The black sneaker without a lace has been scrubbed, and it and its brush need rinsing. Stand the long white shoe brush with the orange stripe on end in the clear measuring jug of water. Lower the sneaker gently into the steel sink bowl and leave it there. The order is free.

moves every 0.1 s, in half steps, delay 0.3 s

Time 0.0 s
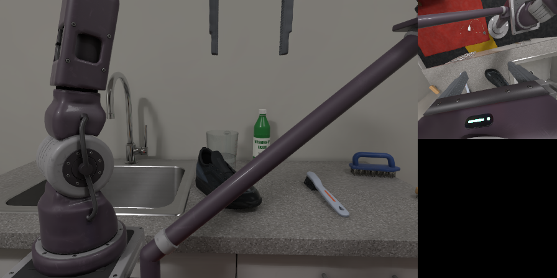C510 R519486380500600500400500503110e467443355

hold
R499508509500498500500
R497522522500494500500
R494540543500488500500
R493556561500484500500
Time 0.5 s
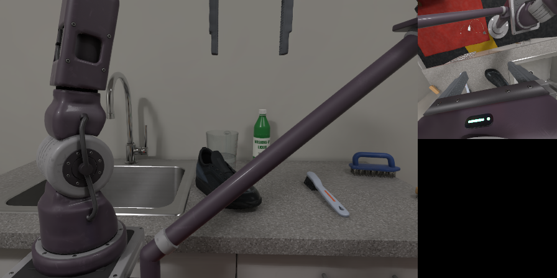C510 R519486380500600500400500503110e467443355

R490568576500480500500
R489572581500478500500
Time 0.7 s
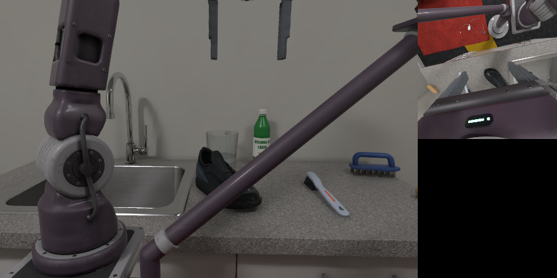C510 R519489383500600500400500501110e467443356

R487576584503476500500
R488578585503476500500
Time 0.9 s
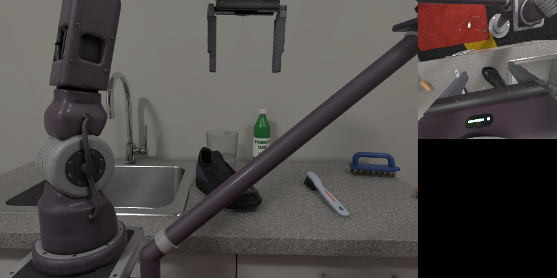C510 R518495389500600499400500495110e467443357

R488578585503476500500
R490576583501476498500
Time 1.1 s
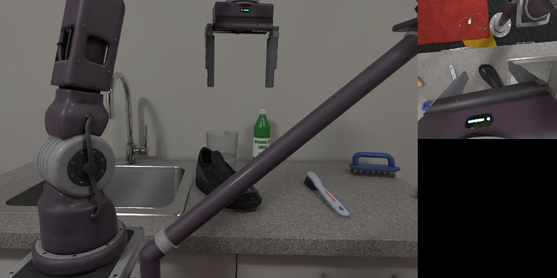C510 R517505399500600499401500485110e468444361

R488578585501476498500
R488578585503476500500
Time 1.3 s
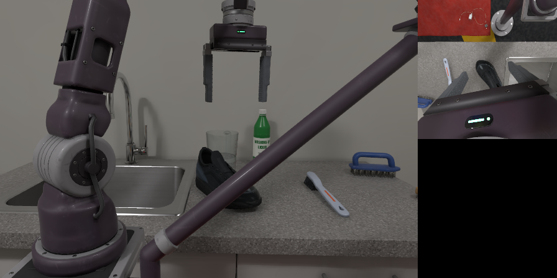C510 R516511406500600499402500479110e469445363

R488578585502478501500
R490576586502478501500
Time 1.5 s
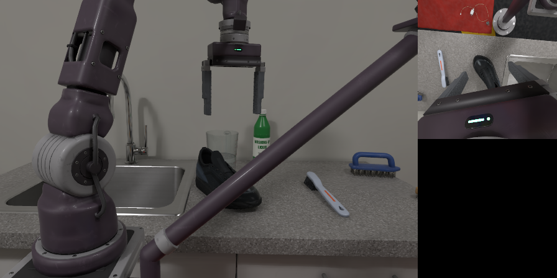C510 R515518414500600499404500471110e471447368

R490574583503478500500
R490572579503478500500
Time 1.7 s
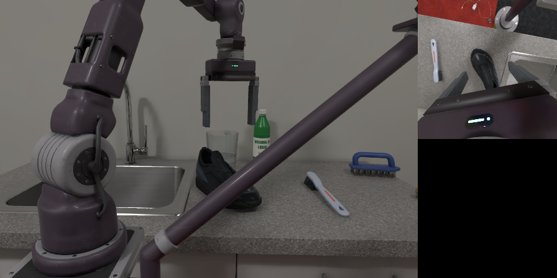C510 R514528424500600499408499462110e475451377

R491560567503482500500
R493546551503486500500
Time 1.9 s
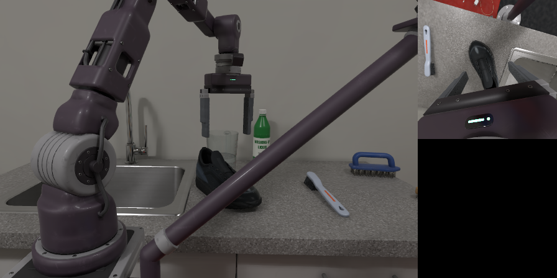C510 R513534431499600499410499456110e476453381

R497528532503492500500
hold
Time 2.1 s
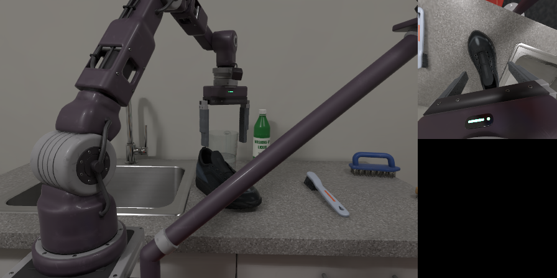C510 R512541438499600499413499450110e478457387

hold
R502500501
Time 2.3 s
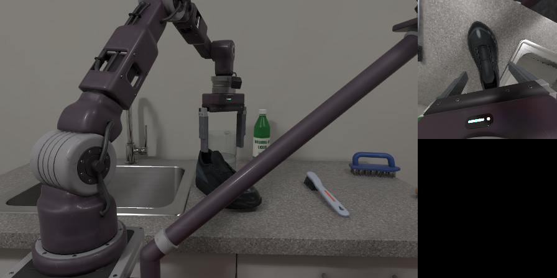C510 R511545443500600499416499446110e480461393

hold
R499504502
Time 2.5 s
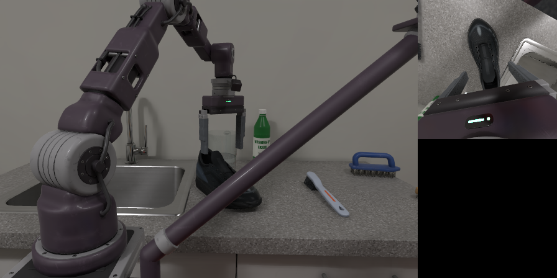C510 R511546443500600500416500446110e480461393

R497518505500502500500
R493538507501504498500
R493562507501506498500
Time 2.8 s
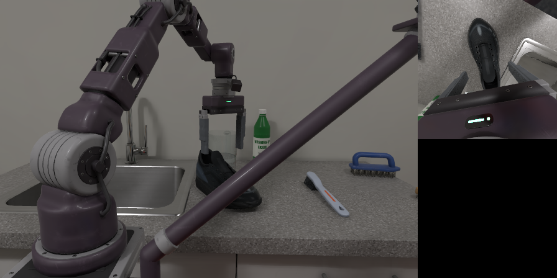C510 R511546444500600500416500446110e480461393

R491576506500506500500
R495578504500504500500
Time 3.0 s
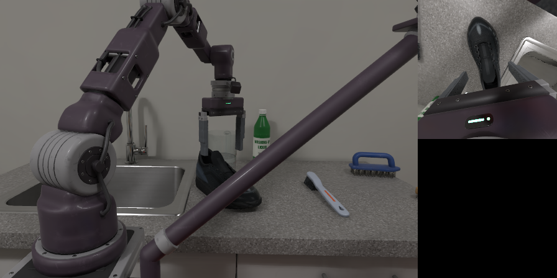C510 R511548444500600500415500447110e480461393

R496568502
R500554500
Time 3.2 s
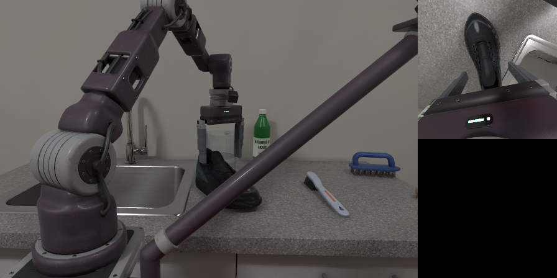C510 R510555445500600500414500448110e480463395

R500540500
R500522500
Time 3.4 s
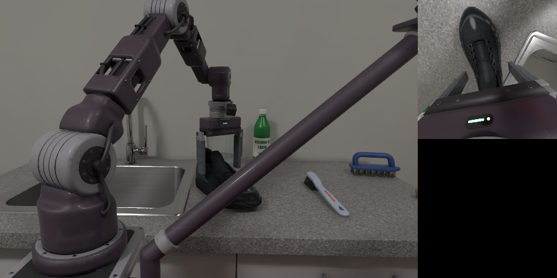C510 R509564445500600500414500449110e481466399

hold
hold
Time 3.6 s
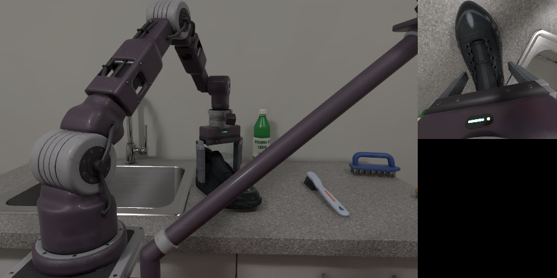C510 R509568445500600500414500449110e481467400

R500500500500500500460
R500500500500500500460
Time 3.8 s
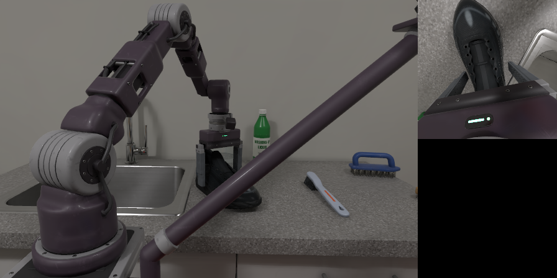C510 R509570445500600500414500449110e481468401

R500500500500500500460
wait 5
R500500500500500500460
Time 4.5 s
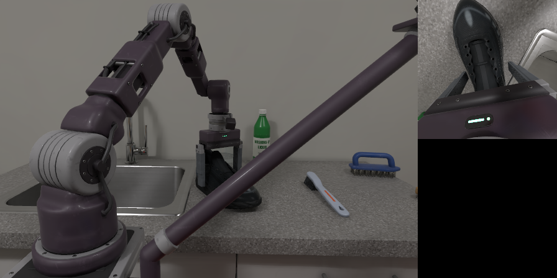C510 R509570445500600500414500449110e481468401

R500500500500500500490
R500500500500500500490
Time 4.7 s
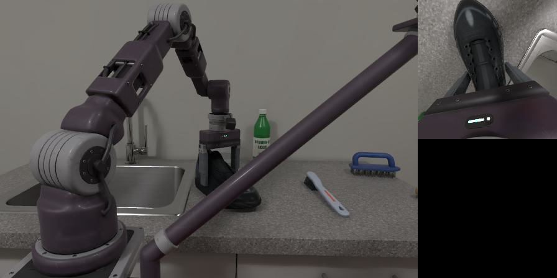C510 R509570445500600500414501449093e481468401

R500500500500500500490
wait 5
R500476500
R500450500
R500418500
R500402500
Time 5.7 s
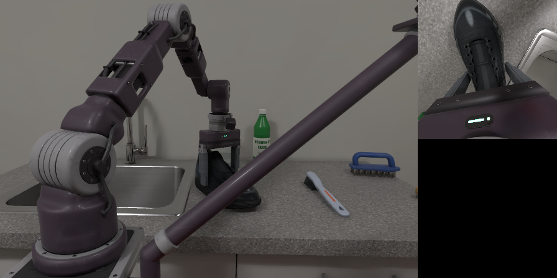C510 R509568445500600500414500449093e481468400

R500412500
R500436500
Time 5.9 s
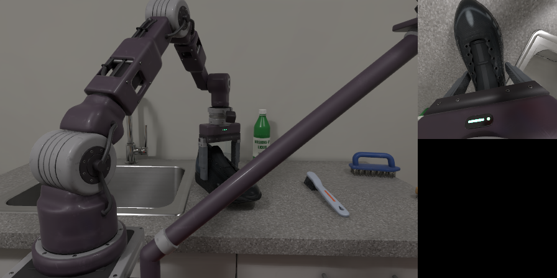C510 R509563445500600500414501449094e481467399

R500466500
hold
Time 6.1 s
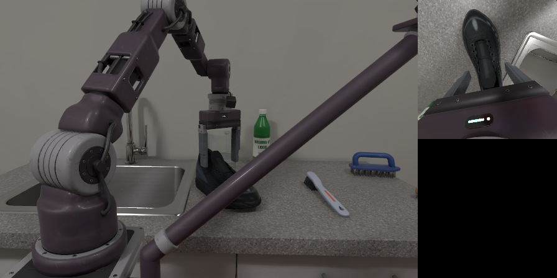C510 R509553445501600501414501449094e479463396

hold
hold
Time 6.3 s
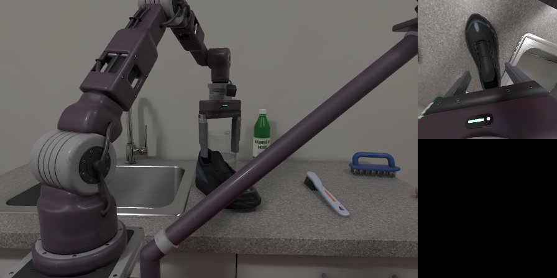C510 R509548445501600501414501449094e479462394

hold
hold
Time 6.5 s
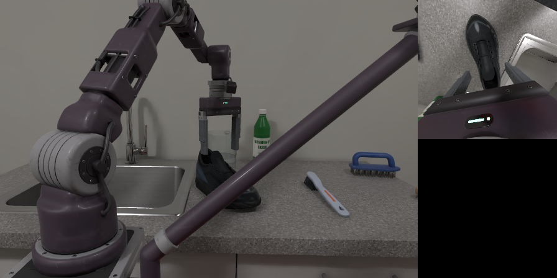C510 R509547445500600500414500449093e479461394

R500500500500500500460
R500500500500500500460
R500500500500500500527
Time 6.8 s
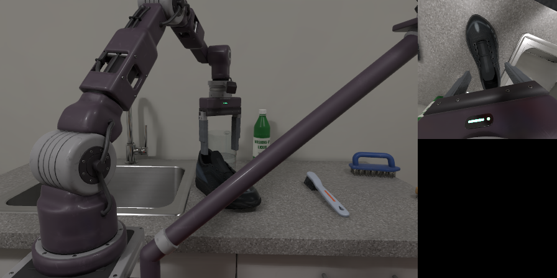C510 R509547445500600500414500449084e479461394

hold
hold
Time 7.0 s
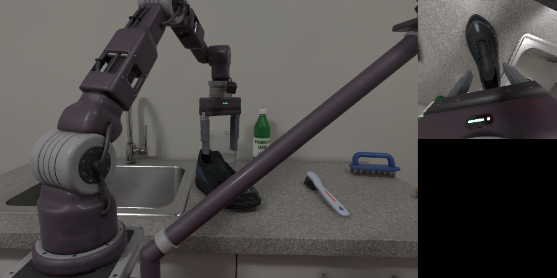C510 R509547445500600500414500449083e479461394

hold
hold
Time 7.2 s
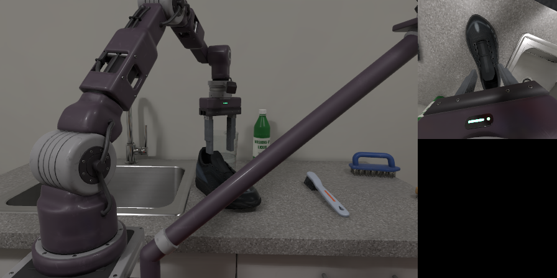C510 R509547445500600500414500449047e479461394

hold
hold
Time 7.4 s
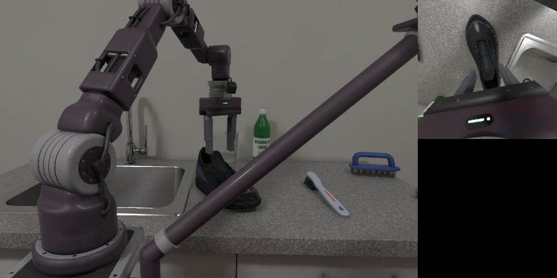C510 R509547445500600500414500449072e479461394

hold
R501516498
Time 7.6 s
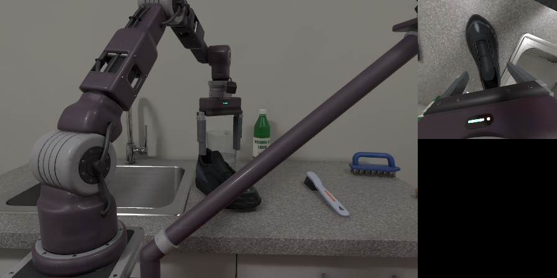C510 R509547445500600500414500449110e479461394

R501536496
R501560496
R500572497
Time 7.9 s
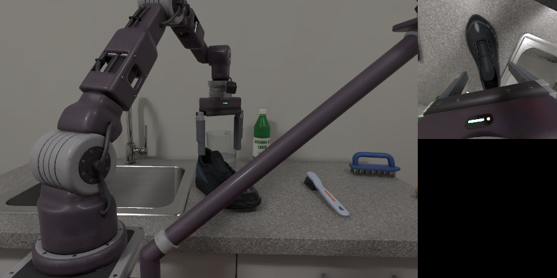C510 R509547445500600500414500449110e479461394

R500572497
R501564498
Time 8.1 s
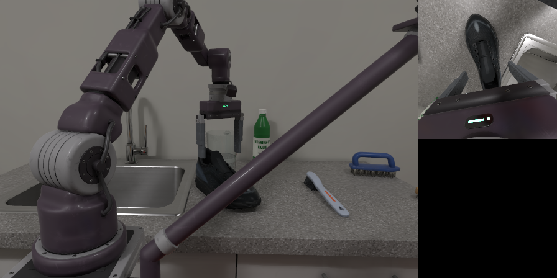C510 R510550445500600500414500449110e479462394

R500552500
R500540500
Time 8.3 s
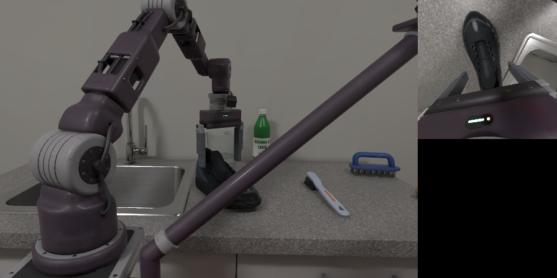C510 R510557445500600500414500449110e480464396

R500524500
hold
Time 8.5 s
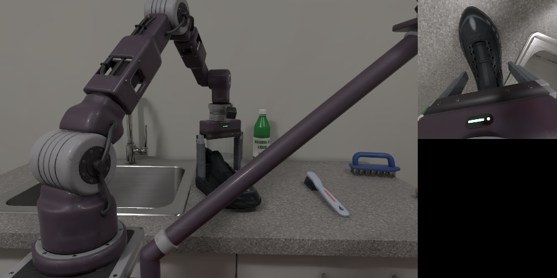C510 R510564444500600500414500449110e481466398

hold
R500498500500500500460
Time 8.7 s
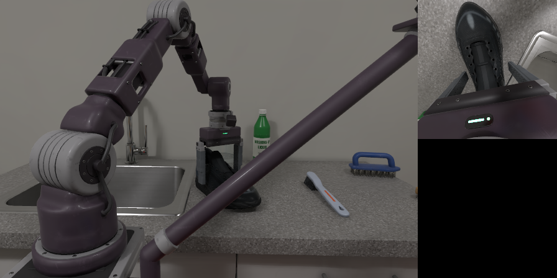C510 R510568444500600500414500449110e481468400

R500498500499500502460
R500500500500500500460
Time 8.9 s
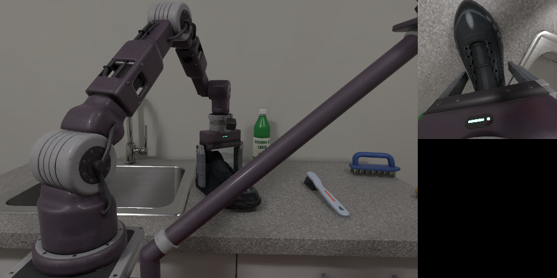C510 R510570444500600500414500449110e482468400

R500502500500500500460
R500502500500500500490
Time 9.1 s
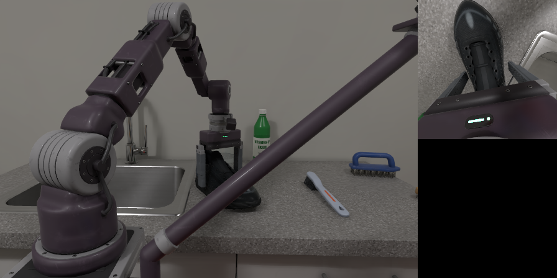C510 R510570444500600500414500449110e482468400

R500502500500500500490
R500502500500500500490
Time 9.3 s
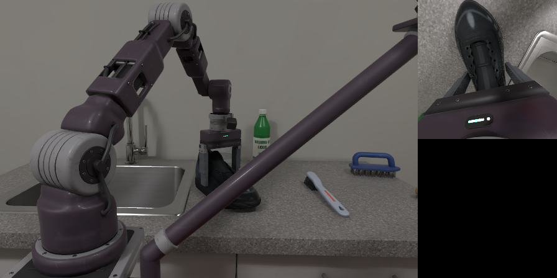C510 R510569444500600500414500449095e482468400

hold
hold
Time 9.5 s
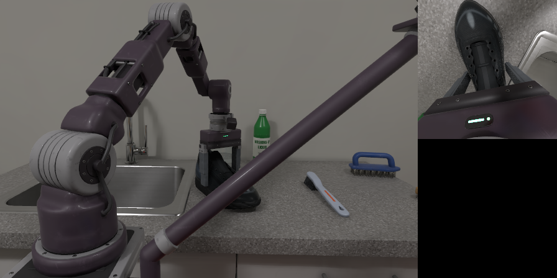C510 R510569444500600500414500449094e482468400

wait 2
R500478500
R500452500
R500420500
R500402500
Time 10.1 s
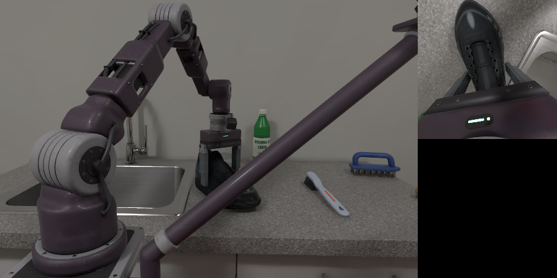C510 R510569444500600500414500449094e482468400

R500408500
R500430500
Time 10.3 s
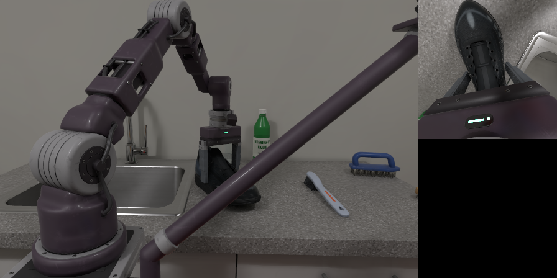C510 R510564444500600500414500449094e481465397

R500464500
R500486500
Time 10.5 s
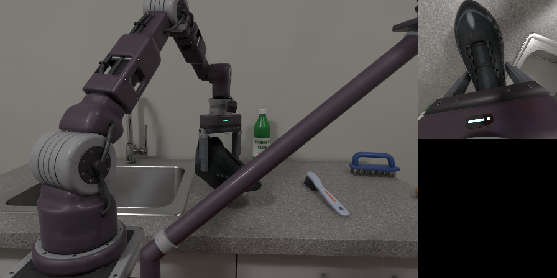C510 R510556444500600500414500449094e480464396

hold
hold
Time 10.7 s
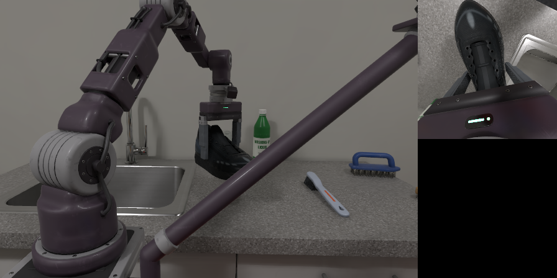C510 R510549444500600500414500449094e479462394

R492500501500508500500
R482500502500516500500
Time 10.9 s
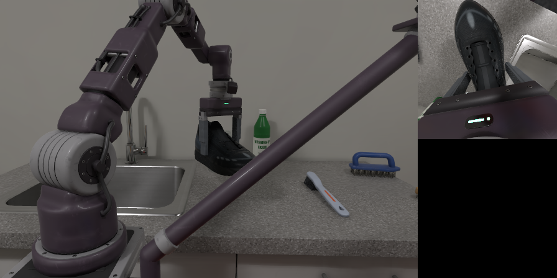C510 R510547444500600500414500449094e479461393

R469502502500526500500
R460502504500532500500
R453502503498536499500
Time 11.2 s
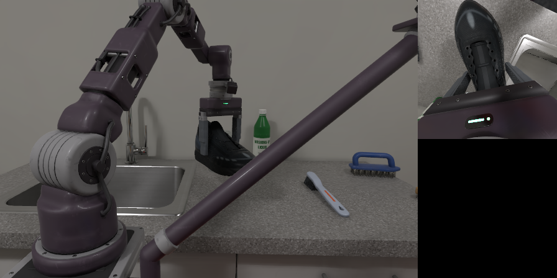C510 R509547444500600500413500451094e479461393

R452502505500538500500
R450504504500538500500
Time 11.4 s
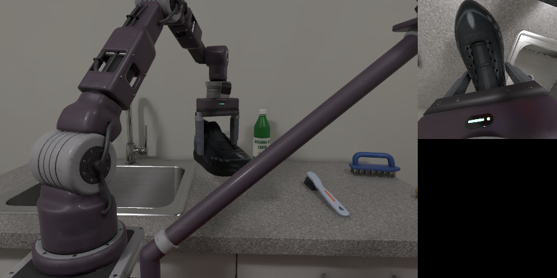C510 R506547445500600500409500458094e477460393

R450504504500538500500
R449504503499540502500
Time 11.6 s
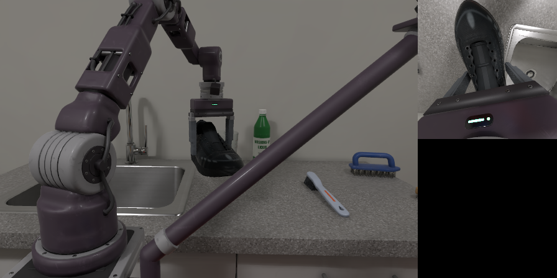C510 R502548445500600500405500470094e474460394

R449504503499540502500
R452504502500538500500
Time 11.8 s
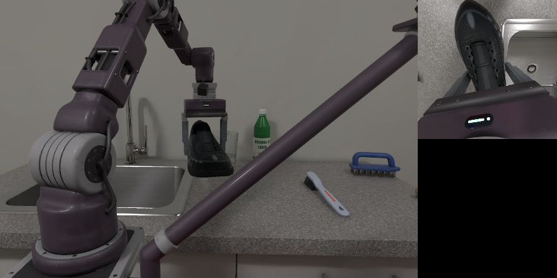C510 R497548446500600500401500483094e470459394

R450504504500538500500
R450504504500538500500
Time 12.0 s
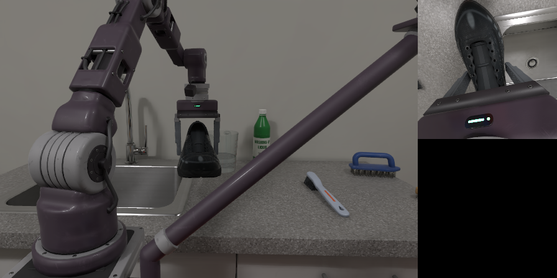C510 R492549446500600500400500498094e467458394

R450504504499540502500
R449504503499540502500
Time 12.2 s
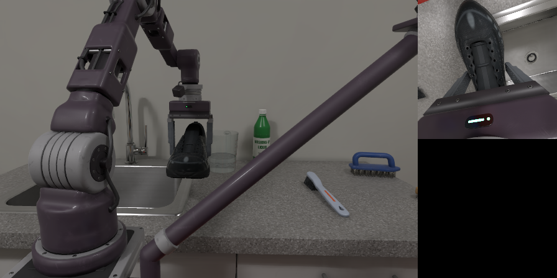C510 R487550446500600500401500511094e464458394

R449504503500540500500
R449504503500538500500
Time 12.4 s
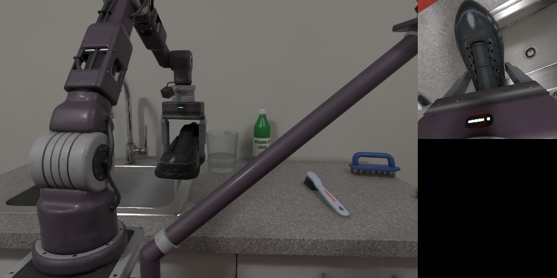C510 R482550447500600500403500525094e461458394

R450502504500538500500
R450504504499540502500
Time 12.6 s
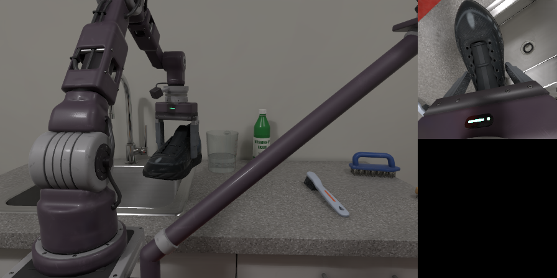C510 R477551447500600500408500538094e458458395

R452504502500540500500
R452504502500538500500
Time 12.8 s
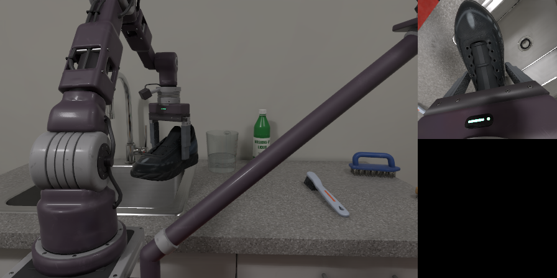C510 R472551448500600500414500551094e454457395

R452504502500538500500
R450504504499540502500
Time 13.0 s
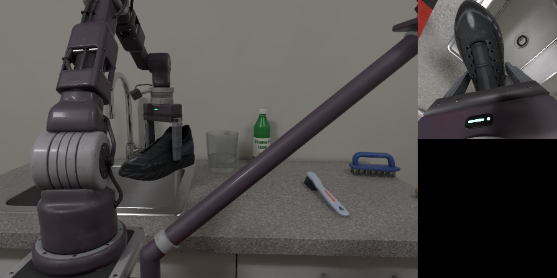C510 R467552448500600500422500563094e451458395

R450504504500540503500
R450506504500538500500
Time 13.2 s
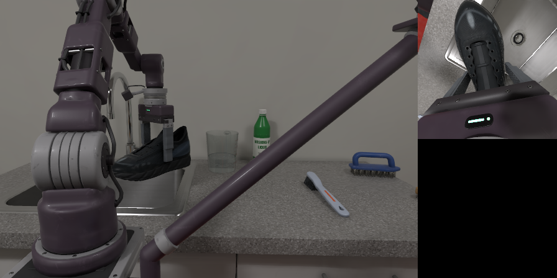C510 R462552448500600500431500573094e448458395

R450508504500538500500
R453514503500538500500
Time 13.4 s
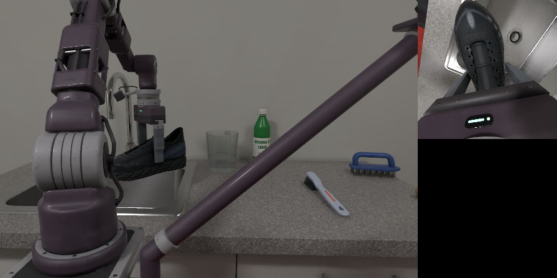C510 R456553449500600499445500584094e443459395

R456522503500538500500
R454544502500530500500
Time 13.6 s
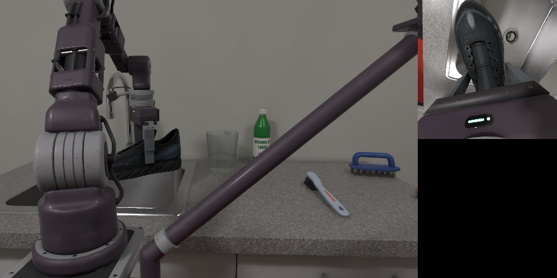C510 R453554449500600500454500589094e441459395

R456566503500520500500
R470590501
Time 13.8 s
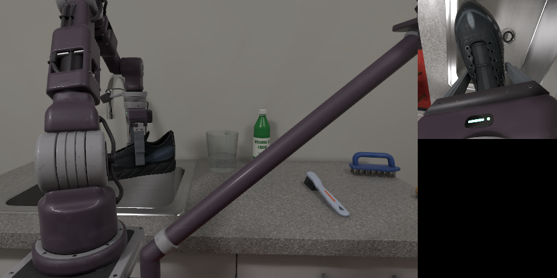C510 R448555450500600500467500594094e438460395

R487604501
R496614499500500503500
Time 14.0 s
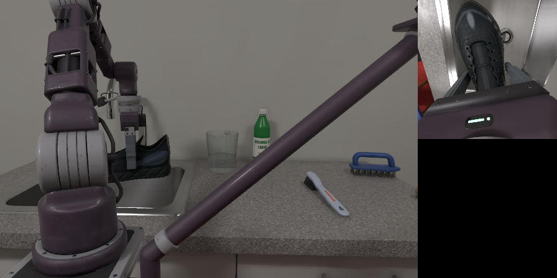C510 R443559450500600499478501598094e434462397

R500614500
R500614500
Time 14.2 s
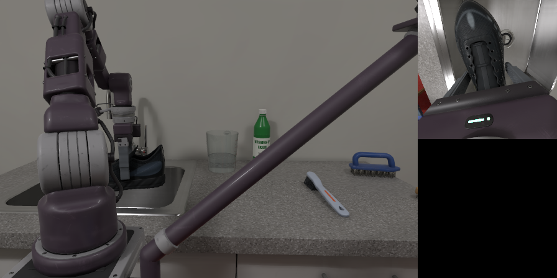C510 R440568450500600499482501598094e431466400

R500610500
R501596498
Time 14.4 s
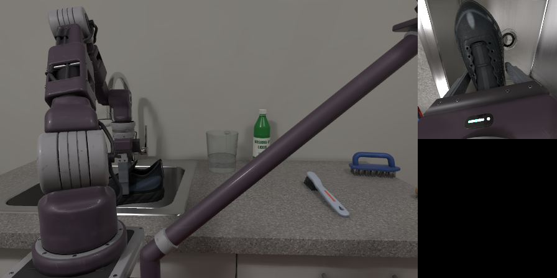C510 R439582450499600500482500598094e429475408

R501580498
R500556500
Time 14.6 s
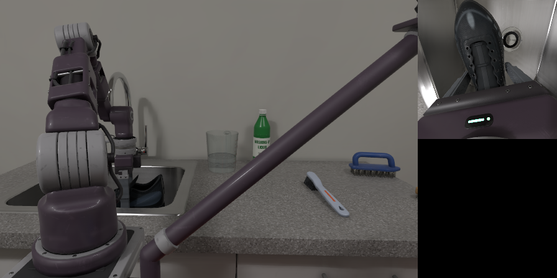C510 R439591450499600500483500598094e429478410

R500536500
R500522500
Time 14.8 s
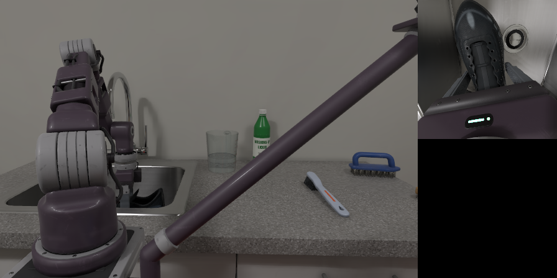C510 R439601450499600499482500598094e429485415

R500516500
R500510500
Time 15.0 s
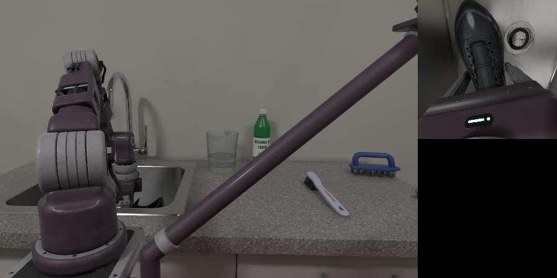C510 R439608450499600500482500598094e428490417

hold
hold
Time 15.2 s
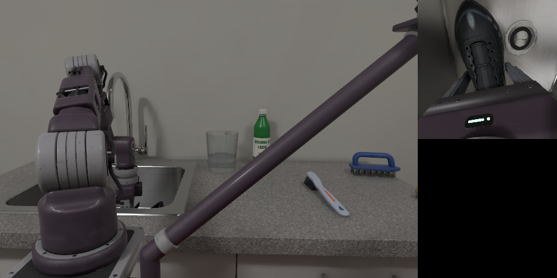C510 R439611450499600500482500598094e428492418

R500502500498502499516
hold
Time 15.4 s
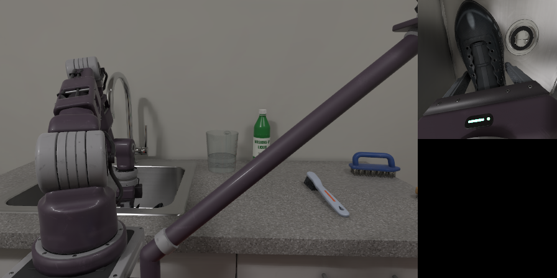C510 R439612450499600500482500598094e429493419

hold
R500502500500500500500
hold
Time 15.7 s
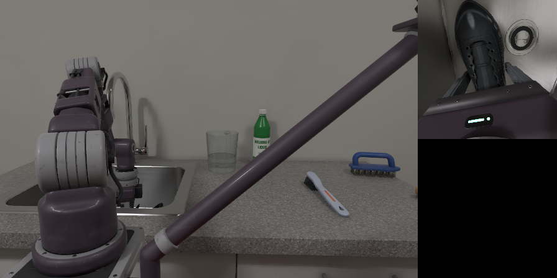C510 R439612450499600500482500598094e428493419

hold
hold
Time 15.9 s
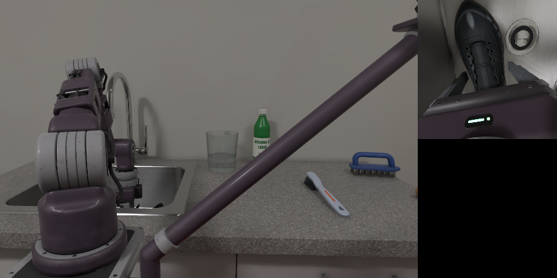C510 R439612450500600499483500599110e428494419

R500478500
R500454500
R500424500
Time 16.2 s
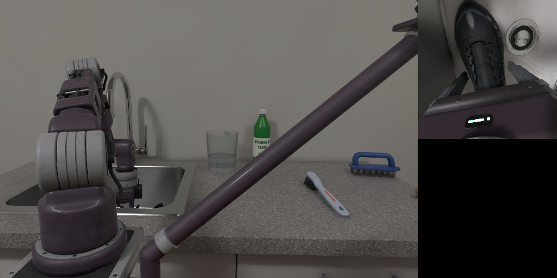C510 R439612450500600500483500598110e428494419

R501404498
R500390500498492499500
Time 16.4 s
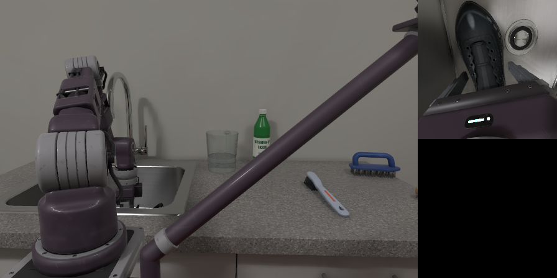C510 R439610450499600500483500598110e428493418

R501384498497486498500
R504382498497478498500
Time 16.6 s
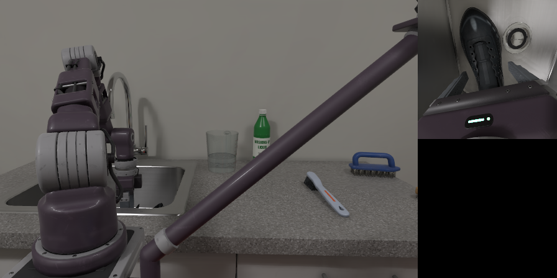C510 R439599450499600500483500598110e428483414

R512384497496474499460
R535392493494470498460
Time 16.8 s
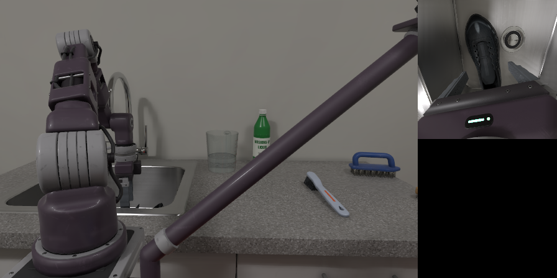C510 R439590450500600500480500598110e429480411

R561406487494470498460
R587436481495470497500
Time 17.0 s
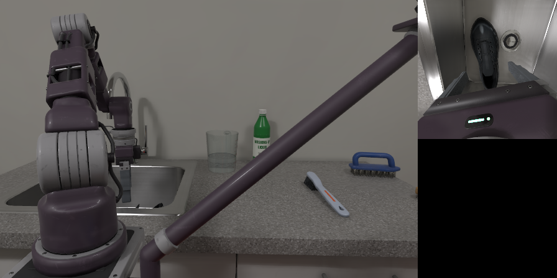C510 R440576450500600499470501595110e431469404

R607464478495470497460
R618486476493470495474
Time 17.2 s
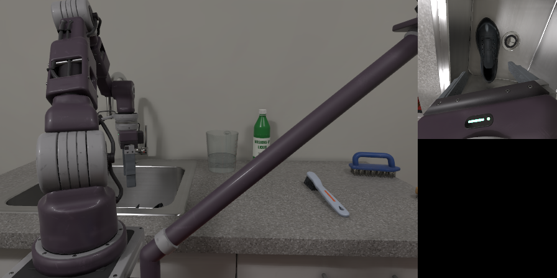C510 R444568449501600497462503593105e433467402

R620496477495470497500
R619500474495470497500
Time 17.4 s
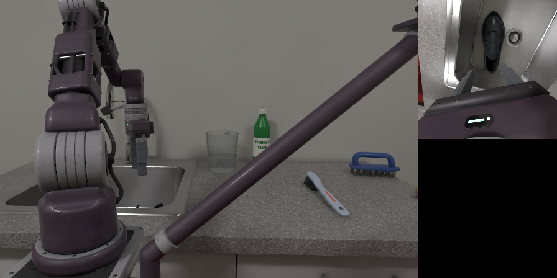C510 R453562447502600496453504588061e438463399

R622502474496470495500
R621500476496470495500
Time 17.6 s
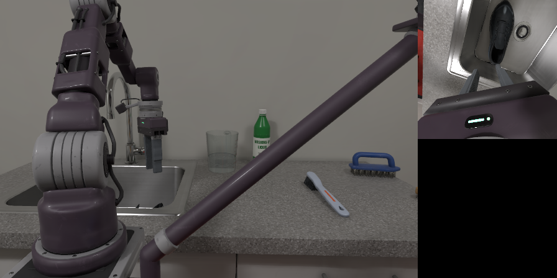C510 R464561445503600495444506583046e444461398

R621500476496470495500
R621500476496470495500
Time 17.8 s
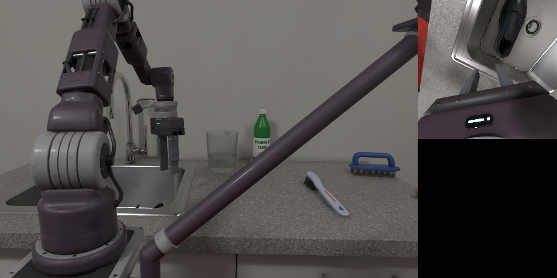C510 R476561442504600494436507577046e450460398

R621502476497470493500
R621502476497470493500
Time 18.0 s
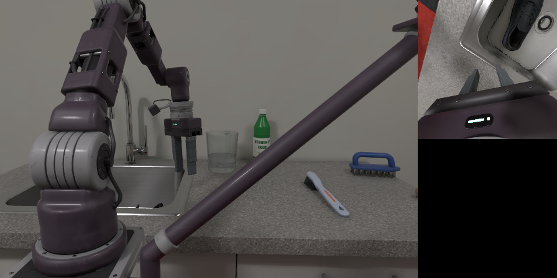C510 R491561439507600493427509568046e459461398

R622500477497470493500
R621500478497470493500
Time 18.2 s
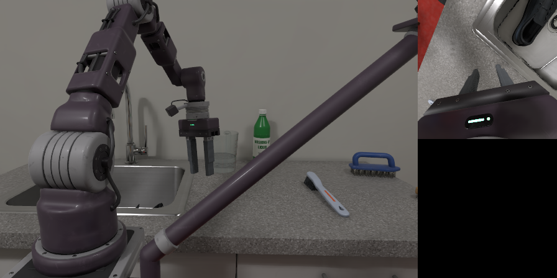C510 R500561437508599493422511562046e462461398

R621500478497470493500
R620500477499470494500
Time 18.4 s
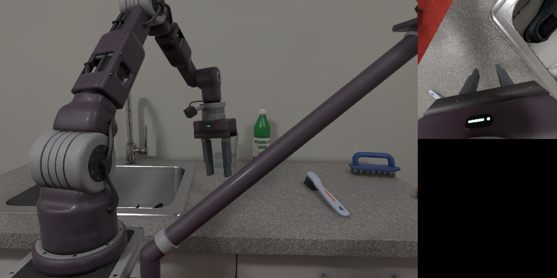C510 R511561434510599493416512553046e469462398

R620500477499470494500
R621500478499470494500
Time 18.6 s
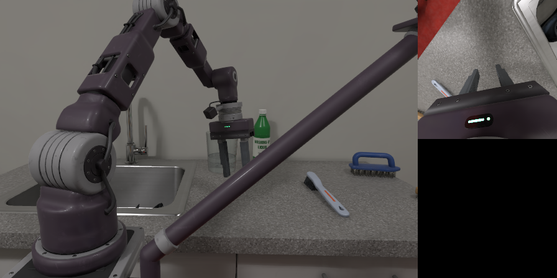C510 R523561432513599493411514544046e475463398

R622502477499470492500
R620502477500470493500
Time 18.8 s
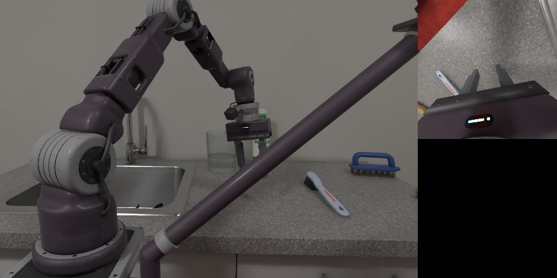C510 R535561429514599494407515535046e482465397

R620500480500470493500
R617500480500472493500
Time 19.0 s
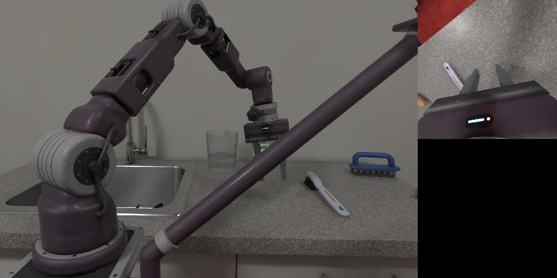C510 R547561427516599495404517524046e490468396

R609500482500474493500
R586500486502478494500
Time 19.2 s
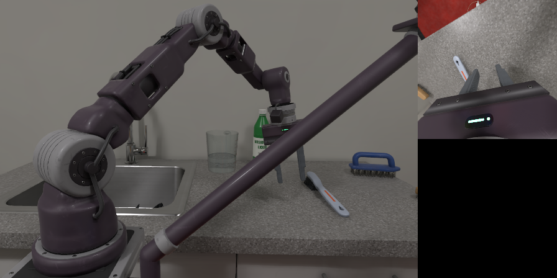C510 R562561424519598497403519512046e501474393

R563500491501484496500
R532500496
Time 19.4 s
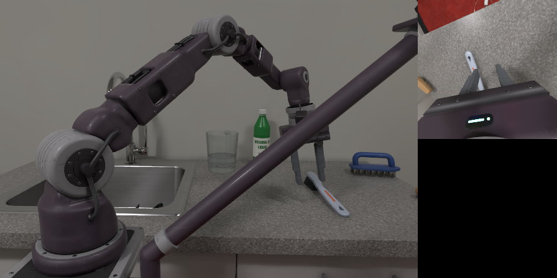C510 R570561422520598499402520505046e504476392

R513500499
R503500500501500498500
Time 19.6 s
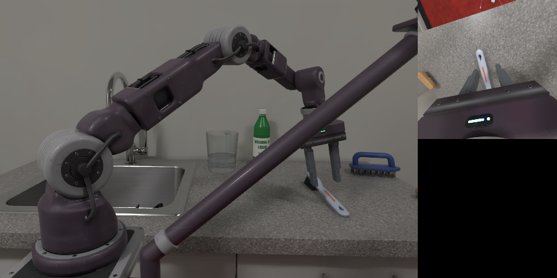C510 R579561420521598500402521497046e512483389

hold
hold
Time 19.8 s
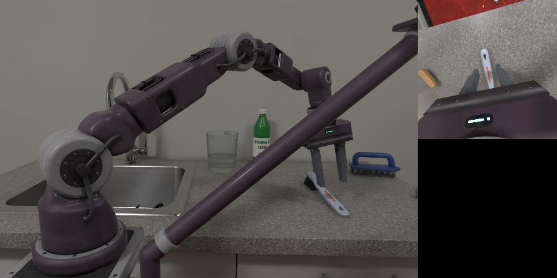C510 R581561420522598501403522496046e513484389

R505518503
R509538504
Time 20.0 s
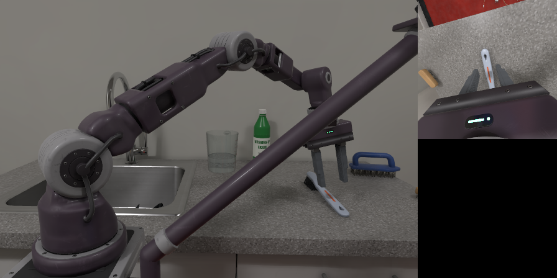C510 R581561420522597501403522496046e513484389

R512556504
R513562502
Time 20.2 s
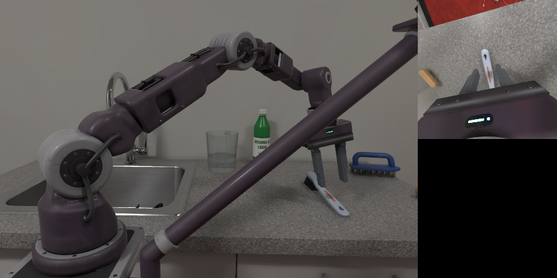C510 R581561420522597501403522496046e512483389

R513556502
R509542501
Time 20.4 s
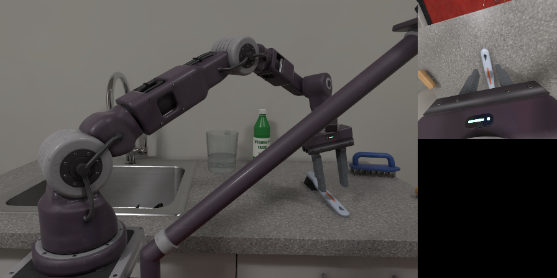C510 R582566421522597501403522496046e514486390

R504522501501498498500
R502508501
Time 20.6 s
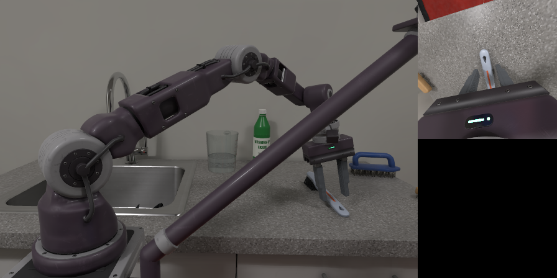C510 R583572421522598501403522496046e515489391

hold
R500500500500500500460
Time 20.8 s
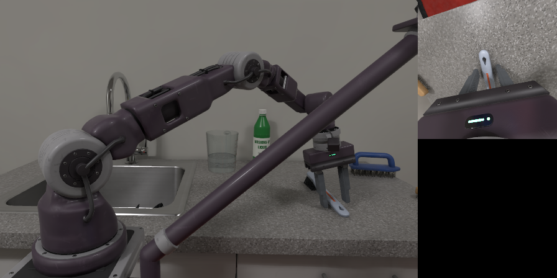C510 R584576421522597501403522496046e516492391

R500500500500500500460
R500500500500500500460
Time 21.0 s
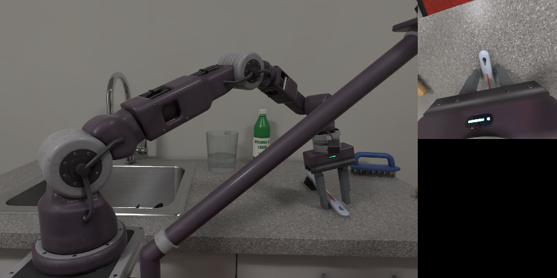C510 R584576421523597501403523495046e517492391

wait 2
R498500499500500500473
hold
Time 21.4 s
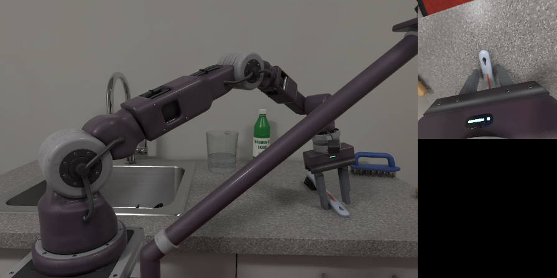C510 R584576421523597501403523495045e517492391

hold
hold
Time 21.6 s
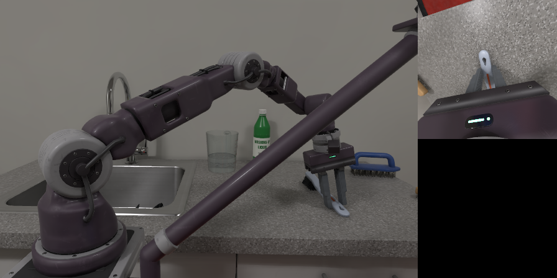C510 R584576421523597502403523495027e517492391

R497486500
R493468500
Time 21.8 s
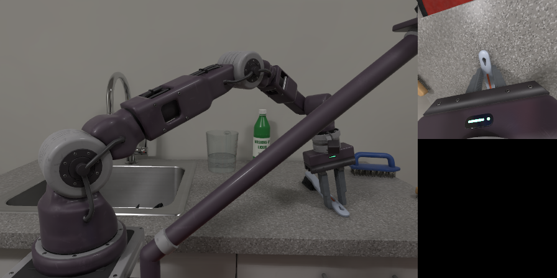C510 R584576421523597502403523495026e516492391

R488448499
R486438500
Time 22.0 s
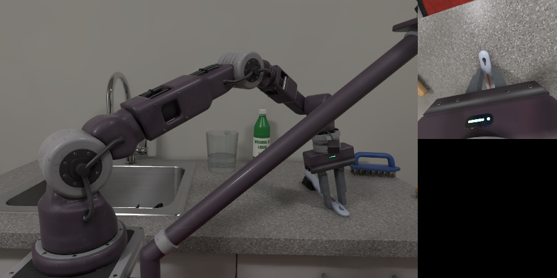C510 R584576421523597501403523495026e516492391

R488442499
R491456499
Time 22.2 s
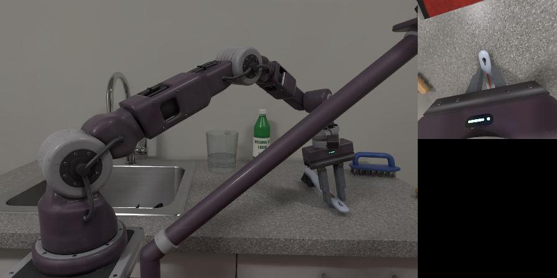C510 R583572421523597501403523495026e516490391

R496478499
hold
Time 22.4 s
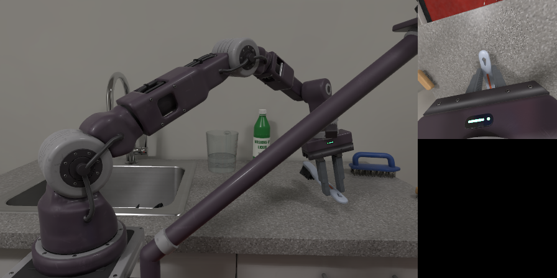C510 R582565421523597502403523495026e513485390

hold
hold
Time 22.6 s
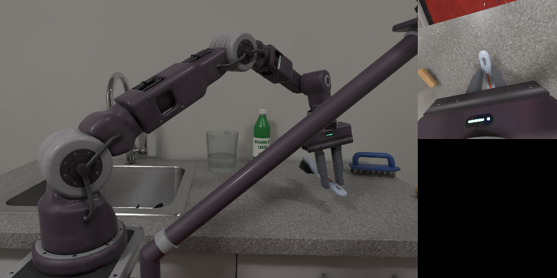C510 R581562421523597501403523495026e513484389

R495484507498496496500
R490464517494490491500
R481442530490484483500
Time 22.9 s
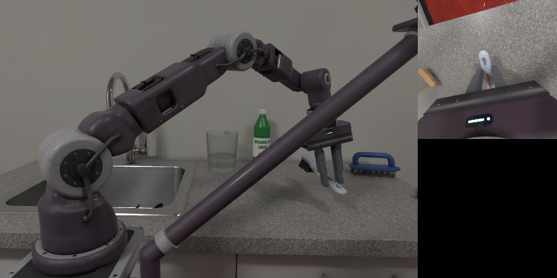C510 R581562421523597501403523495026e512484389

R475426541486478478500
R471418548484474474500
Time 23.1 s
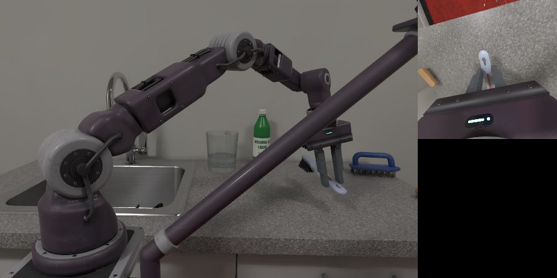C510 R581561421524597501403524494026e512483390

R471416551484474474500
R470418552485474472500
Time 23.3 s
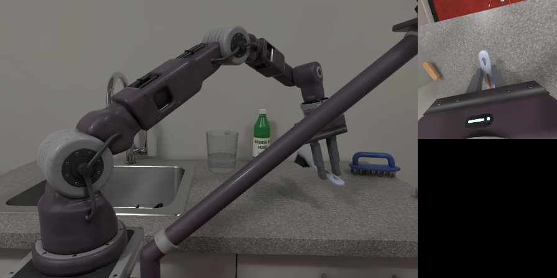C510 R579556424529596499405528488026e508480391

R469420554485474472500
R465424556485472472500
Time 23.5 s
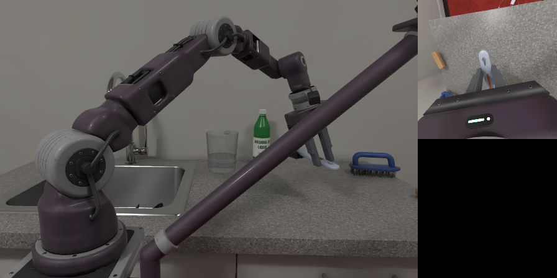C510 R576547428537593497409536478026e501476394

R464426558483472473500
R463430559483472473500
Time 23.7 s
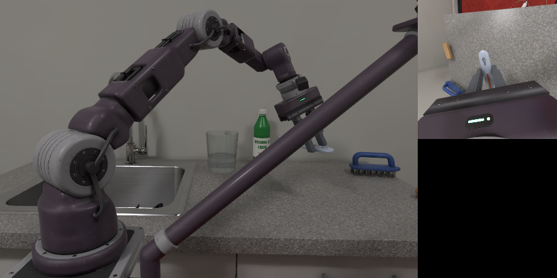C510 R573539434546589495415542468026e495473396

R461432561485472472500
R461436561485472472500
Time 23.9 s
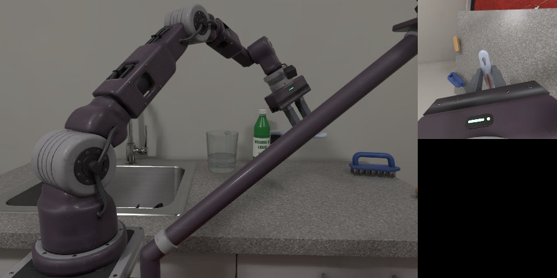C510 R570531439554584496423548458026e489470398

R460438563485472472500
R457442563484474471500
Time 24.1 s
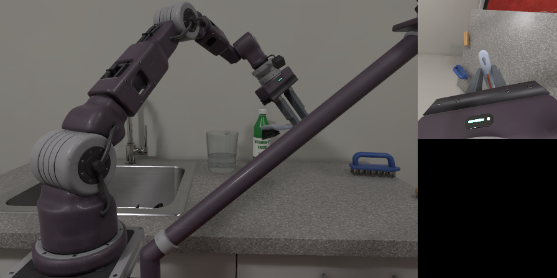C510 R565523446564577496434552446026e481468401

R455444563484474471500
R453450565485472472500
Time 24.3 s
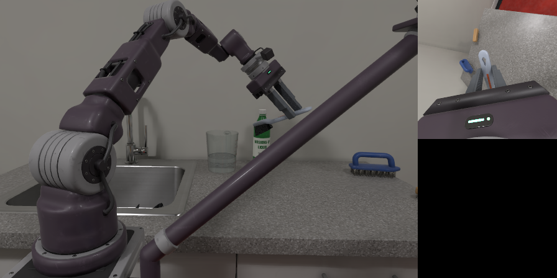C510 R562516453571570499445555437026e476468402

R452454567485472472500
R450456567485472472500
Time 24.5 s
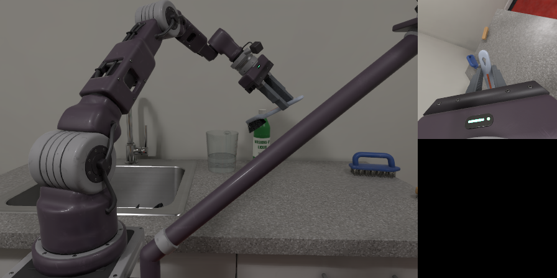C510 R558512457576565501454555431026e474468403

R448460566484472474500
R447464568484472474500e469506510
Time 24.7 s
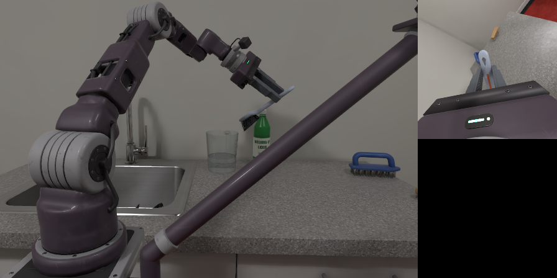C510 R554507464582558505466555424026e469468405

R445470566485472472500e470508511
R445474566485472472500
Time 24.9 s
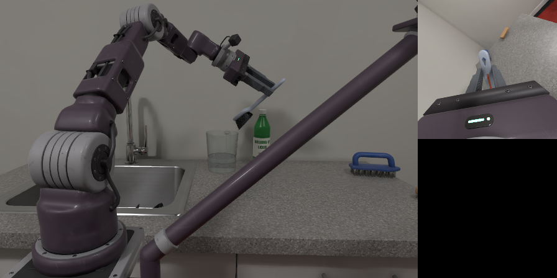C510 R549502470586550510478553418026e465468406

R446478562486474475500
R455486549490480480500
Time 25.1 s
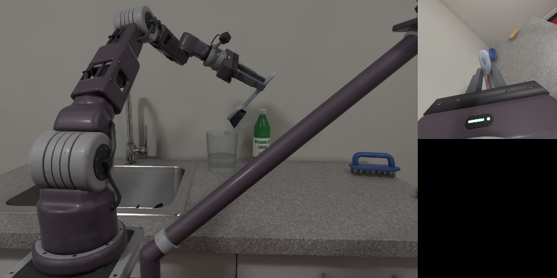C510 R544499477589543515491550414026e462469407

R467492536493486485500
R484496518496492492500
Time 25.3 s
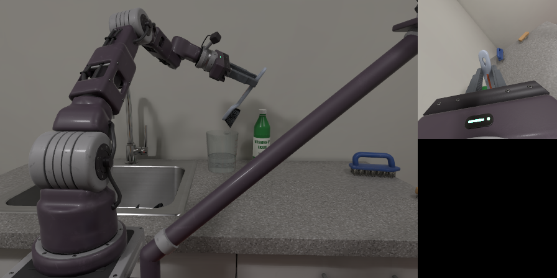C510 R538496484591535522504545411026e459470408

R495498507
hold
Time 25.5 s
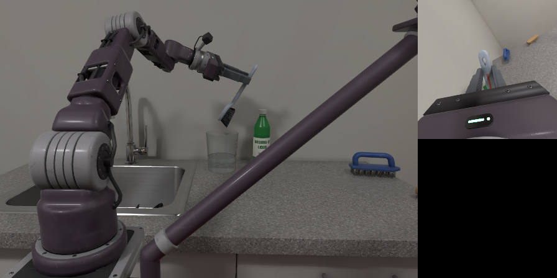C510 R533494489592530527513541410026e456471410

hold
R499520502
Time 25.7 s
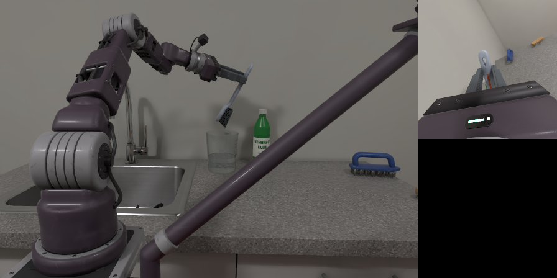C510 R531494491592527529517538409026e455472410

R496542502
R494570505
R493586507
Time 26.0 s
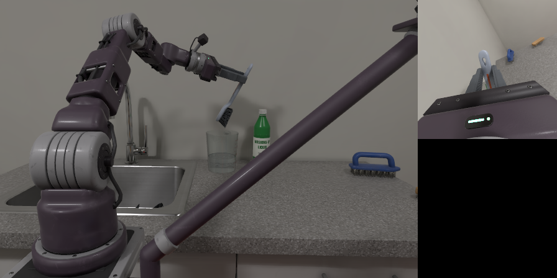C510 R531494491592527529518538409026e455472410

R491596506
R491596506499498502500
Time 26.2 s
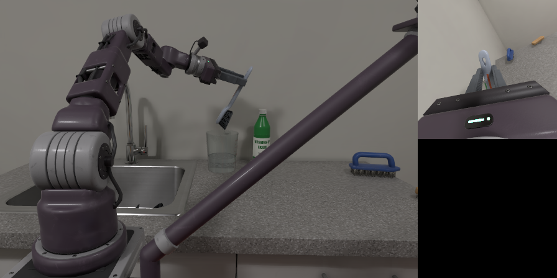C510 R531498492592527529518538409026e454473411

R491596506
R492588504
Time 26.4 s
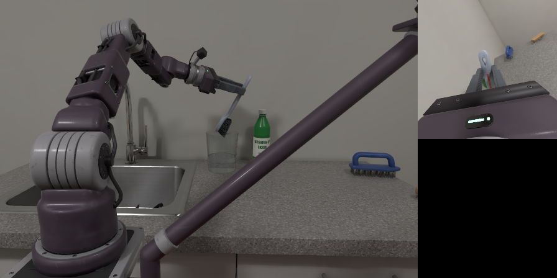C510 R530506492592527529518538409026e453475413

R495568504
R495548504
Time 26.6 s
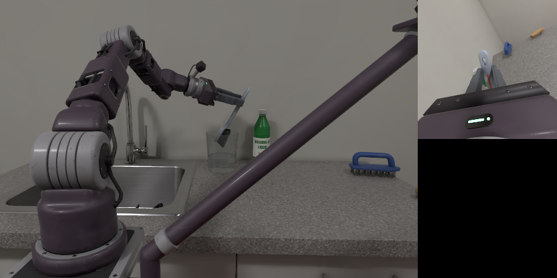C510 R529516493592527530518538409026e452478415

R496534502
R497526500
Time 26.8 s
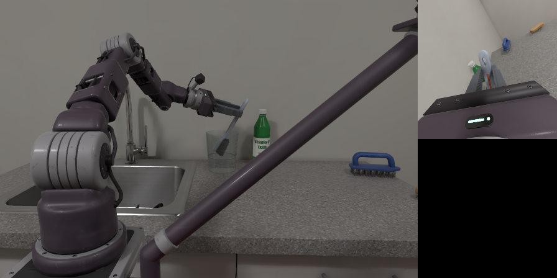C510 R529525493592527530518538409026e451482417

R500516500
hold
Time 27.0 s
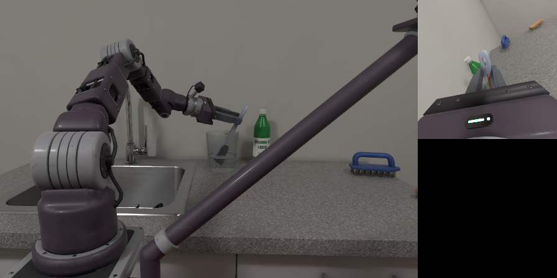C510 R528530494592527530518538409027e450485419

hold
hold
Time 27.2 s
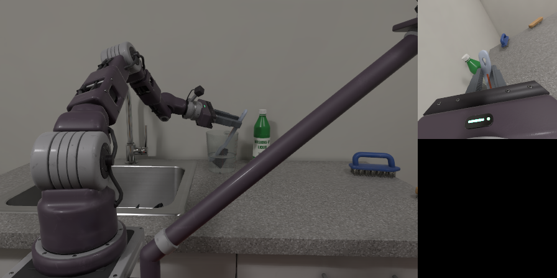C510 R528532494591527530518538409027e450486420

R500500500498500499536
hold
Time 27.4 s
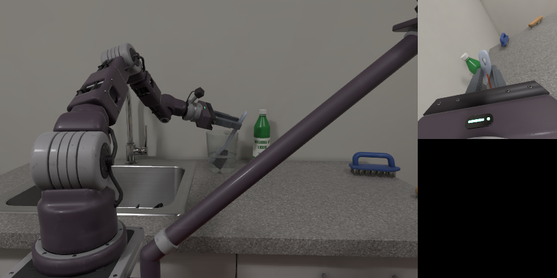C510 R528533494591527530518538409027e450486420

hold
R500502500500500500500
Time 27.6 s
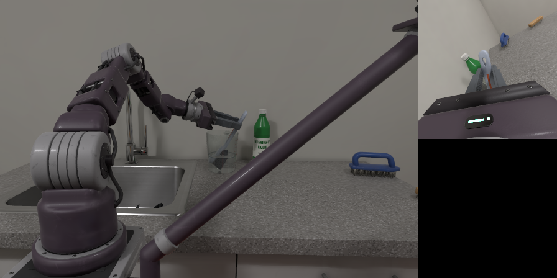C510 R528533494591527530518538409027e450486420

hold
hold
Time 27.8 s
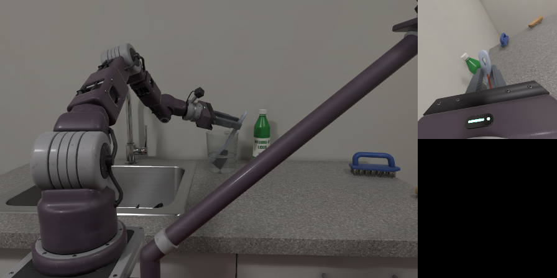C510 R528533494591527530518538409027e450486420

hold
hold
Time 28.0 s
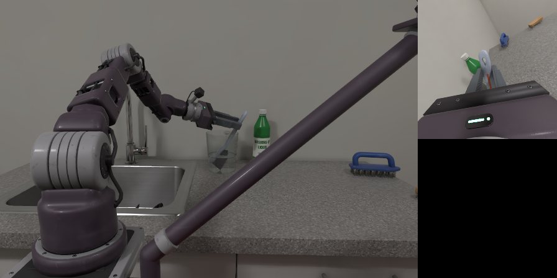C510 R528533494591527530518538409028e450486420

R492494497
R474484491
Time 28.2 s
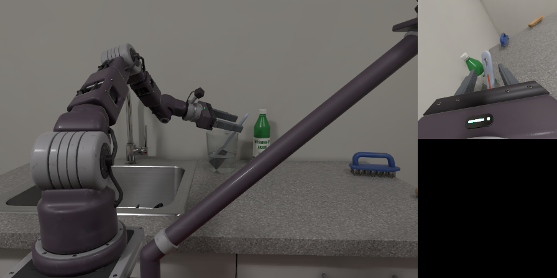C510 R528533494591527530518538409063e450486420

R452472485
R429458476
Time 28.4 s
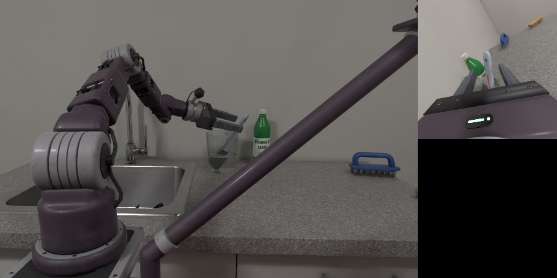C510 R528533494591527530518538409063e450487420

R415450471e461452462
R412448469
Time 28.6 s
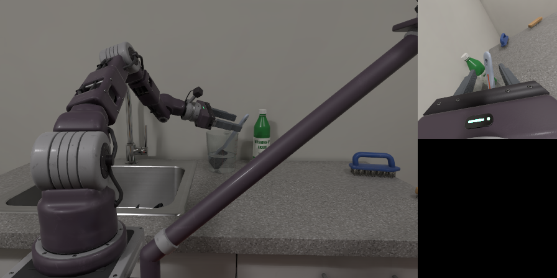C510 R526532493591527530519538409063e449485419

R421454473
R439464479
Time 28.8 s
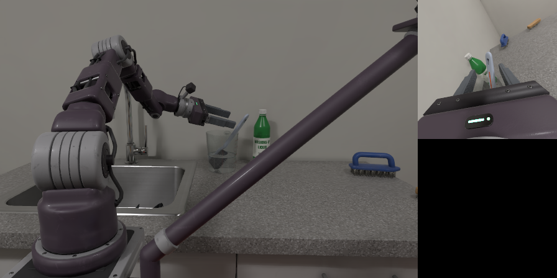C510 R519528491591527530519538409063e445481416

R463478486
hold
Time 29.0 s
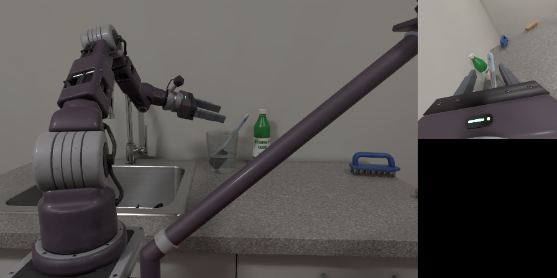C510 R511523488591527531519538410063e441476412

R497498498
R500500500
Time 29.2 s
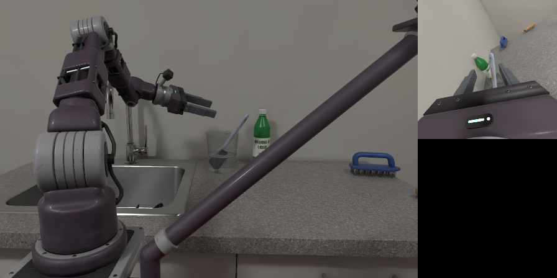C510 R504519486591527531519538409063e438473409

hold
hold
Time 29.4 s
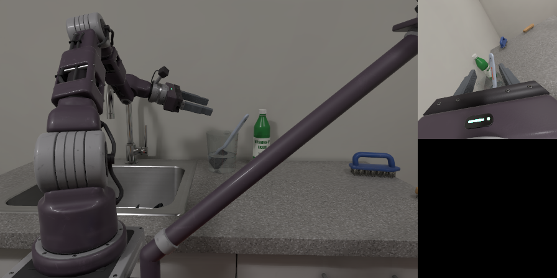C510 R502518485591527530519538409063e437472408

hold
hold
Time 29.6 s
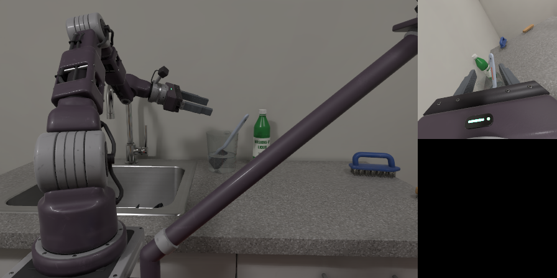C510 R502518485591527530519538409063e437472408

hold
hold
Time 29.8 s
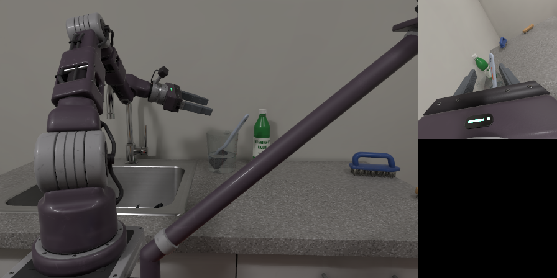C510 R502518485591527530518538409063e437472408

hold
hold
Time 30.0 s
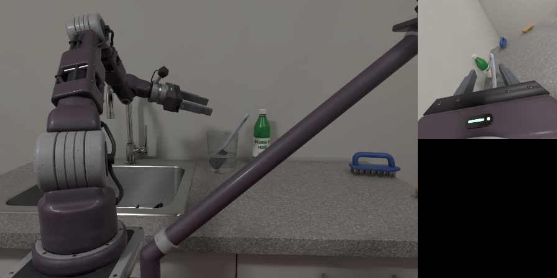C510 R502518485591527530518538409063e437472408

hold
hold
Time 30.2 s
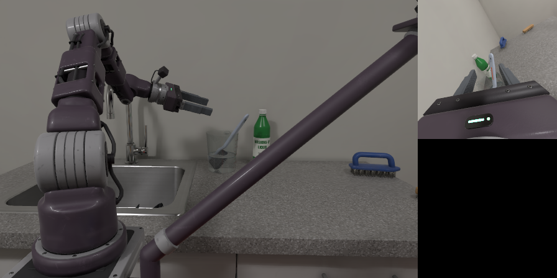C510 R502518485591527530518538409063e437472408

hold
hold
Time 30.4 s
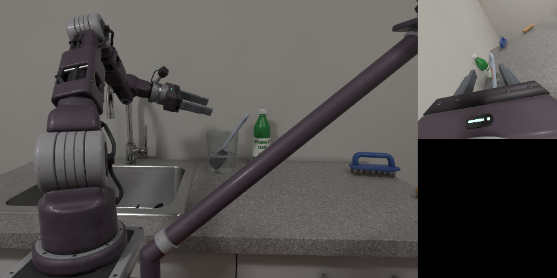C510 R502518485591527530518538409063e437472408

hold
hold
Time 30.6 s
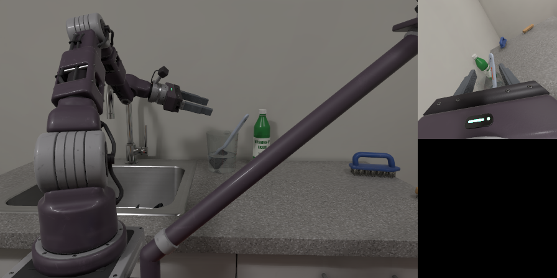C510 R502518485591527530518538409063e437472408

done
